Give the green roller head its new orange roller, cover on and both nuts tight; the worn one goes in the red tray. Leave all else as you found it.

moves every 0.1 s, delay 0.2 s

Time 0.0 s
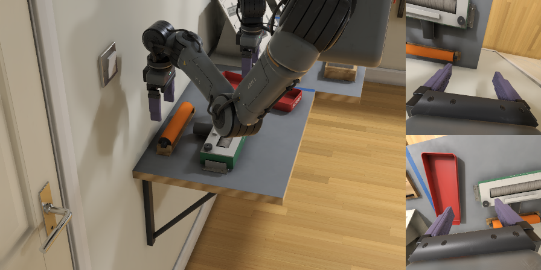C534 R534739693500600500472500404094e600641709 L470729616500600500472500404094e517687544

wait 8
R500498500e500498500 L500498500e501497500
R500493500e500492500 L500493500e501491500
R500485500e500485500 L500485500e500484500
R500479500e500480500 L500479500e499480500
R500477500e500478500 L500477500e499479500
R500480500e500480500 L500480500e500480500
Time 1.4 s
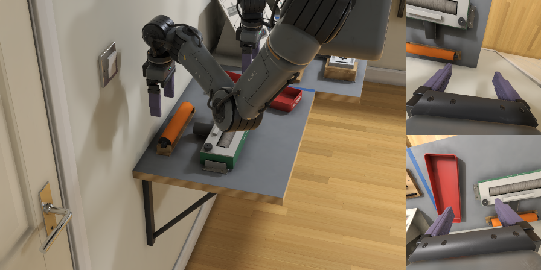C534 R534734692500600500472500404094e600638709 L470724616500600500472500404094e517684544

R500486500e500485499 L500486500e502483501
hold
hold
hold
hold
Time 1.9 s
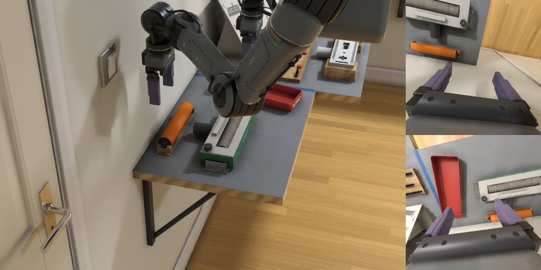C534 R534727693500600500472500404094e600629709 L470717616500600500472500404094e517674544

hold
B500499500
B500492500
B500481500
B500468500
B500457500
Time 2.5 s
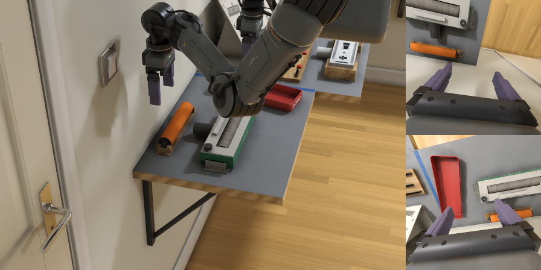C534 R534727693500600500472500404094e600629710 L470716617500600500472500404094e517674546

B500448500
B500442500
B500438500
B500438500
B500441500
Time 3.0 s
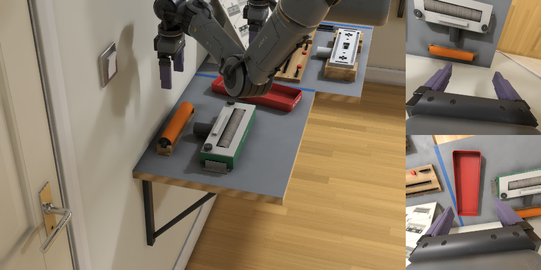C534 R542727717500600500472500404094e607629734 L477716641500600500472500404094e524674569

B500446500
B500454500
B500464500
B500475500
B500488500
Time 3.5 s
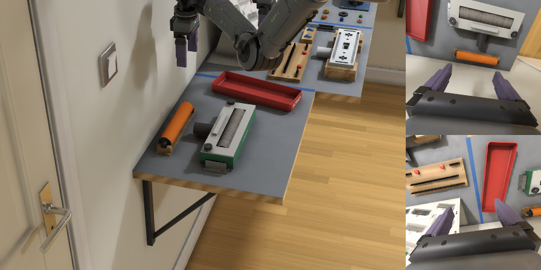C534 R551726748500600500472500404094e616629764 L486716671500600500472500404094e533674599

hold
hold
R500500500
hold
hold
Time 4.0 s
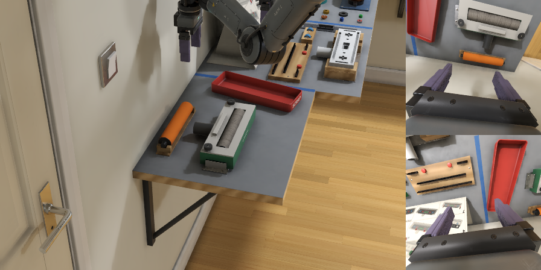C534 R552727754500600500472500404094e618629770 L488716677500600500472500404094e535674606

hold
R496503493500503500460 L502506492500503500460
R492507484500506500460 L504513482500508500460
R488513472500509500460e487527491 L507522469500513500460e521518472
R483516465500513500500e478528491 L509529461500517500460e529521465
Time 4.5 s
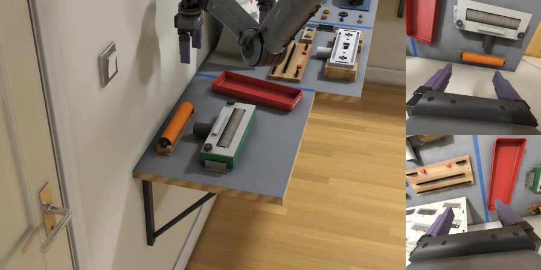C534 R551728751500600500467500405094e617633769 L489719674500600500466500406091e537677602

R479518458500515500461e471527491 L511534455500519500467
R477519455500516500500e466526489 L511535453500520500500
R477520454500517500500e465528485 L511536452500521500500
R478521454500517500500e468531479 L511536452500521500500
R478521454500517500500e467528477 L511536451500520500500
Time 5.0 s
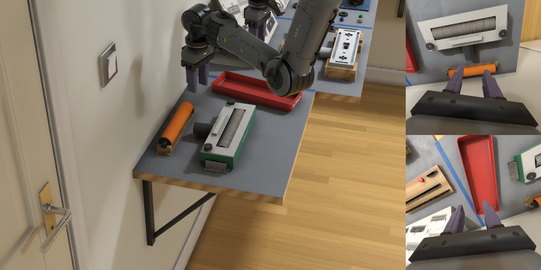C534 R541737730500600500445500417044e605646765 L494735652500600500438500422044e550685586

R478520454500517500500e467526475 L511535453500521500500
R477520455500517500500 L510531459500527500500
R477520454500517500500 L508525466500534500500
R478520454500517501500 L504515479500542501500
R478519457500518501500e484526459 L502506491500547501500
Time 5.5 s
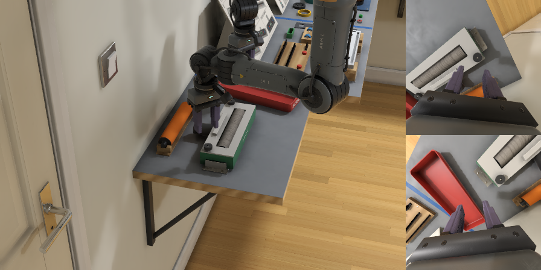C534 R528749705501600500420500440044e586662751 L500754627500600500409501459044e569687572

R484512470500521500500e505533451 L501501497500542500500
R491506483500525500500e525536445 L500500499500535500500
R498505492500528500500e531531446 L501501501500532500500
R499504495501534501500e533524445 L500500501500538500500
R498502498501541501500e534518447 L499500500500546500500
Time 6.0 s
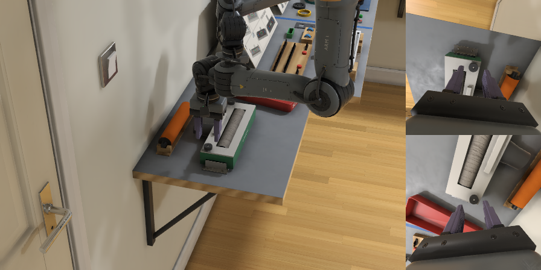C534 R520756687500600499403500477044e584678725 L501757623500600500406500535044e571687568

R501501500501545500500 L500500499500549500500
R501500503501546500500 L500500500500550500500
R499499503501546501500 L500500501500550500500
R499499502501546501500 L500500500500550499500e490499501
R500498502501546501500 L500500500500550499500
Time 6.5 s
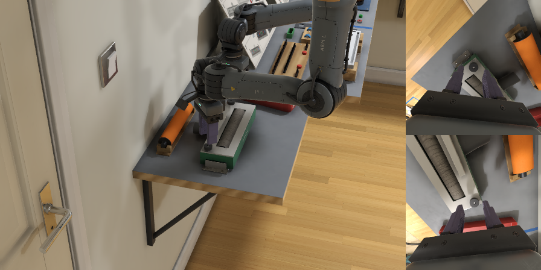C534 R520757686501600499416501555044e600687699 L501757623499600500469500595044e567687567

R499498503501545501500 L500500501500550500500
R499499502501537501500 L499500500500542500500
R499499501501527501500 L500500499500531500500
R499499503502516501500 L501500500500518500500
L500500500
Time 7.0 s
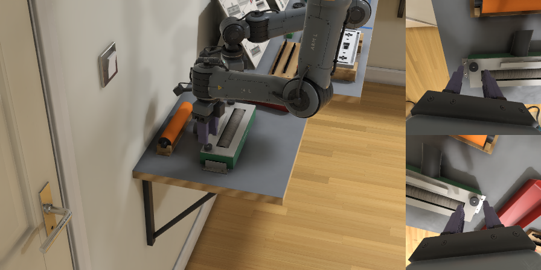C534 R520757686501600499485501599044e609687691 L501757623500600500558500581044e557686565

hold
hold
hold
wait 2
R499499499
hold
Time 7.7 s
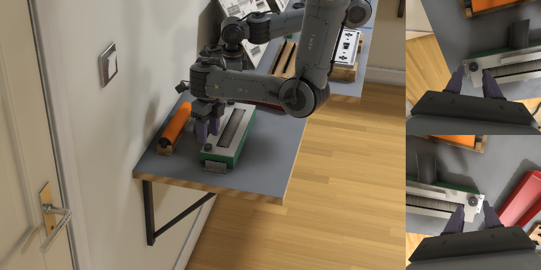C534 R520757687500600500489500599044e609687692 L501757623500600500563500578044e556686565

hold
hold
R500507501 L500506501e498500497
R500513501 L500513501
R500516500e496501491 L500516499
R499516500 L500516499
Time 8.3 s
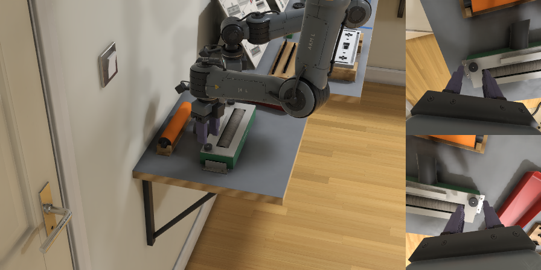C534 R519758687500600500489500599044e608687692 L501758623500600500563500578044e556686565

R500514499 L500513499
R500510501500500500500 L500510501
R501505500
L500501499
hold
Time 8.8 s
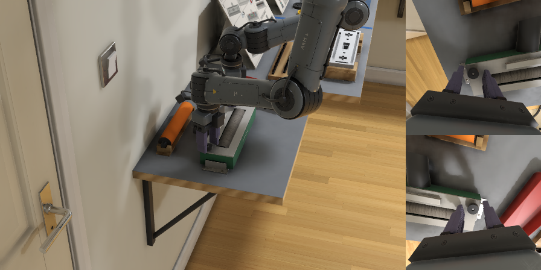C534 R519765687500600500489500599044e606687688 L501766623500600500563500578044e551685560

hold
R500500500500500500460 L500500500500501500460
R500500500500500500460 L500500500500501500460
R500500500500500500460 L500500500500500500460
L500500500500500500460
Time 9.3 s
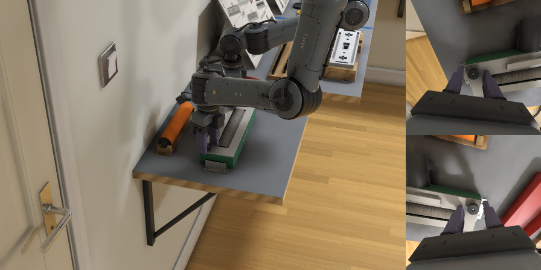C534 R519766687500600500489500599044e606687688 L501766623500600500563500577044e551685560

R500500500500500500470 L500500500500500500473
hold
hold
L500500501e492498498
Le482495495
Le476493493
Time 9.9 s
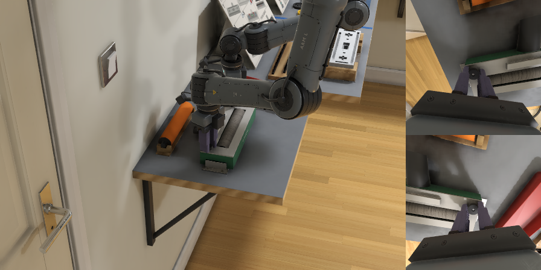C534 R519766686500600500489500599023e606687688 L501766623500600500563500578023e551685560

Le475491493
Le475490494
Le474489494
Le473489495
Le474488496
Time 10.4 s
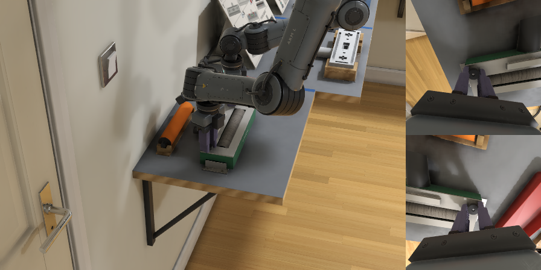C534 R519766686500600500489500599023e606687688 L501766623500600500563500578023e539681557

Le475487497
R500500501500499500500 L500500501500499500500e475486498
R500500501500483500500e500500498 L500500500500483500500e489494499
R500500501500461500500 L500500501500461500500
R500500501500449500500 L500500501500449500500
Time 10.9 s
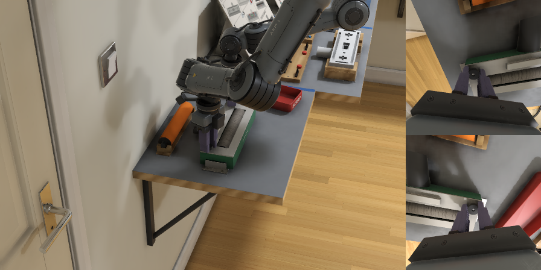C534 R519766686500600500489500599023e606687688 L501766623500600500562500578023e525674554

R500500501500446500500 L500500501500446500500
R499500501500445500500 L500500500500446500500
R499500501500445500500 L500500500500446500500e531514506
R499500501500445500500 L500500500500445500500
R500500501500445500500 L500500500500446500500
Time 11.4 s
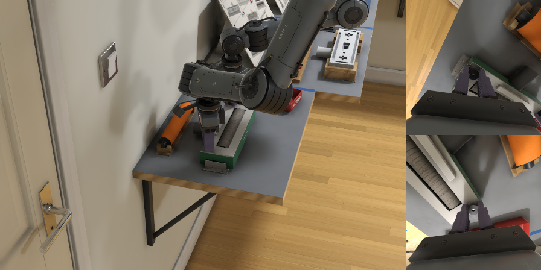C534 R519766686500600500415500552023e606687693 L501766623500600500477500597023e534679556

R500500501500446500500 L500500500500446500500
R499500501500446500500 L500500500500445500500
R499500500500445500500 L500500499500445500500
R499500500500445500500e485497522 L500500499500446500500
R499500500500445500500 L500500499500446500500
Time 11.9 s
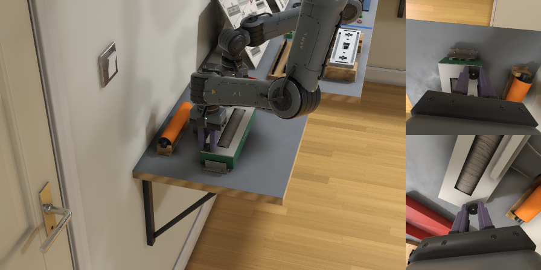C534 R519766686500600500412500453023e603687700 L501766623500600500404500528023e552685561

R499500500500445500500 L501500499500446500500
R499500500500445500500 L501500499500445500500
R499500500500445501500 L501500499500446500500
R499500500500445501500 L501500500500446500500
R499500500500445501500 L501500500500446500500
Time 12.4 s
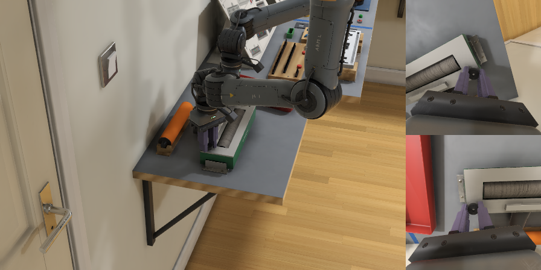C534 R519766686500600500497500400023e594684712 L501766623500600500427500431023e564687566

R499500500500445501500 L501500500500446500500
R500500500500445501500 L501500500500445500500
R500500500500446500500 L501500500500446500500
R500500500500446500500 L501500500500446500500
R500500500500445501500 L501500500500445500500
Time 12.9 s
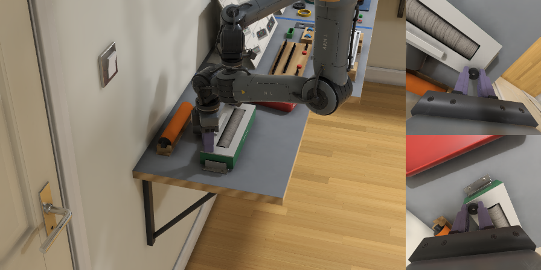C534 R519766686500600500585500448023e583678726 L500766623500600500523500403023e571687571

R500500500500445501500 L501500500500446500500
R500500500500446501500 L501500501500446500500e503499517
R500500500500446501500 L501500501500445500500
R500500500500446501500 L501500501500446500500
R500500500500445501500 L501500501500446500500e502496525
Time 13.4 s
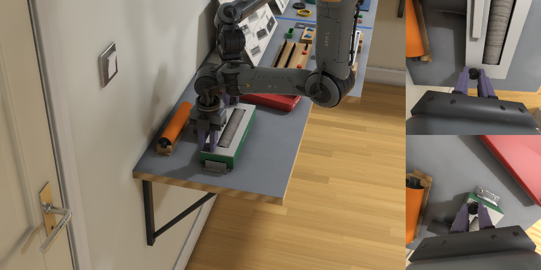C534 R519766686500600500588500548023e572670734 L501766623500600500596500472023e574687580

R500500500500445500500 L501500501500446500500e501497516
R500500500500447500500 L500500501500447500500e500499506
R500500500500463500500 L500500501500462500500e500500502
R500500500500485500500 L500500500500484500500
hold
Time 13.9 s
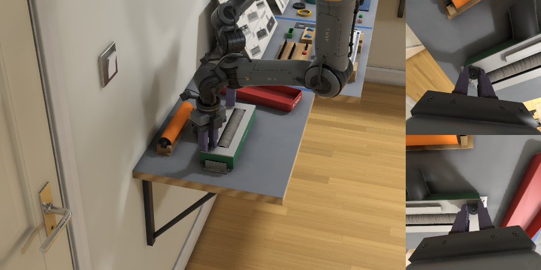C534 R519766686500600500503500600023e563662738 L501766623500600500573500568023e574685589

hold
R500500501500500500512 L500500500500501500512
hold
hold
hold
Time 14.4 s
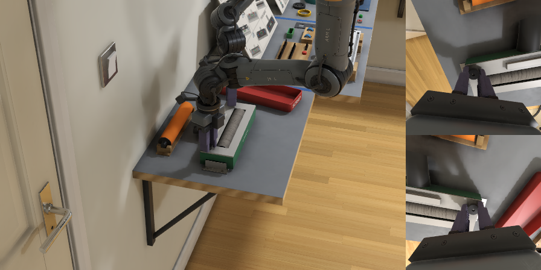C534 R519766686500600500489500599023e562662738 L501766623500600500563500578023e574685589

R500500500 L500500501
hold
R500500499500507500500 L500500500500506500500
R500500500500528500500 L500500500500527500500
R500500500500546500500 L500500500500547500500
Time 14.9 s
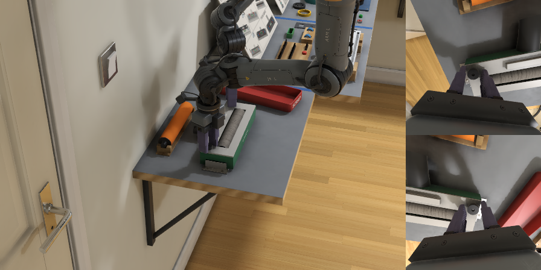C534 R519765687500600500491500600035e562661738 L501766623500600500564500577035e574685589

R500501499500553500500 L500500499500554500500
R500500500500554501500 L500500500501554500500
R500500500500554501500 L500500500501554500500
R500500501500554500500 L501500500500554500500
R500500500500554500500 L500500500500553500500
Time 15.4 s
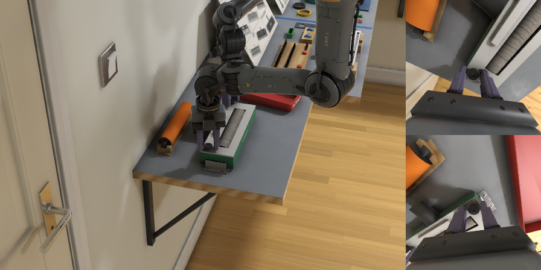C534 R519765687500600500572500569035e569667736 L501766623500600500600500497035e573687579

R500500500500554500500 L499500500500553499500
R500501500500554500500 L500500500500554499500e492500486
R499500500500554500500 L500500500501554500500
R500500499500554500500 L500500499501554500500
R501500499500554500500 L500500501500553500500
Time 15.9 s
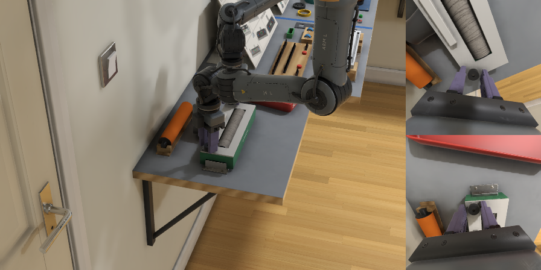C534 R519766687500600500596500472035e579675730 L501766623500600499547499412035e570687570

R500500500500554500500 L499500500500553500500
R499500500500554500500 L499500500500554499500
R500500500500554500500 L500500500500554499500
R500500500500554500500 L500500500500553499500
R500501500500554500500 L500500500500554500500e474496491
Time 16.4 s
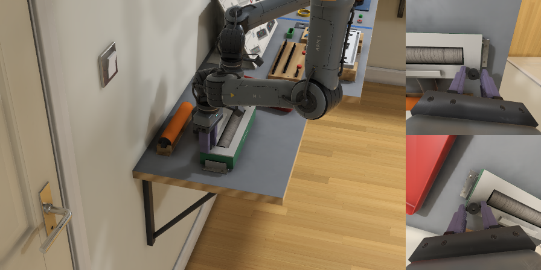C534 R519765686500600500523500403035e590682719 L501766623499600500447500415035e564687565

R500500500501554500500 L500500500500554500500
R499500500501554500500 L500500500500553499500
R500500500500553500500 L500500501500553499500
R500499500500553501500 L500500500500554500500
R500500499501554501500 L500500499500554500500
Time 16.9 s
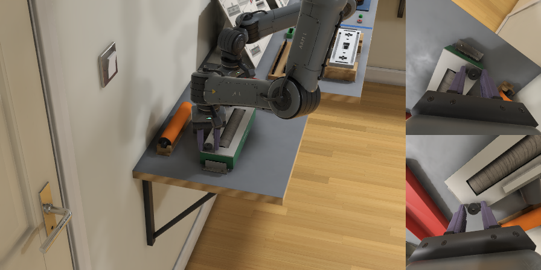C534 R519766687501600500420500439035e602687702 L501766623500600500401500513035e546683559

R500500500501554500500 L500500500500554499500
R499500500500553500500 L499500501500554499500
R499499500500553501500e504500490 L499500500500553500500
R500500500501554500500 L501500499500553500500
R500500501501554500500 L501500501500554499500
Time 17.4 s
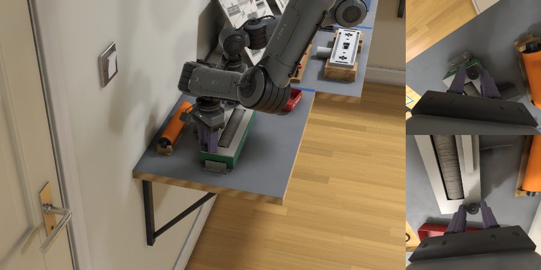C534 R519766687500600499404501529035e606687694 L501766623500600500453500588035e532678555

R499500499500554500500 L499499500500554499500
R500500500500554500500 L500499500500554500500e481488500
R500500500501547500500e495500484 L500500500500547500500
R501500500501525500500 L501500501500526500500
R499500500501507500500 L499500500500508500500
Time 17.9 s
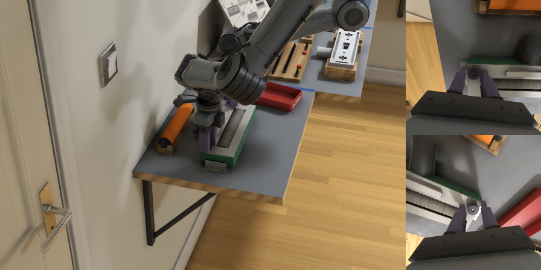C534 R520766687500600499484501599035e605687685 L501766623500600500557500582035e517669554

hold
hold
R500500499500499500465 L500499500500500500465
L501500500
hold
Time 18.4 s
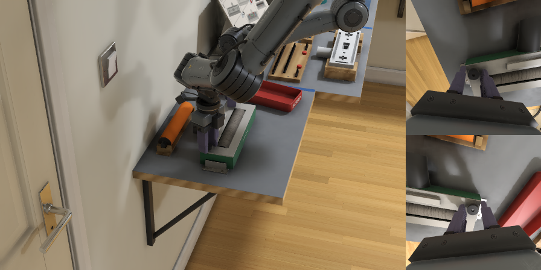C534 R519766687500600500490500599035e605687684 L501766623500600500563500577035e517669555

hold
R500500501
hold
R500500501500493500500 L500500500501493500500
R500500501500472500500 L500500501501472500500
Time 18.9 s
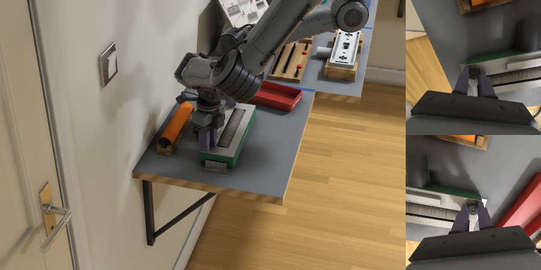C534 R519766686500600500489500599023e605687684 L501766623500600499563501577023e517669555

R500500501500454500500 L500500501500453500500
R500500501500446500500 L500500501500446500500
R500500501500445500500 L500500500501446500500
R500500501500445500500 L500500500501446500500
R500500501500445500500 L500500500500446500500e527515503
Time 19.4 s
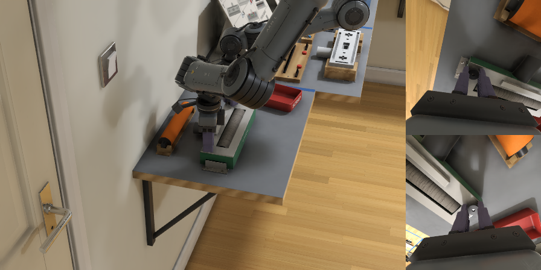C534 R519766686500600500428500569023e606687689 L501766623500600500497500600023e523673554

R500500501500445500500 L500500500500446500500
R500500501500445500500e494499518 L500500500500446500500
R499500501500445500500 L500500500500446500500
R499500501501445500500 L500500500500446500500
R499500501501445500500 L500500499500445500500
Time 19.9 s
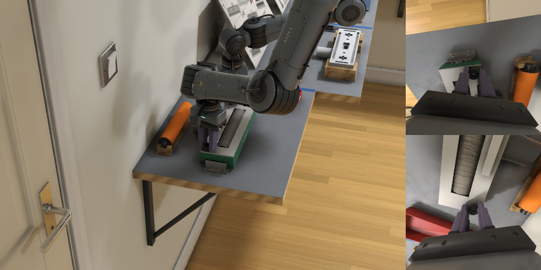C534 R519766686500600500404500472023e606687696 L501766623500600500412500548023e537680556

R499500501501445500500 L500500499500445500500
R499500501501445500500 L500500499500446500500
R499500501500445501500e482495527 L501500499500446500500
R499500501500445501500 L501500499500446500500
R499500500500445501500 L501500499500446500500
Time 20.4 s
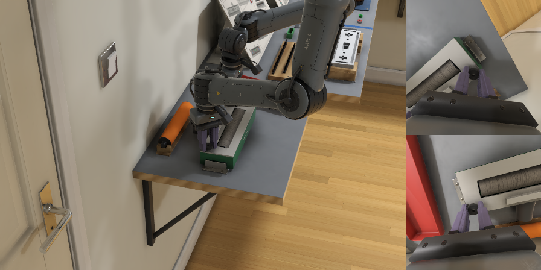C534 R520765686500600500476500403023e600686706 L501766623500600500415500448023e554685562

R499500500500445501500 L501500499500446500500
R499500500500445501500 L501500500500446500500
R499500500500445501500 L501500500500446500500
R499500500500445501500 L501500500500446500500
R499500500500445501500 L501500500500446500500
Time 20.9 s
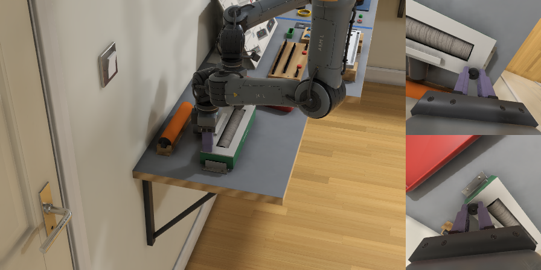C534 R520765687500600500572500431023e588681720 L500766623500600500503500400023e566687567

R499500500500445501500 L501500500500446500500
R500500500500445500500 L501500500500446500500
R500500500500445500500 L501500501500446500500
R500500500500445500500 L501500501500446500500
R500500500500445500500 L501500501500446500500
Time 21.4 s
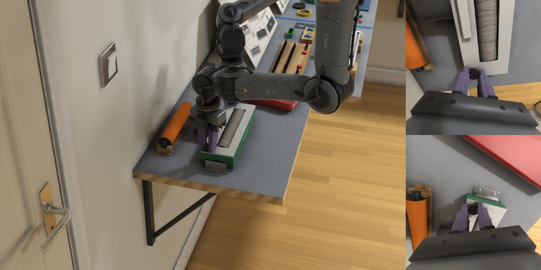C534 R519765687500600500596500528023e577674731 L501765623500600500588500452023e572687572

R500500500500445500500 L501500501500446500500
R500500500500446500500 L500500501500446500500e502498520
R500500500500446500500 L500500501501445500500
R500500500500453500500 L500500501501453500500
R500500500500473500500 L500500501500474500500
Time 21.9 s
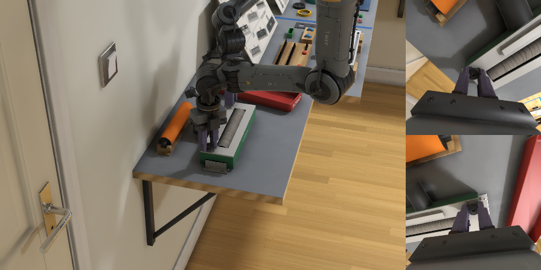C534 R519765686500600500524500597023e567666736 L501765623500600500585500552023e574687582

hold
hold
R500500500500500500512 L500500500500500500512
hold
hold
hold
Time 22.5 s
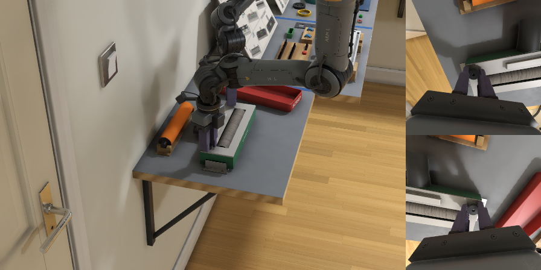C534 R519765686500600500489500599023e563663738 L501765623500600500563500578023e574685589

hold
hold
R500500500500501500500 L500500500500501500500
R500500500500517500500 L500500501500517500500
R500500500500539500500 L500500500500539500500e498503477
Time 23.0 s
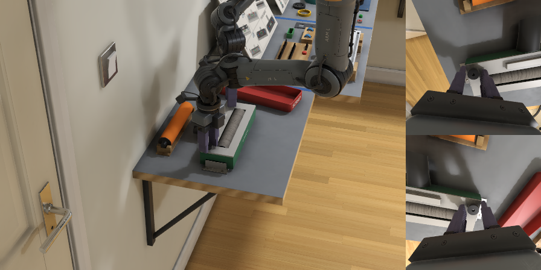C534 R519765687500600500489500599035e563663738 L501765623500600500563500578035e574685589

R501500500500551500500 L500500499500551500500
R501500499500554500500 L500500499500554500500
R500500500500554500500 L500500501501555500500
R500500500500554500500 L500499500501554499500
R500501500500554500500 L500500500500554499500
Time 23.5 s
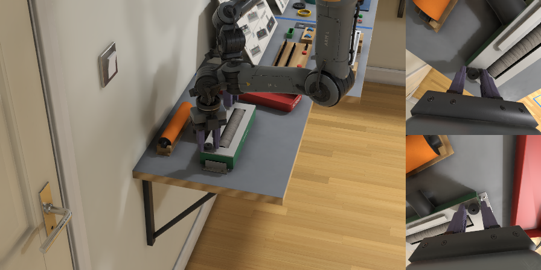C534 R519765686500600500557500582035e569667736 L501765623500600499598501518035e573687579

R500501500501555500500 L499500500500554500500
R500500500501554500500 L500500500501554500500
R500500500500554500500 L500500500501554500500
R500500500500554500500 L500500501500553500500
R500500500500554500500 L500500500500553500500
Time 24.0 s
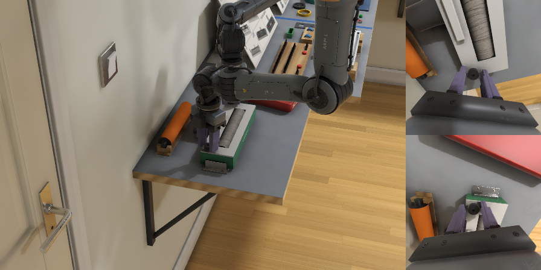C534 R519765686500600500600500492035e579675730 L501765623500600500564500423035e571687571

R500500499500554500500e523515476 L500500499500554499500e486500491
R500500500500554500500 L500500500500554499500
R500500500501554500500 L499500500500553500500
R500500501501554500500 L500500501501554500500
R500500500500554500500 L500500500500554499500
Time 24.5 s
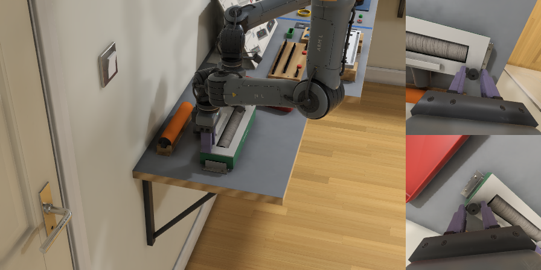C534 R519765687500600500533500406035e593684715 L501765623499600500457499410035e562687564

R499500500500554501500 L500500500500554499500
R499500500501554501500 L500500501500554500500
R500500500501554500500 L500500500500553500500
R500500499500553500500 L500500499500553499500
R499500500500553501500 L499500500500554499500
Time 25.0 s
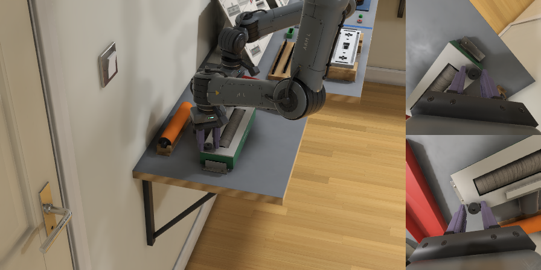C534 R519765687500600500443500418035e601686704 L501765623499600500402499483035e551685560

R500500500501554501500 L500500500500554500500
R500499500501554500500 L500500500500553500500
R500500499500553500500e503500490 L500500500500553500500
R499500500500553500500 L499500500500554500500
R500500501501553500500 L500500500500554499500
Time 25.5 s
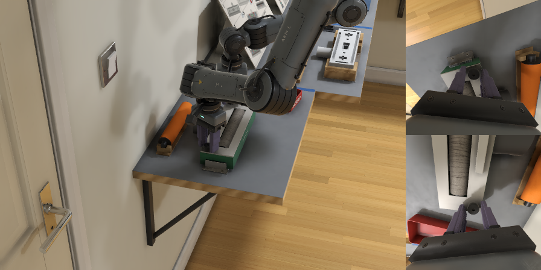C534 R520765686501600500402501519035e606687693 L501765623500600500444500583035e531677555

R500500500501554500500 L500499500500554499500
R500500500500554500500 L500499501500554500500
R500500500500553500500 L500500500500553500500
R500500500501537500500 L500500499500537500500
R499500500501515500500 L500500500500515500500
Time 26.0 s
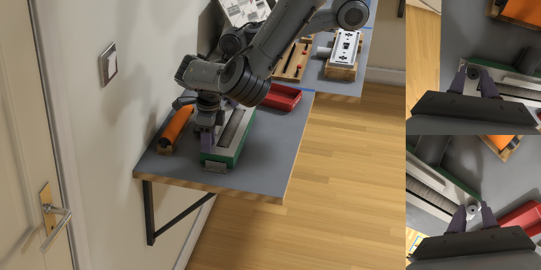C534 R519765687500600499457501590035e606687687 L501765623500600500534500594035e520671554

hold
hold
R500500500500499500465 L500500500500500500465
hold
hold
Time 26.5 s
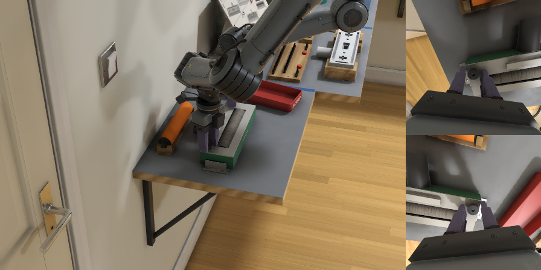C534 R519765687500600500490500599035e605687684 L501765623500600500563500578035e516668554

hold
hold
hold
hold
R500500501500484500500 L500500500500483500500
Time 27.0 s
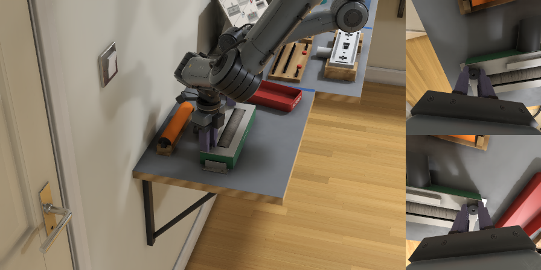C534 R519765686500600500489500599024e605687684 L501765623500600500563500578023e516668555

R500500501500461500500 L500499501501460500500
R500500501500448500500 L500499501501449500500
R500499501500445500500 L500499500500446500500e524515500
R500499501500445500500 L500499500500446500500
R500499501500445500500 L500499500500446500500
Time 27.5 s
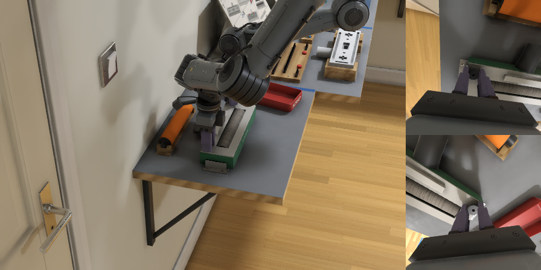C534 R519765686500600500444500583023e606687687 L501765623500600500518500598023e521672554

R500499501500445500500 L500499500500445500500
R500499501500445500500e497500517 L500499500501445500500
R500499501500445500500 L500499500500446500500
R499499501500444500500 L500499500500446500500
R499499501500444500500 L500498500500445500500e535512509
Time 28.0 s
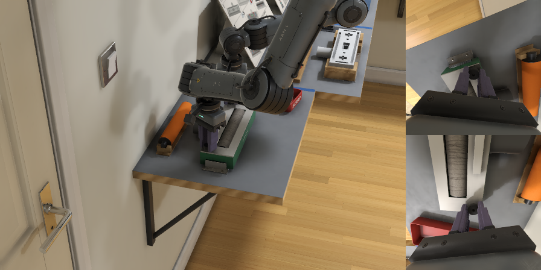C534 R519765686500600500400500493023e606687695 L501765623500600500424500564023e535679556

R499499501500445501500 L500498500500446500500
R499499501500445501500 L500498499500446500500
R499499501500445500500e483496525 L501498499500445500500
R499498501500445501500 L501498499500445500500
R499498501500444501500 L501498499500446500500
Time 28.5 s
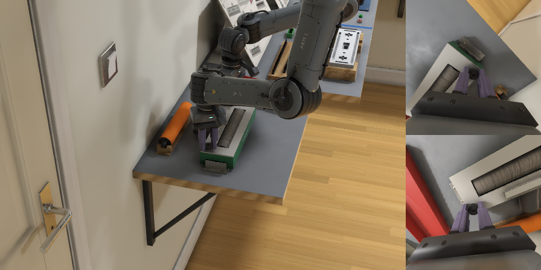C534 R520765686500600500457500410023e601686704 L501765623500600500406500466023e552685561

R499498500500444501500 L501498500500446500500
R499498500500445501500 L501498500500445500500
R499498500500445500500 L501498500500446500500
R499498500500445500500 L501498500500446500500
R499498500500445501500 L501498500500446500500
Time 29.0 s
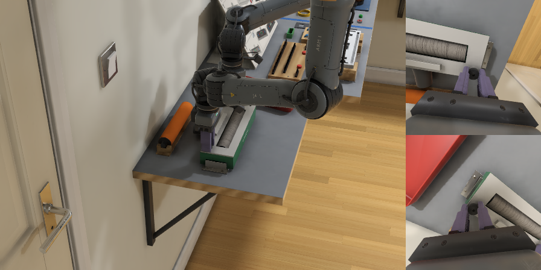C534 R520765687500600500557500418023e590682719 L500765623500600500483500401023e565687566

R499498500500445501500 L501498500500446500500
R499498500500445500500 L501497500500446500500
R500498500500445500500 L501497500500445500500
R500497500500445500500 L501497501501445500500
R500497500500445500500 L501497501501446500500
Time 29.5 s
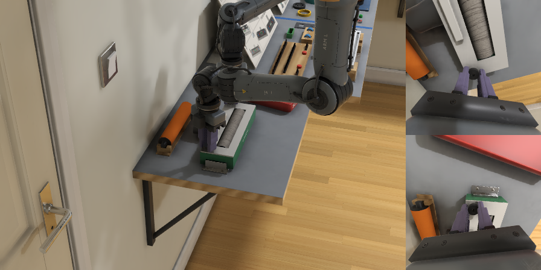C534 R519765687500600500600500508023e578675730 L501765623500600500577500436023e571687571

R500497500500445500500 L501497501500446500500e503499514
R500497500500445500500 L500497501500446500500
R500497500500445500500 L500497501501445500500
R500497500500445500500 L500497501501445500500e503498522
R500497500500445500500 L500497501500446500500
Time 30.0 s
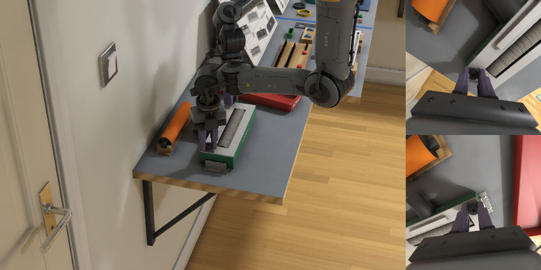C534 R519765687500600500542500591023e569667736 L501765623500600499594500535023e573687580

R501497500500445500500 L500497500500446500500e501497515
R501497500500461500500 L500497501500462500500e501499504
R500500500500485500500 L500499500500485500500
hold
R500500500500500500500
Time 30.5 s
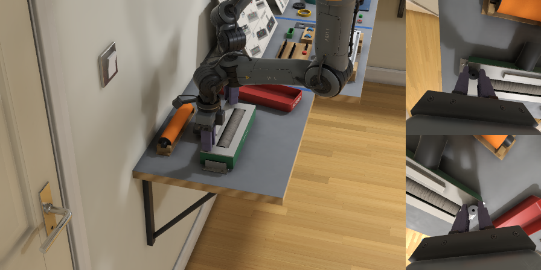C534 R519764686500600500449500586023e560660739 L501764623500600500524500597023e574685589

hold
R500495500 L499495500
R500488501 L499489500
R492488503500507500500 L492488503500507500500
R482492505500515499500 L482492506500515500500
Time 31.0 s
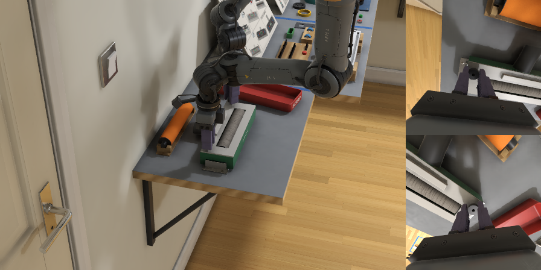C534 R519762687500600500448500586023e560659740 L501762623500600500524500597023e574686587

R473498507500522500500 L472498508500521500500
R469505509500525500500 L469505509500525500500
R477517507500519500500 L477516507500520500500
R489528503500509500500 L489527503500510501500
R499533500500503500500 L499533501e498498510
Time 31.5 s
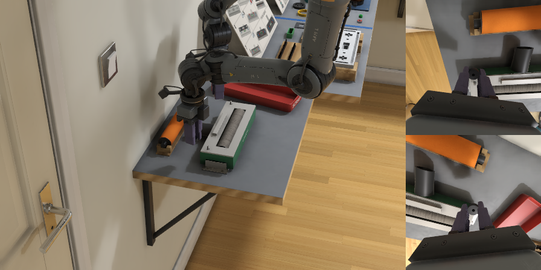C534 R507762690500600500480500598023e557659736 L489762627501600499555500583023e564686588

R500532500 L501532501e496499502
R499524500 L499524500501500500500e496499500
R500514500 L500515500
R501507501 L501508500
hold
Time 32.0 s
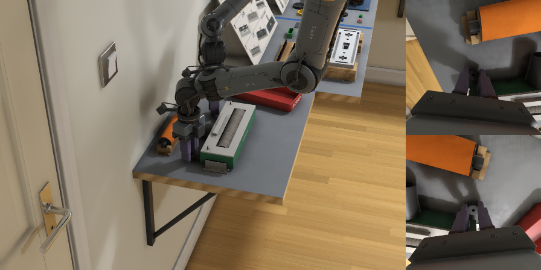C534 R506777690501600500485500599023e555664727 L487777627501600500560500580023e560685593

hold
R500501500500500500526 L500501500500500500513
hold
hold
L500500500
hold
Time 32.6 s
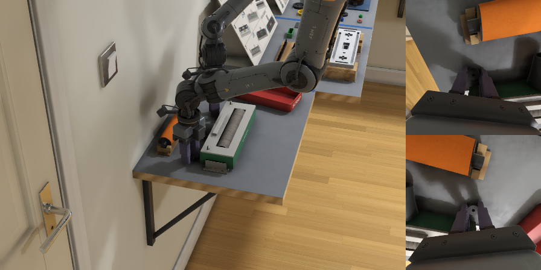C534 R506778691501600500485500599023e555665726 L487779627500600500560500580036e559685593

hold
hold
hold
R500496500 L500498500
R500487500 L500491500
R500477500 L500483500
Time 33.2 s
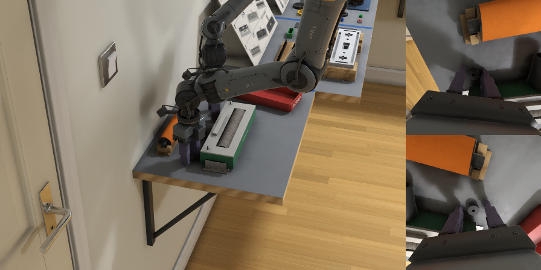C534 R506779691500600500485500599049e555665726 L487779627500600500560500580036e559685593

R499467500 L500475500
R501463501500505500500 L500470500
R505468505500518500500 L500467501500502500500
R510477509500532500500 L505471506500508500500
R514488512500543499500 L515483516500520500500
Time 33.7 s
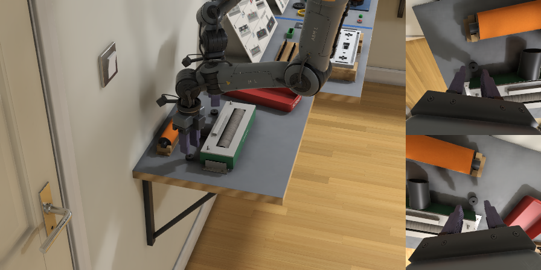C534 R506765691500600500488500599049e556661734 L487768627500600500560500580036e562686589

R515495513500549499500 L522494525499532500500
R516498513500551500500 L525499530499538500500
R515498514500551500500 L525501531500539499500
R515497514500551499500 L526501531501539499500
R514497513500551500500 L524500530501538500500
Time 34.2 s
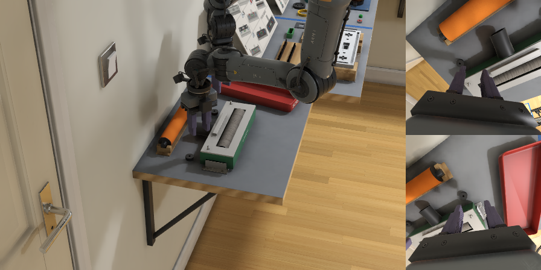C534 R514757698500600500571500571049e571664742 L497759639500600499592501540036e563687583

R515497512500550500500 L522500525500533500500
R514497512500546500500 L518501521500526500500
R510498510500535500500 L512501515500519500500
R507499506500523500500 L507500509500512499500
R503500502500512500500 L503500504501505499500
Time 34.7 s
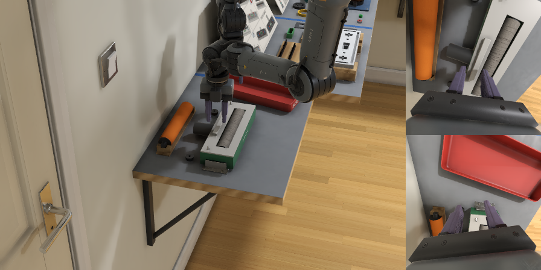C534 R521755705499600500599501487049e583667744 L509760653499600499598500479036e562687584

R500500500 L500500501501501500500
R499500500
hold
hold
L500506500500500500491e498500499
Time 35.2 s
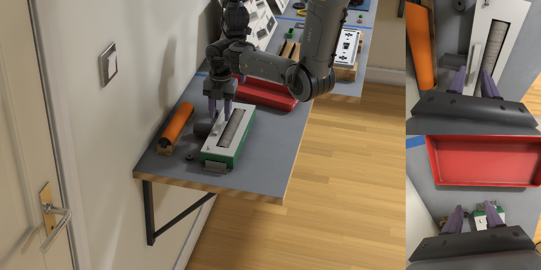C534 R523755706500600500596500471049e585667744 L510760655500600500596500471036e562687584

L500512500
L500515499
L500514500
L500508499
L500502500
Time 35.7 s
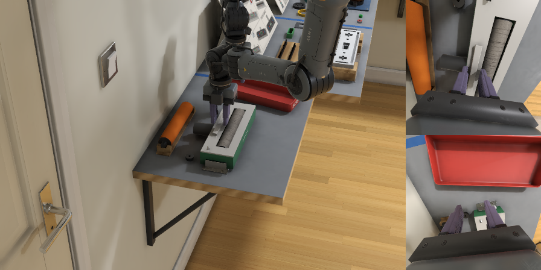C534 R523755706500600500596500471049e585667744 L510765655500600500596500471027e562686585

hold
hold
hold
hold
L500500500500500500473
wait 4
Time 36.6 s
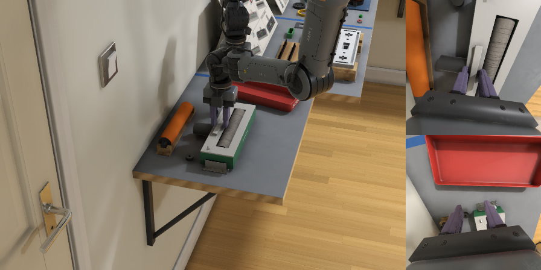C534 R523755706500600500596500472049e585667744 L510766655500600500596500471027e562686585

hold
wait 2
L500496500
L500489500
L500484499
L501482498
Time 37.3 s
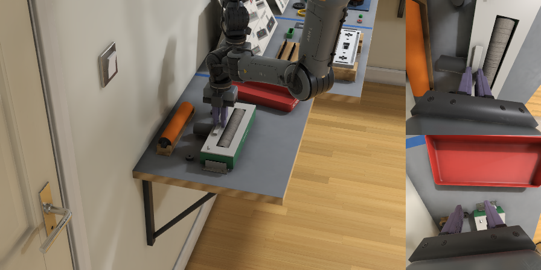C534 R523755706500600500596500472049e585667744 L510766655500600500596500471013e562686585

L507486488
L516492471
R501500493 L524498457
R501500484 L528500451
R502500471 L529501449
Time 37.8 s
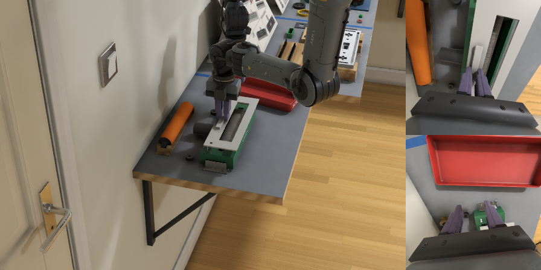C534 R522755706500600500596500472049e585667744 L513758649500600500596500471013e566687577

R502500457 L529501448
R503501447 L528506451
R502500445 L525514457499499500500
R502500454 L520518468e523488481
R501500467 L514518478500500500500e515492489
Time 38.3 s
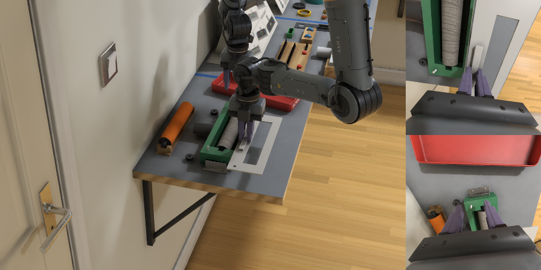C534 R524755687499600500596500471049e581673734 L529759621500600500596500471013e585683553

R501500481 L507513487
L504506495
R500500499
hold
hold
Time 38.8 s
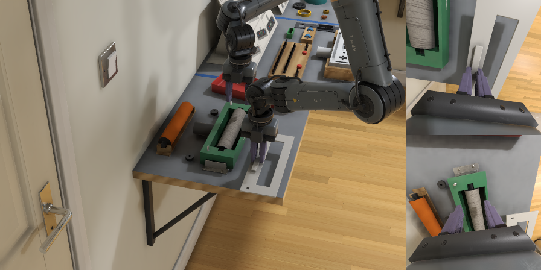C534 R525755671500600500596500472049e577677724 L536767610500600500596500472013e593679548

hold
R497504490
R493510479
R490516467
R488519463
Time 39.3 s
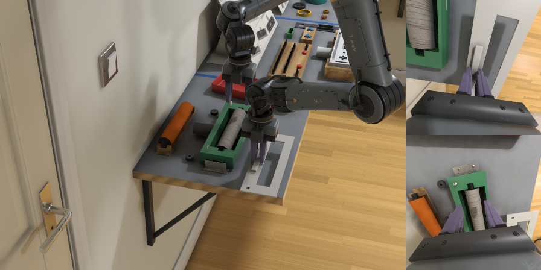C534 R524756670500600500596500471049e576677723 L536767610500600500596500472013e593679548

R491523469
R494525480
R497524490
R498519496
R499511499
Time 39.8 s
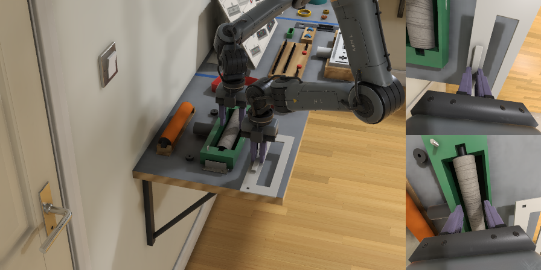C534 R519768654500600500596500471049e568678710 L536767610500600500596500472013e593679548

R500503500
hold
hold
hold
hold
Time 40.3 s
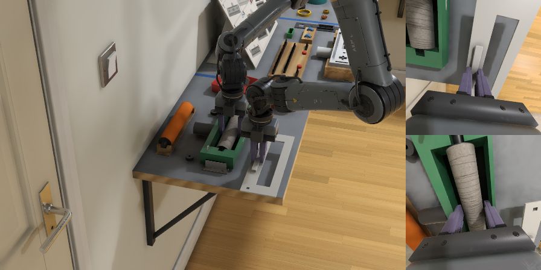C534 R519773652500600500596500472049e567678709 L536767610500600500596500472013e593679548

hold
R501501499
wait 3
R500499500500499500460
R500499500500499500460
R499500501500500500460
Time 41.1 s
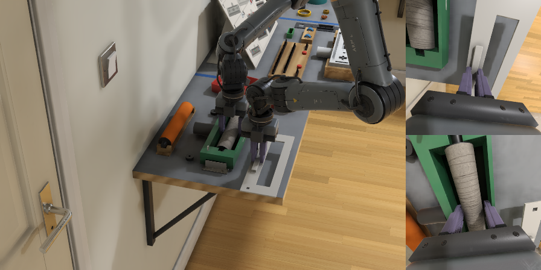C534 R519773652500600500596500472049e567678709 L536767610500600500596500472013e593679548

hold
R500500500500500500460
R500500500500500500490
R500500500500500500490
R500500500500500500490
R500499500
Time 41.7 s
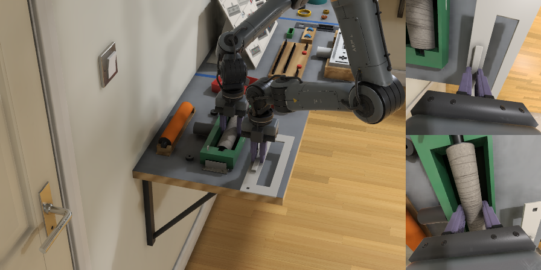C534 R519773652500600500596500472041e567678709 L536767610500600500596500472013e593679548

R500491500
R500481500
R500475500
R501473502
R504476512
R509481526500499499500
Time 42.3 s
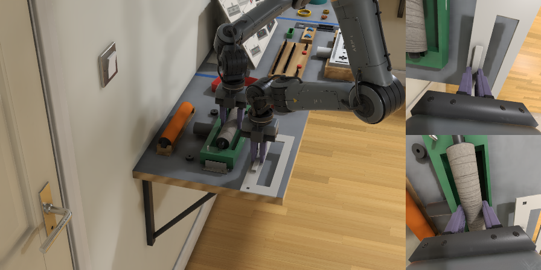C534 R519764653499600500596501472041e569679710 L536767610500600500596500472013e593679548

R514491541500492499500
R517498550501483500500
R519501555501472500500
R520501557500464500500
R520501557499461500500
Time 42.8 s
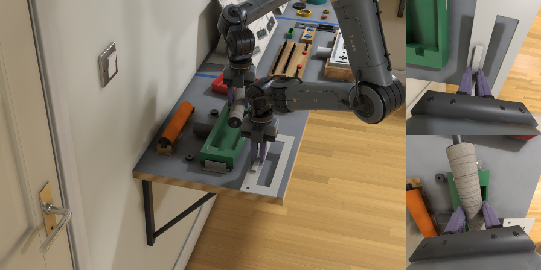C534 R526758672499600500600501491041e576677723 L536767610500600500596500472013e593679548

R520501557500461499500
R519501557500461500500
R519502556500461500500
R519503553500464500500
R516506545500469500500
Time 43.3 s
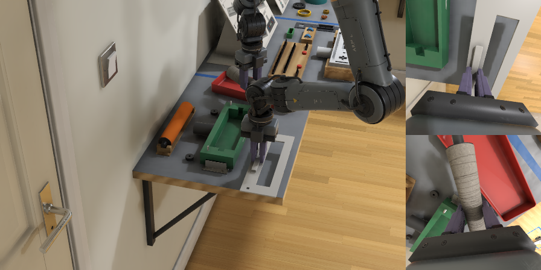C534 R537759704500600500579500561041e586662750 L536767610500600500596500472013e593679548

R510512528500480500500
R503516512500491500500
R501511503
hold
R500500501
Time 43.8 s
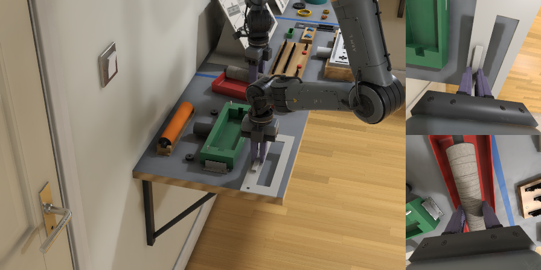C534 R542765721500600500549500587041e592653759 L536767610500600500596500472013e593679548

hold
R499501499
R500507499500499500500
R500514500
R500518499
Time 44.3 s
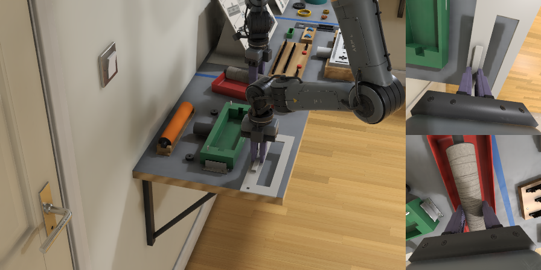C534 R542765721500600500549500587041e592653759 L536767610500600500596500472013e593679548

R500518500
R500514500
R500509500
R500504500
R500501500
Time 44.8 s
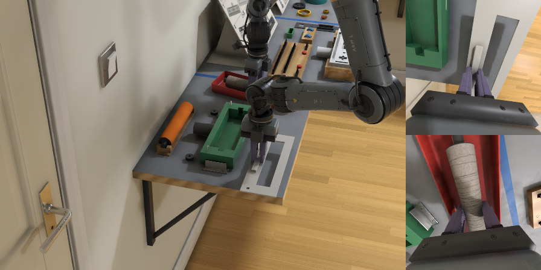C534 R542775721500600500548500587041e591658755 L536767610500600500596500472013e593679548

hold
hold
R500500500
hold
hold
hold
R500500500500500500516
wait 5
R500496500
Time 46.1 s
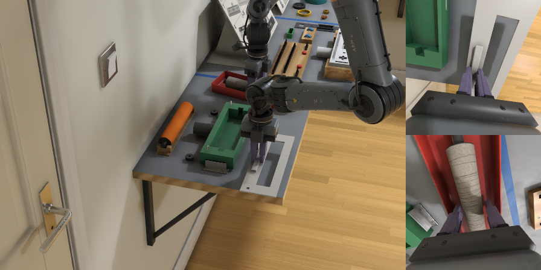C534 R542775721500600500548500588057e591658755 L536767610500600500596500472013e593679548

R500487500
R499476499
R498466499500501500500
R491465494500507501500
R474475483501518503500
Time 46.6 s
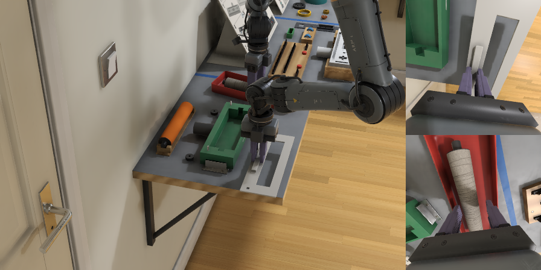C534 R542767720500600500549500587057e592655757 L536767610500600500596500472013e593679548

R459486472501527505500
R452492466500532507500
R451495467499534507500
R451496467498534507500
R450496466498533507500
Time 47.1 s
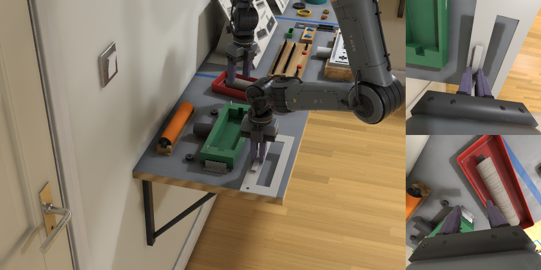C534 R524757708491600502581506558057e586659753 L536767610500600500596500472013e593679548

R450496466497533508500
R451496467497533508500
R456496470496530508500
R462496474496525507500
R473498482497518505500
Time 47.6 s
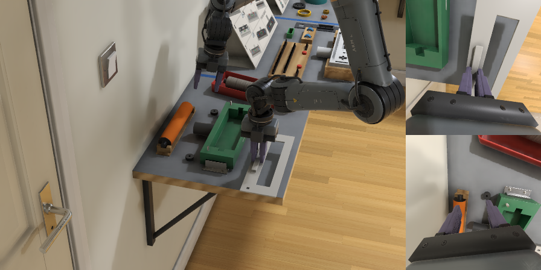C534 R496755689480598506598520498057e572670734 L536767610500600500596500472013e593679548

R483498489498511503500
R493499496499505502500
hold
hold
R500500500
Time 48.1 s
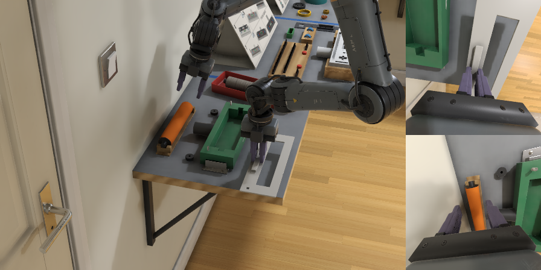C534 R486753682475597507593526473057e566673724 L536767610500600500596500472013e593679548

R498502497
R495506491
R492510483
R489516474
R487520470
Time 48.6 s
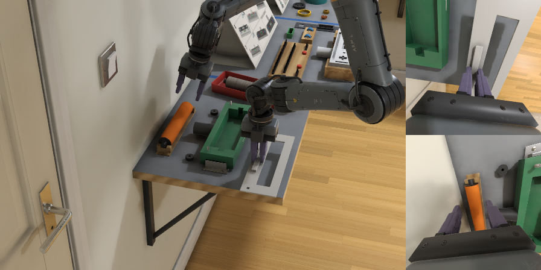C534 R484755680475597507593526473057e565673723 L536767610500600500596500472013e593679548

R486521472
R487522479
R490522488
R493521495
R495518499
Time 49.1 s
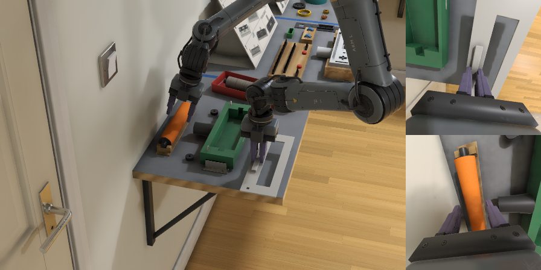C534 R477767666475597507593526473057e555672708 L536767610500600500596500472013e593679548

R496513499
R498506500
hold
hold
hold
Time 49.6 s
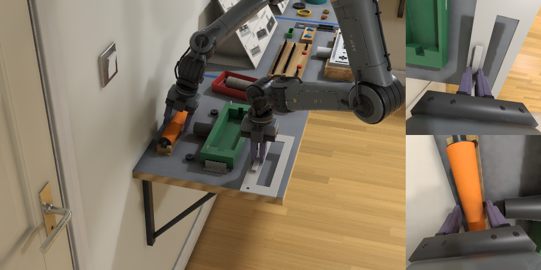C534 R475774665475597507593526473057e551671700 L536767610500600500596500472013e593679548

R500500499500501500460
R500500500500501500460
R500500500500500500460
hold
R500500500500500500460
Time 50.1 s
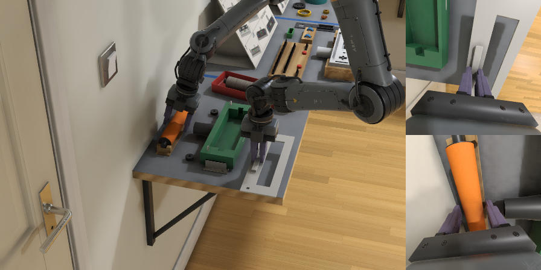C534 R475774665475597507593526473050e551671700 L536767610500600500596500472013e593679548

R500500500500500500490
R500500500500500500490
R500500500500500500490
R500497500
R500491500
R501484499
R505478498500500499500
R513477496500500497500
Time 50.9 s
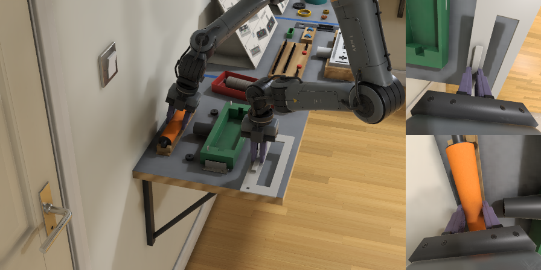C534 R475772665475597507593526473041e552671701 L536767610500600500596500472013e593679548

R527480492499500495500
R539485488498500494500
R544490487498500493500
R545495486497500492500
R546498485497500491500e525513493
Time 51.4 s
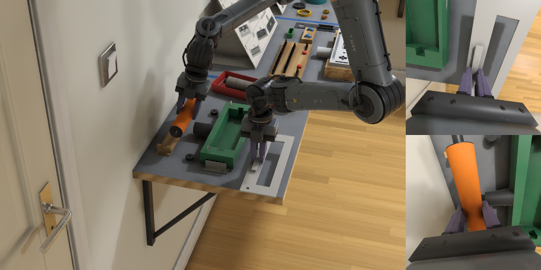C534 R487761662481598506594520473041e561675708 L536767610500600500596500472013e593679548

R547500486498500491500
R545500486498500492500
R539503488498500493500
R524509492
R510511496500500498500
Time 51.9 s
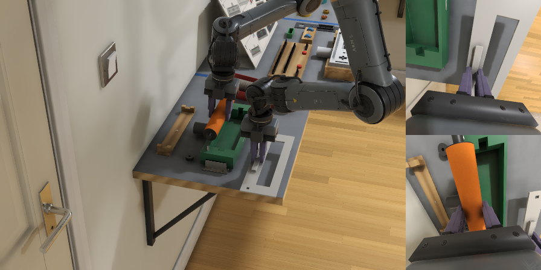C534 R514760654497600500596503472041e578683704 L536767610500600500596500472013e593679548

R502506499
hold
R500500500
hold
R500501500
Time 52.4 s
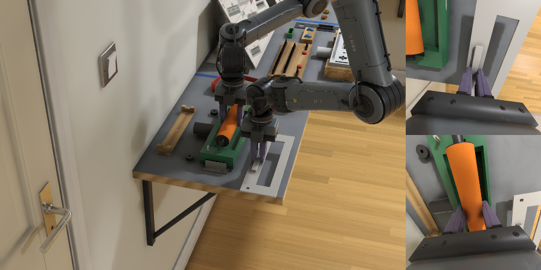C534 R519763652500600500596500472041e578683704 L536767610500600500596500472013e593679548

R500502500
R500504501500501500500
R500505501
R500505500
R500505500
R500505500
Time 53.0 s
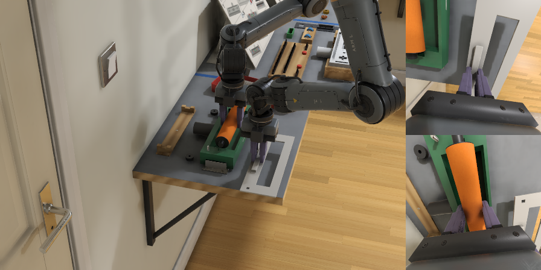C534 R519765652500600500596500471041e578683704 L536767610500600500596500472013e593679548

R500504500
R500504500
R500505500
R500505500
R500504500
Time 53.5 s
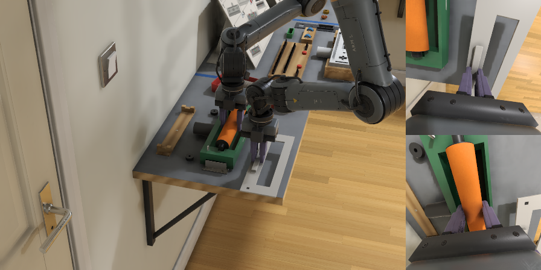C534 R519768652500600500596500471041e577683705 L536767610500600500596500472013e593679548

R500504500
R500505500
R500505500
R500505500
R500505499
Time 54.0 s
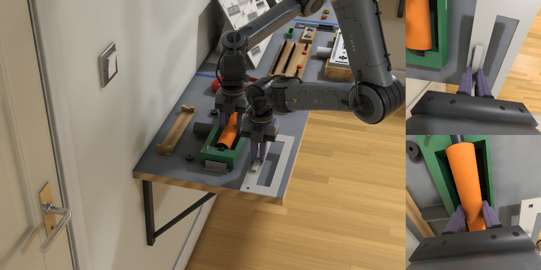C534 R519771652500600500596500471041e576682705 L536767610500600500596500472013e593679548

R500504499
R500503500
R500502501
hold
hold
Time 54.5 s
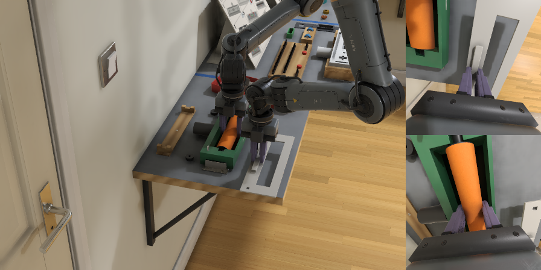C534 R519773652500600500596500471041e575682705 L536767610500600500596500472013e593679548

R500500500500500500500
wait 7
R500500500500500500510
R500500500500500500509
hold
hold
R500499500
R500491500
R500480500
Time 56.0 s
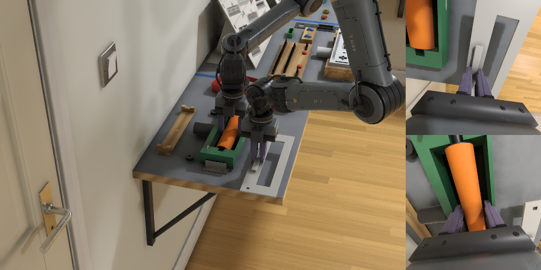C534 R519773652500600500596500471050e575682705 L536767610500600500596500472013e593679548

R501469500
R501463502500498500500
R499467514501486500500
R498476529501471499500e502501499 L499499501
R497487541501458499500e495495520 L495493507
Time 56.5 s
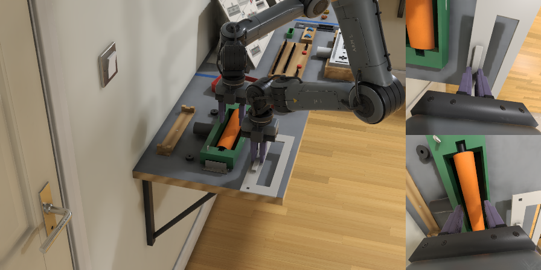C534 R519760652499600499596500473050e580684703 L536767610500600500596500472013e593679548

R498497548500450500500e490489542 L492487513
R497502553500447500500e491484551 L485482523
R498503552500447499500 L480480532
R498502551500447500500 L475486540
R498502551500447500500 L473495546
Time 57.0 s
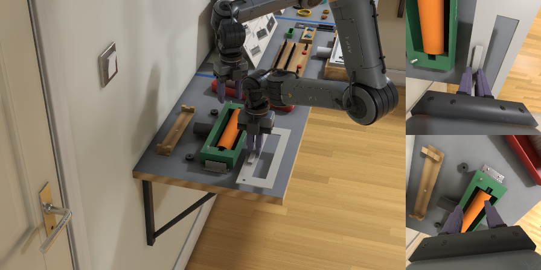C534 R518754677500600500581500558050e577677724 L531760617500600500596500472013e586682552

R499502549500449500500 L473499550
R498502544500454500500 L473499548
R498501533500465500500 L474499546
R499501521500477500500 L476500543
R500501511500488500500 L482505531
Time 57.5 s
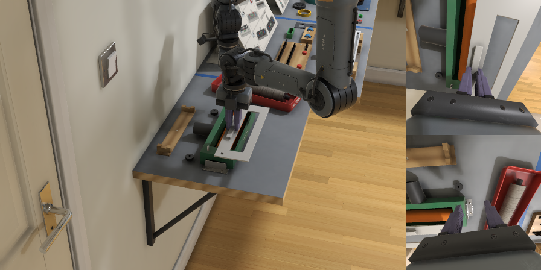C534 R517755702500600500508500600050e577667741 L518758640500600500596500472013e571687569

R500500504500496500500 L491510516
L497508505
hold
hold
hold
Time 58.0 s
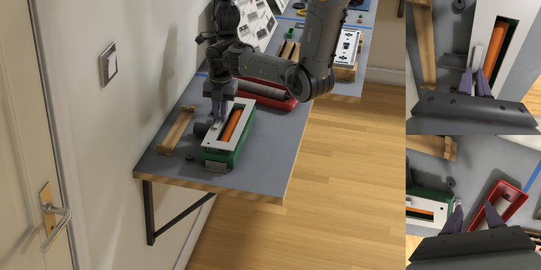C534 R516755708500600500485500599050e577664745 L510761655500600500596500472013e562687584

L501501499
L501502499
L500504500
L500505500
L500504500
L500504500
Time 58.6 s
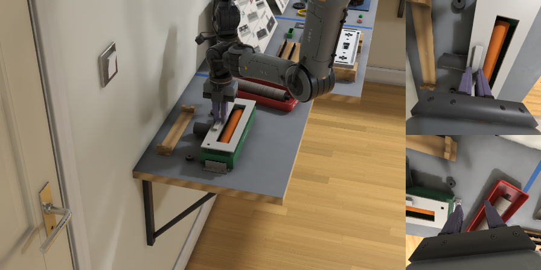C534 R516755708500600500485500599050e577664745 L510763654500600500596500472013e562687584

L500505500
L500504500
L500504500
L500504500
L500504500
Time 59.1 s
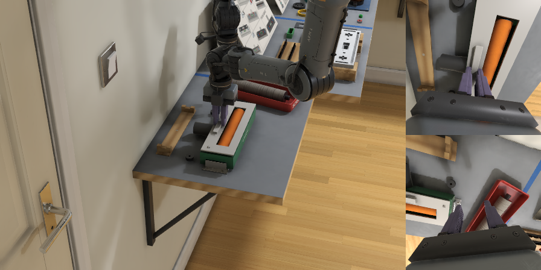C534 R516755708500600500485500599050e577664745 L510765654500600500596500472013e562687585

L500503500
hold
hold
L500500500
hold
hold
hold
R500500500500500500494 L500500500500500500517
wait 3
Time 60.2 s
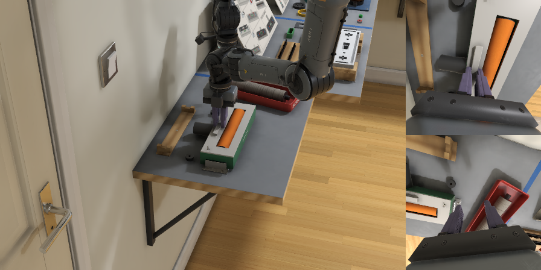C534 R516755708500600500485500599050e577664745 L510766655500600500596500472013e562686585

hold
hold
R500500499 L500498500
R498501497 L500491500
R496502494 L499486498500498500500
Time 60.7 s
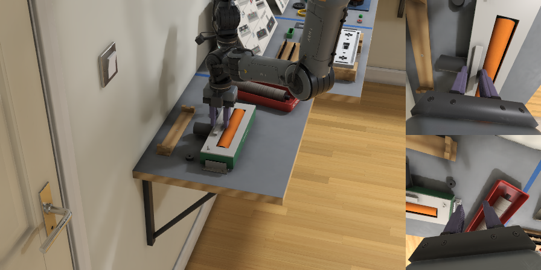C534 R516755708500600500486500599044e577664745 L510766655500600500596500472030e562686585

R494503490 L493485491500490500500
R492505486 L486488483500479500500
R490506482 L479495474499468500500
R489505482 L473501468499459500500
R488505482 L471502466500455500500
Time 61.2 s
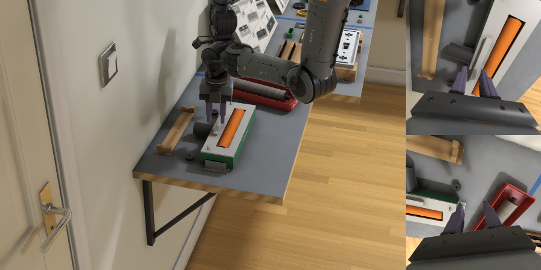C534 R513757702500600500485500599044e574666741 L506760649500600500600500495030e563687583

R489506482 L471502466500456500500
R491506483 L474503469500460500500
R492504487 L479503474500467500500
R494503491 L485501482499477500500
R496502494 L490500489499485501500e495500499
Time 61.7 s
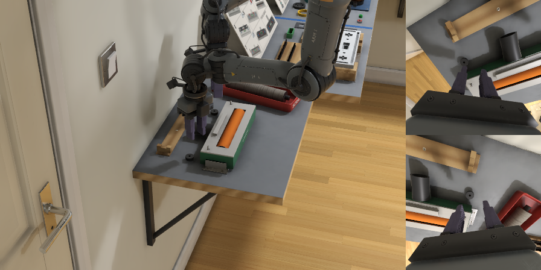C534 R507760693500600500486500599044e567668733 L491761631501600501573499568030e563686586

R498501497 L495501495e498500497
L499501499500499500500
L500500500
hold
hold
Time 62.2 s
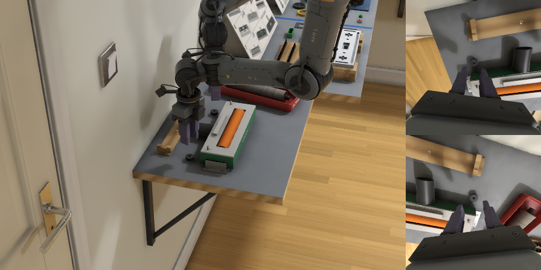C534 R506761690500600500485500599044e565668731 L487761627500600500559500581030e562686587

R501511500500500500497 L500511501500500500512
R501523501500499500497 L500524501
R501531501 L501531501
R500533501 L500532500e495498510
R500526500 L500525500e494499505
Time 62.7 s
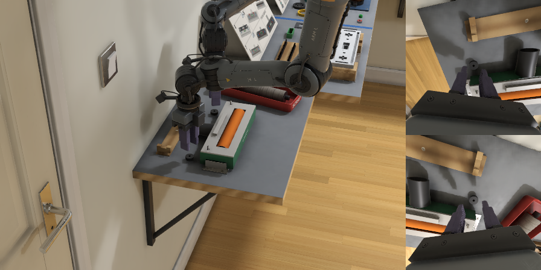C534 R506768690501600500485500599041e564669729 L487768627500600500559500581030e562686590

R500517499 L500517500e495500501
R499508500 L500508501
L500502500
L500500500
hold
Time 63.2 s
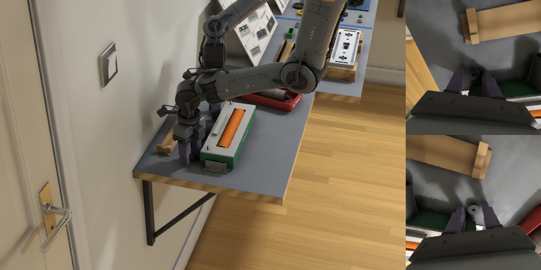C534 R506778690500600500485500599041e563671724 L487778627500600500559500581042e560685593

hold
hold
R500500500500500500460 L500500500500500500460
L500500500500500500460
L500500500500500500460
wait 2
L500500500500500500466
hold
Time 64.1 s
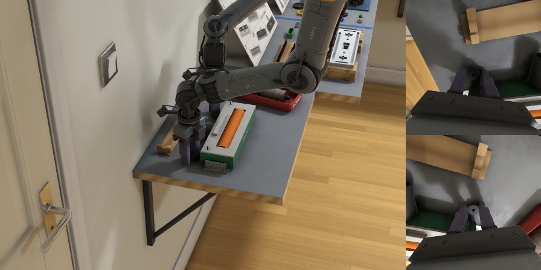C534 R506778691500600500485500599024e563671724 L487778627500600500559500580026e560685593

hold
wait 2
R500495500 L500494500
R500485500 L500484500
R500476501 L500476500
R500469500 L500470500
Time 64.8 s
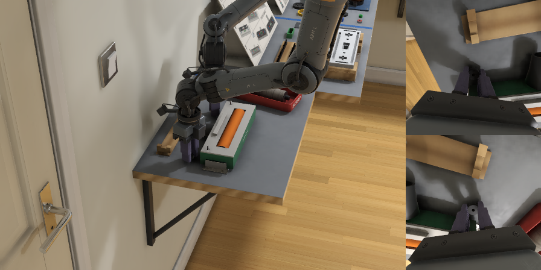C534 R506777690500600500485500599023e563671725 L487776627500600500559500580023e560685592

R504469499 L504469498
R511474497 L512474496
R520483494e515503507 L521484494
R527493491 L527494492
R526502491 L526502492
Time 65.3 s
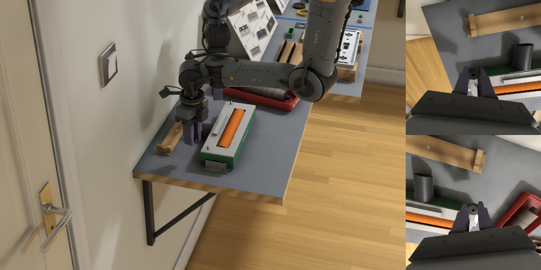C534 R510761689500600500485500599023e568669732 L492761626500600500559500580023e566687583

R520507494500501500500 L519506493
R511506497 L510506497
L504503499
hold
hold
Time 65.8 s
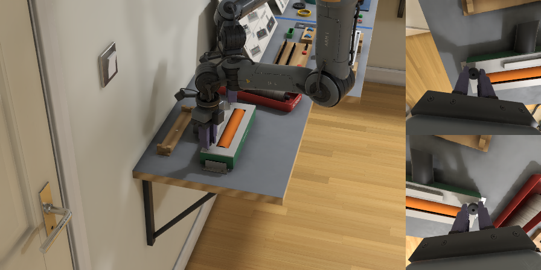C534 R520762686500600500485500599023e574671734 L501763623500600500559500581023e573687580

hold
R500501500 L500501500
R500502500 L500502500
R500504500 L501503500
R500504500 L501504500
L500503500e499500497
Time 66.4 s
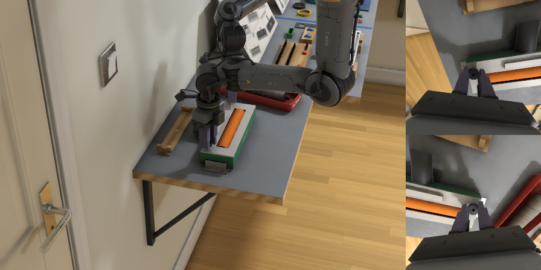C534 R519763686500600500486500599023e574671734 L501763623500600500559500580023e574687580

R500501500 Le499500496
hold
hold
R500501500 L500502500
R500503500 L500503500
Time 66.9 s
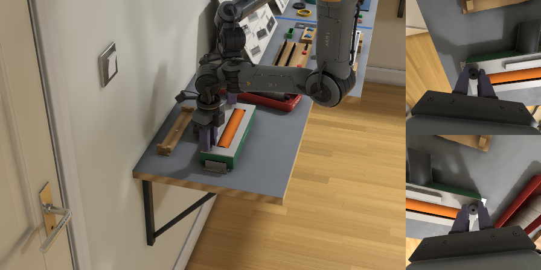C534 R519764687500600500485500599023e574671733 L501764623500600500559500580023e574687579

R500504500 L500503500
R500503500500503500500 L499503500500504500500
R500501500500523500500 L500501500500523500500
R500501500500544500500 L500501500500544500500
R500501500500553500500 L500501500500553500500
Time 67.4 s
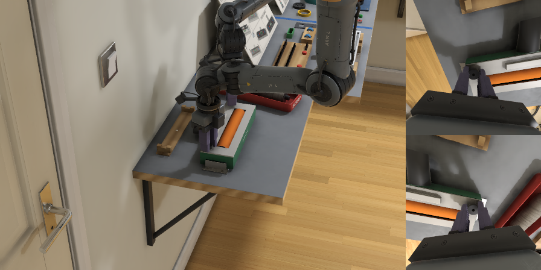C534 R519765686500600500492500600023e574671733 L501765623500600500565500576023e574687580

R500501500500555500500e520515482 L500501500500555500500
R500501500500555500500 L500501500500555500500
R500501500500555500500 L500501500500555500500
R500501500500555500500 L500501501500555500500
R500501500500555500500e522513474 L501501501500556500500
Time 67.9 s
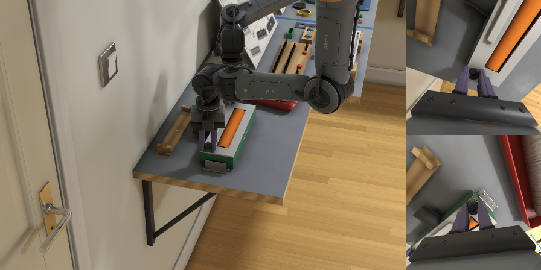C534 R519765686500600500586500552023e586680723 L501765623500600500597500476023e571687571

R500501500500556500500 L501501501500556500500
R500501500500556500500 L501501500500555500500e485500488
R500501500500555500500 L501501500500555500500
R500501500500555500500 L502501500500554500500
R500501500500555500500 L502501500500554500500
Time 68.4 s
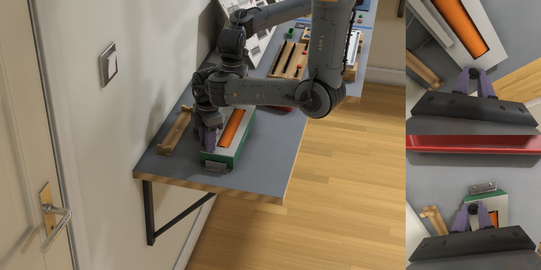C534 R519765686500600500592500461023e595685711 L500765623500600500537500407023e566687567

R500501500500555501500 L502501500500554500500
R500501500500555501500 L502501500500554500500
R500501500500556500500 L502501499500555500500e469493487
R500501500500556500500 L502501499500554500500
R500501500500555500500 L502501499500554500500
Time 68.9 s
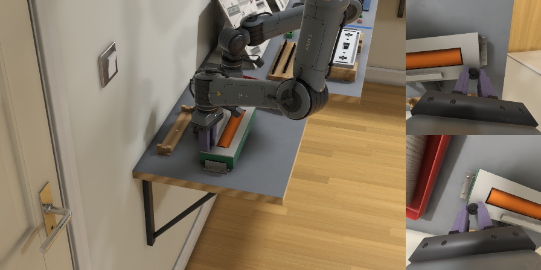C534 R519765686500600500512500401023e604687700 L500765623500600500438500422023e555686562

R500501500500555500500 L501501499500554500500
R500501500500555500500 L501501499500554500500
R500501500500555500500 L501501498500554500500
R500501500500555500500 L501501498500554500500
R500501500500555500500 L501501498500554500500
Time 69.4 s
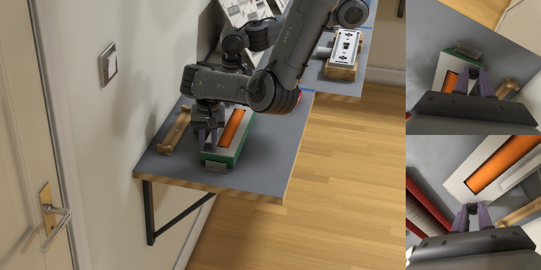C534 R519765686500600500420500440023e607687692 L501765623500600500401500515023e537680556

R500501500500556500500 L500501498500554500500
R500501500500555500500 L500501499500554500500
R500501500500555500500 L500501499500554500500
R500501500500555500500e490498481 L500501499500554500500
R500501500500555500500 L500501499500554500500
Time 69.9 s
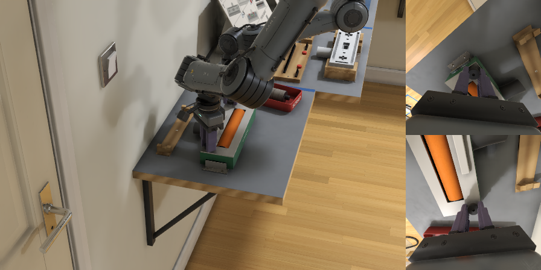C534 R519765686500600500408500539023e604687683 L501765623500600500464500593023e522672554

R500501500500555500500e490497482 L500501499500554500500
R500501500500552500500e495498491 L500501499500550500500
R500501500500532500500 L500501499500530500500
R500501500500511500500 L500501500500510500500
hold
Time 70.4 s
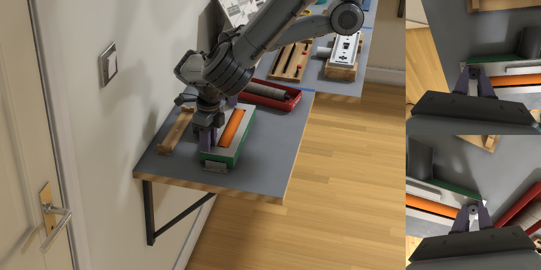C534 R519765686500600500481500598023e600686675 L501765623500600500557500582023e512665555

hold
R500501500500500500512 L500501500500499500512
hold
hold
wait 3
R499500501500496500500 L499500502500496500500
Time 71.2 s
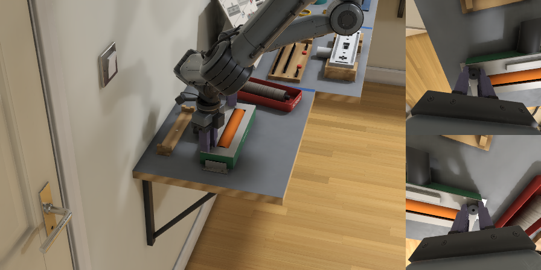C534 R519765686500600500485500599032e599685674 L501766623500600500560500580030e511664555

R499500501500476500500e508503514 L499500501500478501500
R500500500500454500500 L500500501500458501500
R502500500500444500500 L501500501501450500500
R500500500500442500500 L500500501501449500500
R500500500499443500500 L499500500500449500500
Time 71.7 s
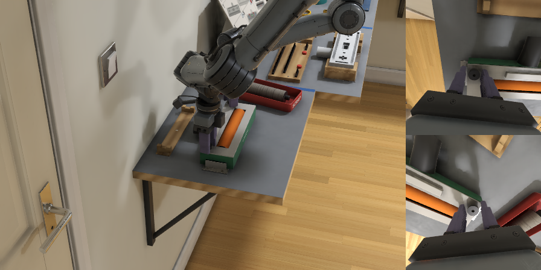C534 R519766686501600500451500587035e602686679 L501766623500600500530500595035e514667555

R501500500499443500500 L500500500500449500500
R501500500500443500500 L500500500500449500500
R500500500500443500500 L500500500500450500500
R499500500499443500500 L500500501500450500500
R500500500499444500500 L500500501500449500500
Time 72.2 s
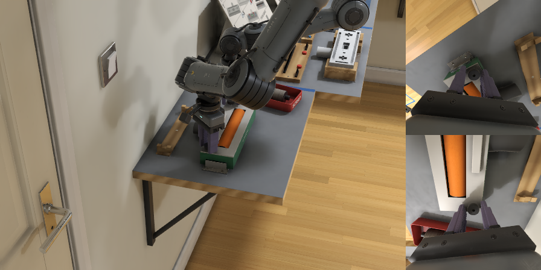C534 R520766686500600501400500494035e606687689 L501766623500600500437500578035e524674554

R500500500499444500500 L500500500499449500500
R500500500500443500500e494500517 L500500500500449500500e530514507
R500500500500443500500 L500500500500450500500
R500500500499443500500 L501500500500450500500
R499500499499443500500 L500500500500449501500
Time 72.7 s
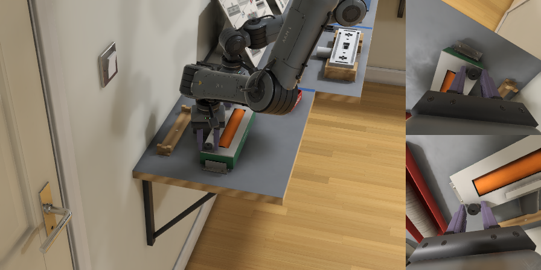C534 R519766686500600501460501408035e605687698 L501766623500600500400500491035e538681556

R500500500500443500500 L499500500500449500500
R500500500500444500500e481495524 L500500500500450500500
R500500500500444499500 L500500501499450500500
R500500500500443499500 L500500500499450501500
R500500500500443500500 L500499500500450501500
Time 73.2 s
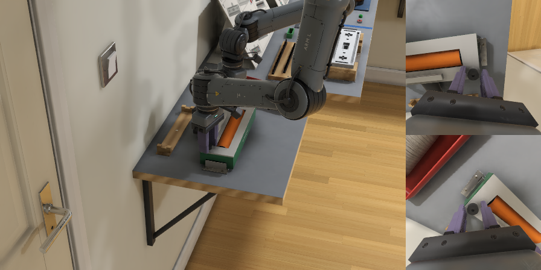C534 R519766686499600500572501431035e596685712 L501766623500600500461500408035e558686563

R500500500500443500500 L500500500500450501500
R500500500500444499500 L500500501500450500500
R499499500500444499500 L500500500500450500500
R500500500499443500500 L499500500500450501500
R500500500499443500500 L500500500500450501500
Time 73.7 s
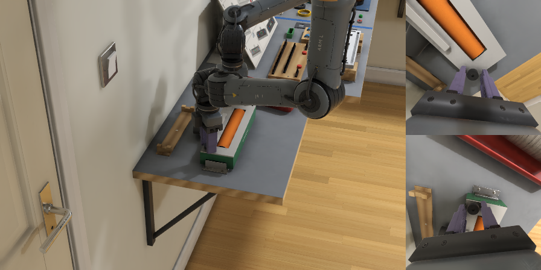C534 R519766686500600500597500523035e585679724 L501766623501600500546500411035e566687567

R500500501500443500500e483487514 L500499500500450500500
R500499500500443500500 L500499500499450500500
R500500500500444500500 L500500500499450500500e503500506
R499500500500444500500 L500500501500450501500
R500500499500443499500 L499500499500449501500
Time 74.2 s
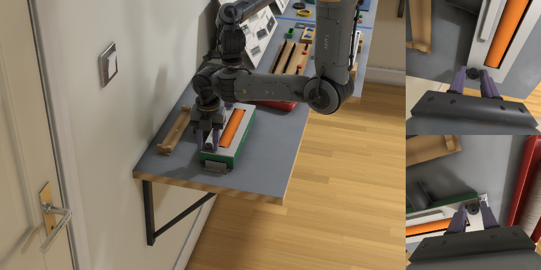C534 R520765686500600500523500597035e575672733 L501765623501600500599500489035e572687572

R501499500500443499500 L500500500500449500500
R500499501500447500500 L500500500499454500500
R500500500499467500500 L500500500499472500500
hold
R500500499500499500500 L500500500500499500500
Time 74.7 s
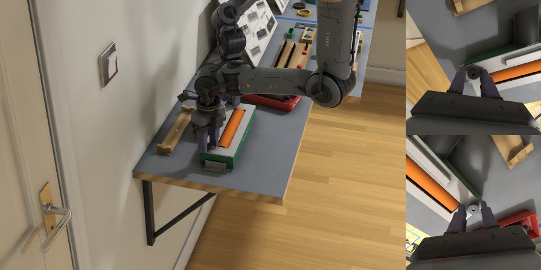C534 R519765687500600501426500567035e564664738 L501765623500600500566500575035e574687579

L500500500
hold
R500500500500500500465 L500500500500501500465
L500500500
hold
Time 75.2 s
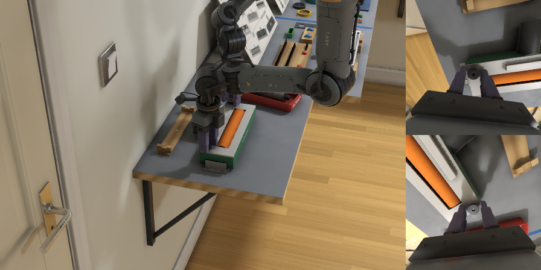C534 R519765686500600500419500559035e563663738 L501765623500600500559500581035e574687580

hold
hold
hold
R500500499500504500500 L500500500500504500500
R500500499500525500500 L500500500500524500500
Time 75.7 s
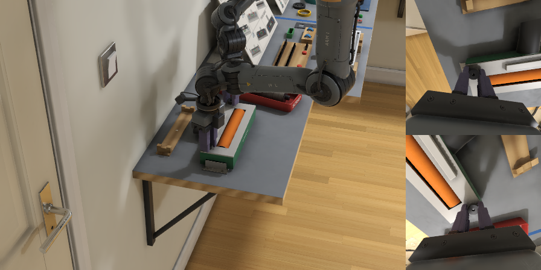C534 R519765687500600500419500559023e563663738 L501765623500600500560500580023e574687580

R500500499500546500500e517514494 L500500500500546500500
R500500499500555500500 L500500500500556500500
R500500499500558500500 L500500500500557500500
R500500499499558500500 L500500500500557500500
R500500500500558500500 L500500500500557500500
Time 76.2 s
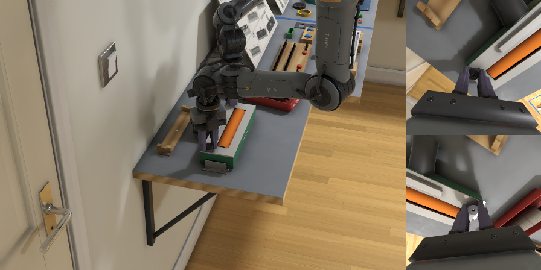C534 R520765686500600500476500597023e569668736 L501765623500600500597500523023e573687575

R500500500500558500500 L501500500500557500500e489500485
R500500500500558500500 L501500500500557500500
R500500500500558501500e522515483 L501500500500557500500
R500500500500557501500 L501500500500557500500
R500500500500557500500 L501500500500557501500
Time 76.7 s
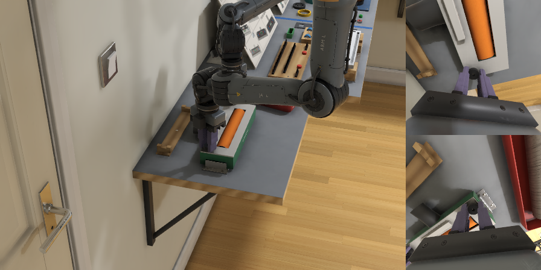C534 R519765686500600500576500564023e579675730 L501765623500600500564500424023e568687568

R500500500500557500500 L501500500500558501500
R500500500500557501500e524513474 L501500500500557500500
R500500500500557501500 L501500500500557500500
R500500500500557500500 L501500500500557500500e468493488
R500500500500557500500 L501500499500557500500
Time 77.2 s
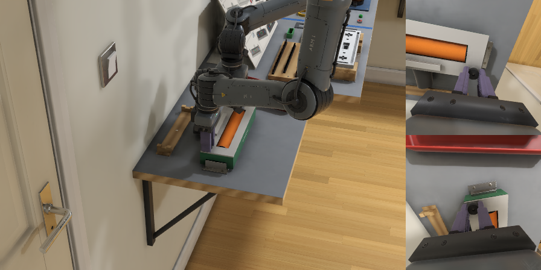C534 R519765686500600500592500461023e591683717 L500765623500600500460500408023e558686563

R500500500500557500500 L501500499500557500500
R500500500500557500500 L501500499500557500500
R500500500500557500500 L501500499500556500500
R500500500500557500500 L501500499500556500500
R500500500500556500500 L501500499500557500500
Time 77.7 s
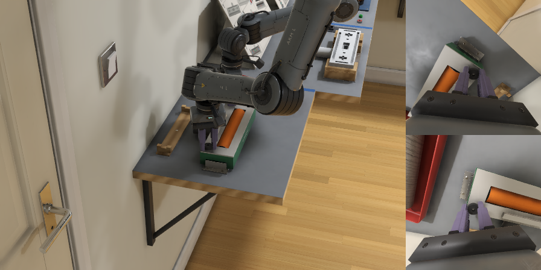C534 R519765686500600500506500400023e602686703 L501766623500600500400500494023e540681557

R500500500500556500500 L501500499500557501500
R500500500500557500500 L500500499500557500500
R500500500500557500500 L500500499500557500500
R500500500500557500500 L500500499500557500500
R500500500500557500500 L500500499500557500500
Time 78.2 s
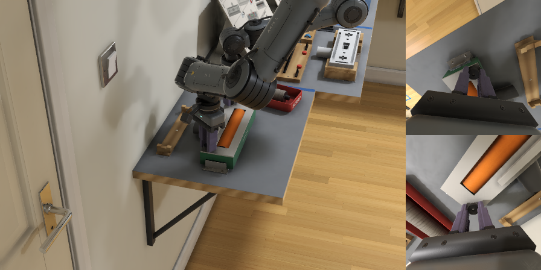C534 R519766686500600500408500460023e607687692 L501766623500600500460500592023e521672554

R500500500500557500500 L500500499500557500500
R500500500500556500500e496500486 L500500500500557501500
R500500500500557500500 L500500500500557501500
R500500500500557500500 L500500500500556500500
R500500500500557500500 L500500500500557500500
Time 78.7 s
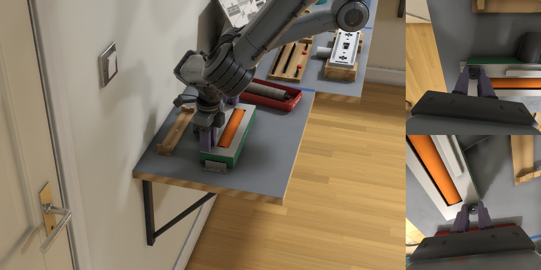C534 R520766686500600500423500564023e605687683 L501766623500600500564500577023e510664556

R500500500500553500500 L500500500500553500500
R500500500500532500500e493497487 L500500500500533500500
R500500500500510500500 L500500500500511500500
R500500500500501500500
hold
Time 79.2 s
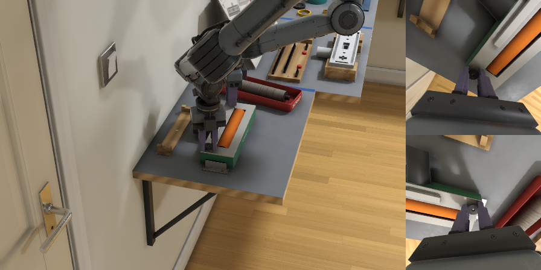C534 R520766686500600500485500599023e600686675 L501766623500600500599500515023e504658558

L500500500500500500500
hold
hold
hold
R500500500500500500512 L500500500500499500512
hold
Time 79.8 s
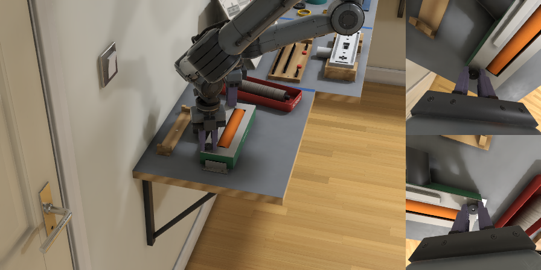C534 R520766686500600500485500599023e600686675 L501766623500600500599500513023e504658558

hold
hold
hold
hold
R500500500500498500500 L500500502500498500500
R500500500500482500500 L500500502500479500500
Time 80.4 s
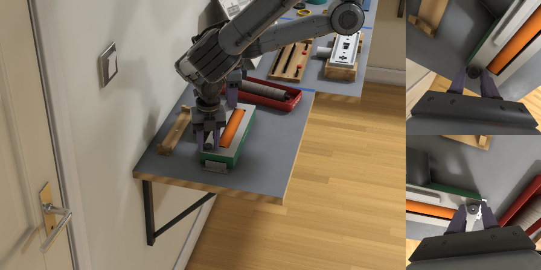C534 R520766686500600500485500599035e600686675 L501766622500600499599500514035e504658558

R500500500500462500500 L500500501501456500500
R500500500500452500500 L501500501501445500500
R500500500500449500500 L500500500500443500500
R500500500500449500500 L499500500499443500500
R500500500499450500500 L500500500499442500500
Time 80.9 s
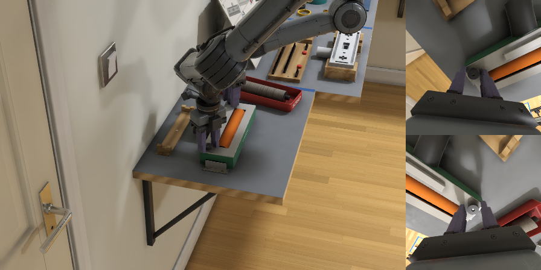C534 R519766686500600500441500580035e603687681 L501766623501600500577499564035e508662556

R501500500499450500500 L501500501500443501500
R501500500500450500500 L500500500500443501500
R500500500500450500500 L500500501500443500500
R499500500499450500500 L500500501500443500500
R499500500499450500500e499500514 L500500500500443500500
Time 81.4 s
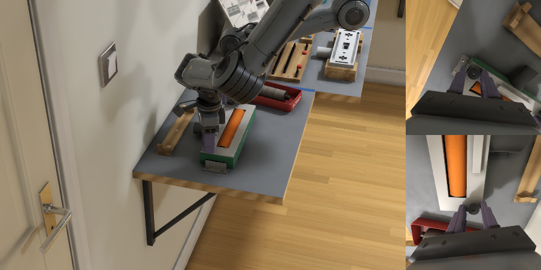C534 R520766686500600501400500495035e607687689 L501766623500600500477500597035e519670554

R500500500500450500500 L500500499500443500500
R500500500500449500500 L500500501500443500500e530515504
R500500499499449500500 L500500500500443500500
R500500500499450500500 L501501500500443500500
R499500500500450500500 L500500501500443500500
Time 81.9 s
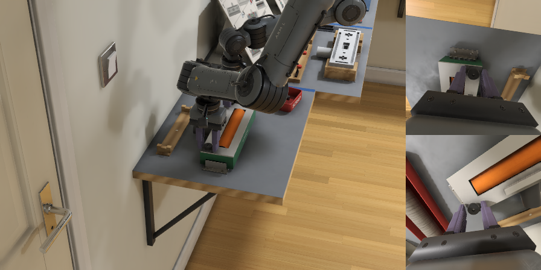C534 R519766686500600501449500414035e605687698 L501765623500600501403500523035e532678555

R500500500500450500500 L499500500499443500500
R500500500500450499500 L500500500499443500500
R500500500500450499500 L500500500500443501500
R499500500500450500500 L500500500500444501500
R500500500500450500500 L500500500500444500500
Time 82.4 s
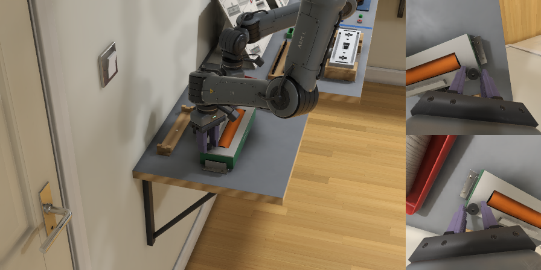C534 R520766686500600500543500410035e600686706 L501766623501600500436500423035e551685561

R500500501500450500500 L500500501500443501500
R500500500500450499500 L500500501499443501500
R500500500500449499500 L499499500500444501500
R500500500499449500500 L499499500500444501500
R500500500499450500500 L500500500500443500500
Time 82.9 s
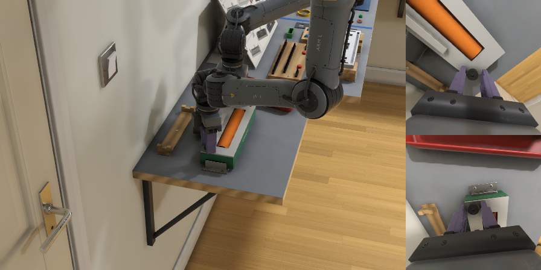C534 R520766686500600501599500485035e589682719 L501766623500600500540500408035e565687566

R500500500500450500500 L500500501500443500500e508501508
R500500500500450500500 L499500501499444501500
R500500500500450500500 L500500500499444501500
R500499500500449500500 L501500501500443500500
R500500500500450499500 L500500500500443500500
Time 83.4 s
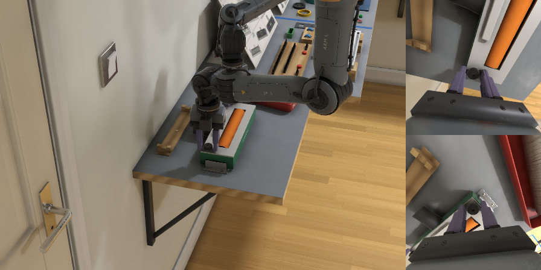C534 R520766686500600500567500574035e579675730 L501766623500600500600500494035e571687571

R499500500500451500500 L499500500500445500500
R500500500500467500500 L500500500499463500500
R501500500500487500500 L501500500499486500500
R500500499
hold
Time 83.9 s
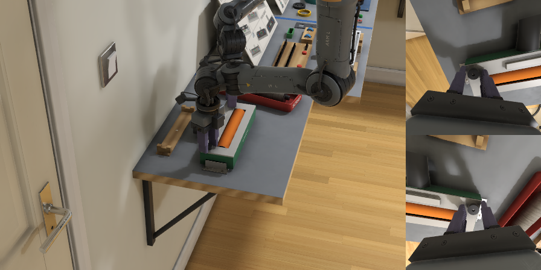C534 R519766687500600501487499599035e570668735 L501766623501600501561499580035e574687580

hold
hold
R500500500500501499465 L500500500500501500465
hold
R500500500500500500500
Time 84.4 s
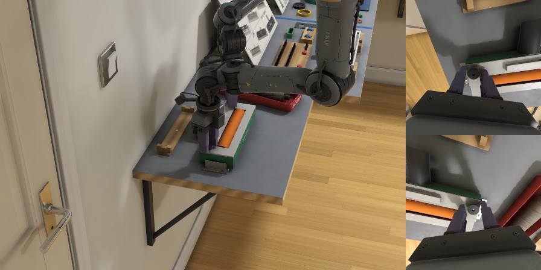C534 R519766686500600500485500599035e570668736 L501766623500600500559500581035e574687580

hold
hold
hold
hold
hold
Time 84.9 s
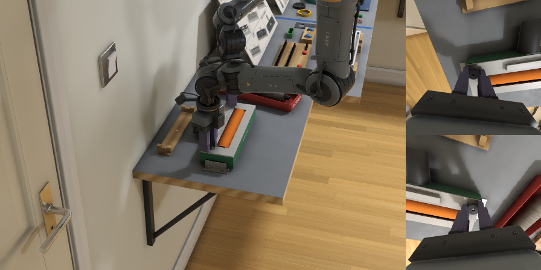C534 R520766686500600500485500599024e569668735 L501766623500600500560500580023e574687580

R500500500500509500500e506504498 L500500500500508500500
R500500500500530500500 L500500500500530500500
R500500499500548500500 L500500500500548500500
R500500500500554500500 L500500500500554500500e495501480
R500500500500555500500 L500500501500556500500
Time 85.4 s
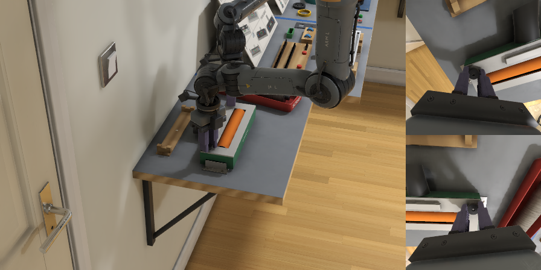C534 R520766686500600500516500599023e572670734 L501766623500600500581500559023e573687578

R500500500500555500500 L500500501500556500500
R500500500500554500500e521514482 L500500501500555500500
R500500500500554500500 L501500501500555500500
R500500500500555500500 L501500501500555500500
R500500500500555500500 L501500501500555500500
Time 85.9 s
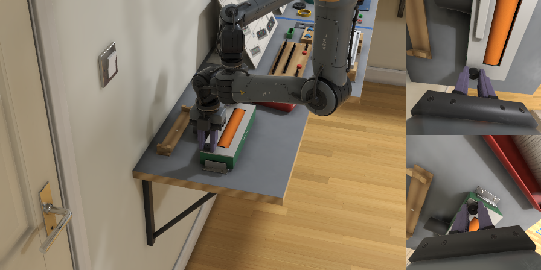C534 R519766686500600500594500535023e582677727 L501766623500600500591500458023e570687570

R500500500500555500500 L501500501500554500500
R500500500500555500500 L502500500500554500500e482499489
R500500500500555500500 L502500500500555500500
R500500500500555500500 L502500500500555500500
R500500500500555500500 L502500500500554500500
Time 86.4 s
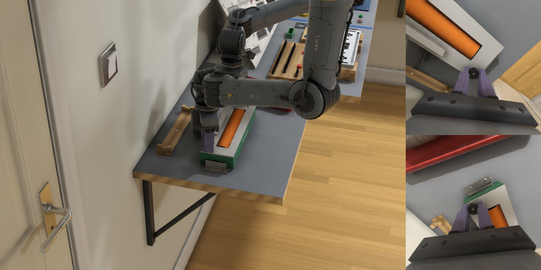C534 R519766686500600500576500435023e594684714 L500766623500600500507500400023e562687565

R500500500500554500500 L502500499500555500500e470494488
R500500500500554500500 L502500499500555500500
R500500500500555500500 L502500499500555500500
R500500500500555500500 L501500499500555500500
R500500500500554500500 L501500499500554500500
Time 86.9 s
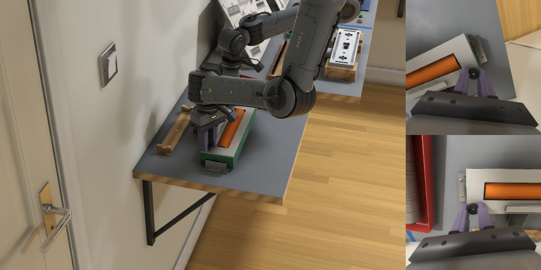C534 R519766686500600500470500405023e604687699 L501766623500600500411500454023e544683558

R500500500500554500500 L501500498499554500500
R500500500500555500500 L501500498500555500500
R500500500500555500500 L501500498500555500500
R500500500500554500500 L500500498499554500500
R500500500500554500500 L500500498499554500500
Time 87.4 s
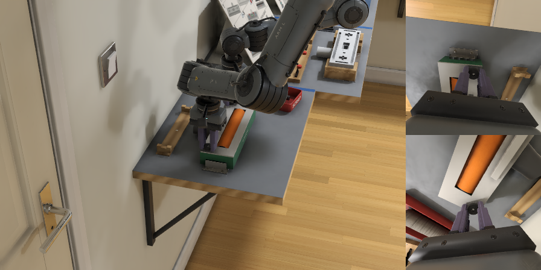C534 R519766687500600500405500470023e607687692 L501766623500600501411500546023e530677555

R500500500500554500500 L500500499500555501500
R500500500500555500500 L500500499500555501500
R500500500500555500500 L500500499500554500500
R500500500500554500500e491498481 L499500499500555500500
R500500500500554500500 L499500500500555501500
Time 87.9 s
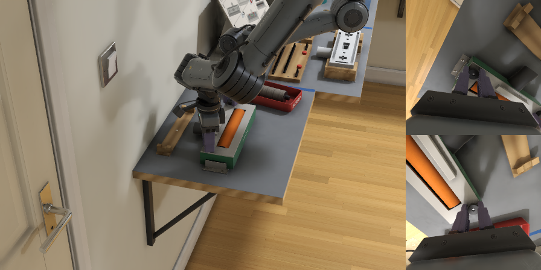C534 R520766686500600500427500568023e605687684 L501766623501600500496500600023e517669554

R500500500500547500500 L499500500500546501500
R500500500500526500500 L500500500500526500500
L500500500
hold
hold
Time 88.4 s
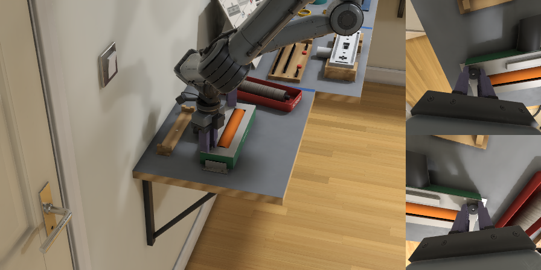C534 R520766686501600500490500600023e599685674 L501766623500600500564500577023e509663556

hold
R500500500500502501513 L500500500500502500513
hold
hold
hold
hold
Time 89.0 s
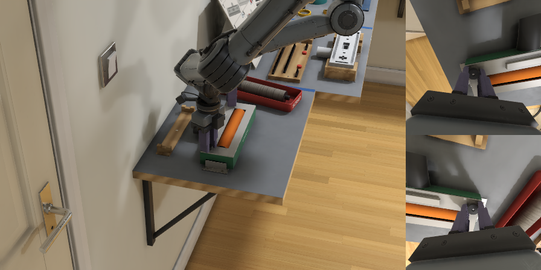C534 R520766686500600500491500600024e600685673 L501766623500600500564500576033e509663556

hold
hold
R500494500 L500494500
R500485500e504503515 L500485500
R500476500e505504525 L500476500
R502469500e504504534 L502470500
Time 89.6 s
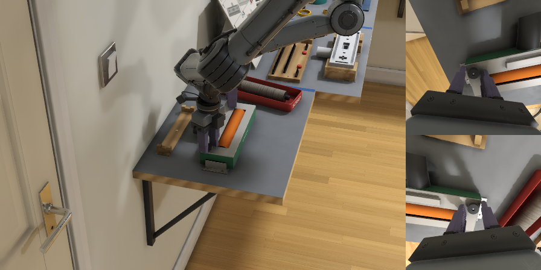C534 R520764686500600500492500600036e601686676 L501764623500600500565500576036e509662555

R504465499e502503546 L505466498
R507465498e500501555 L508464498
R508471498e498498548 L507470499e488486498
R506480498e497496534 L505480499e485483501
R503489498 L502489498e490489501
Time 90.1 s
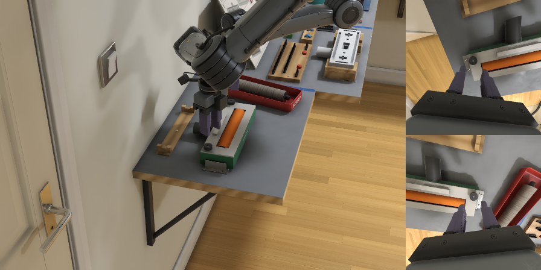C534 R521748686499600501492499600036e602687695 L503748622500600500565500576036e506658551

hold
L501500500
hold
hold
hold
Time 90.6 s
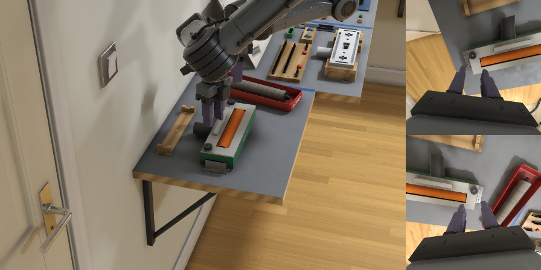C534 R523742685500600500492500600036e601686705 L504742622500600500565500576036e502654551

hold
hold
hold
hold
hold
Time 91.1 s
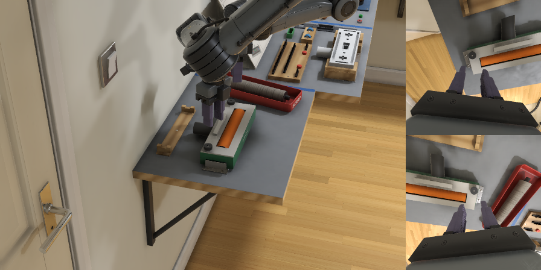C534 R523742685500600500492500600036e601686705 L504742622500600500565500576036e502654551

hold
hold
hold
hold
hold
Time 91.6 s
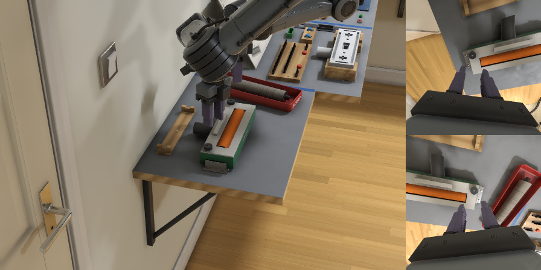C534 R523742685500600500492500600036e601686705 L504742622500600500565500576036e502654551

done
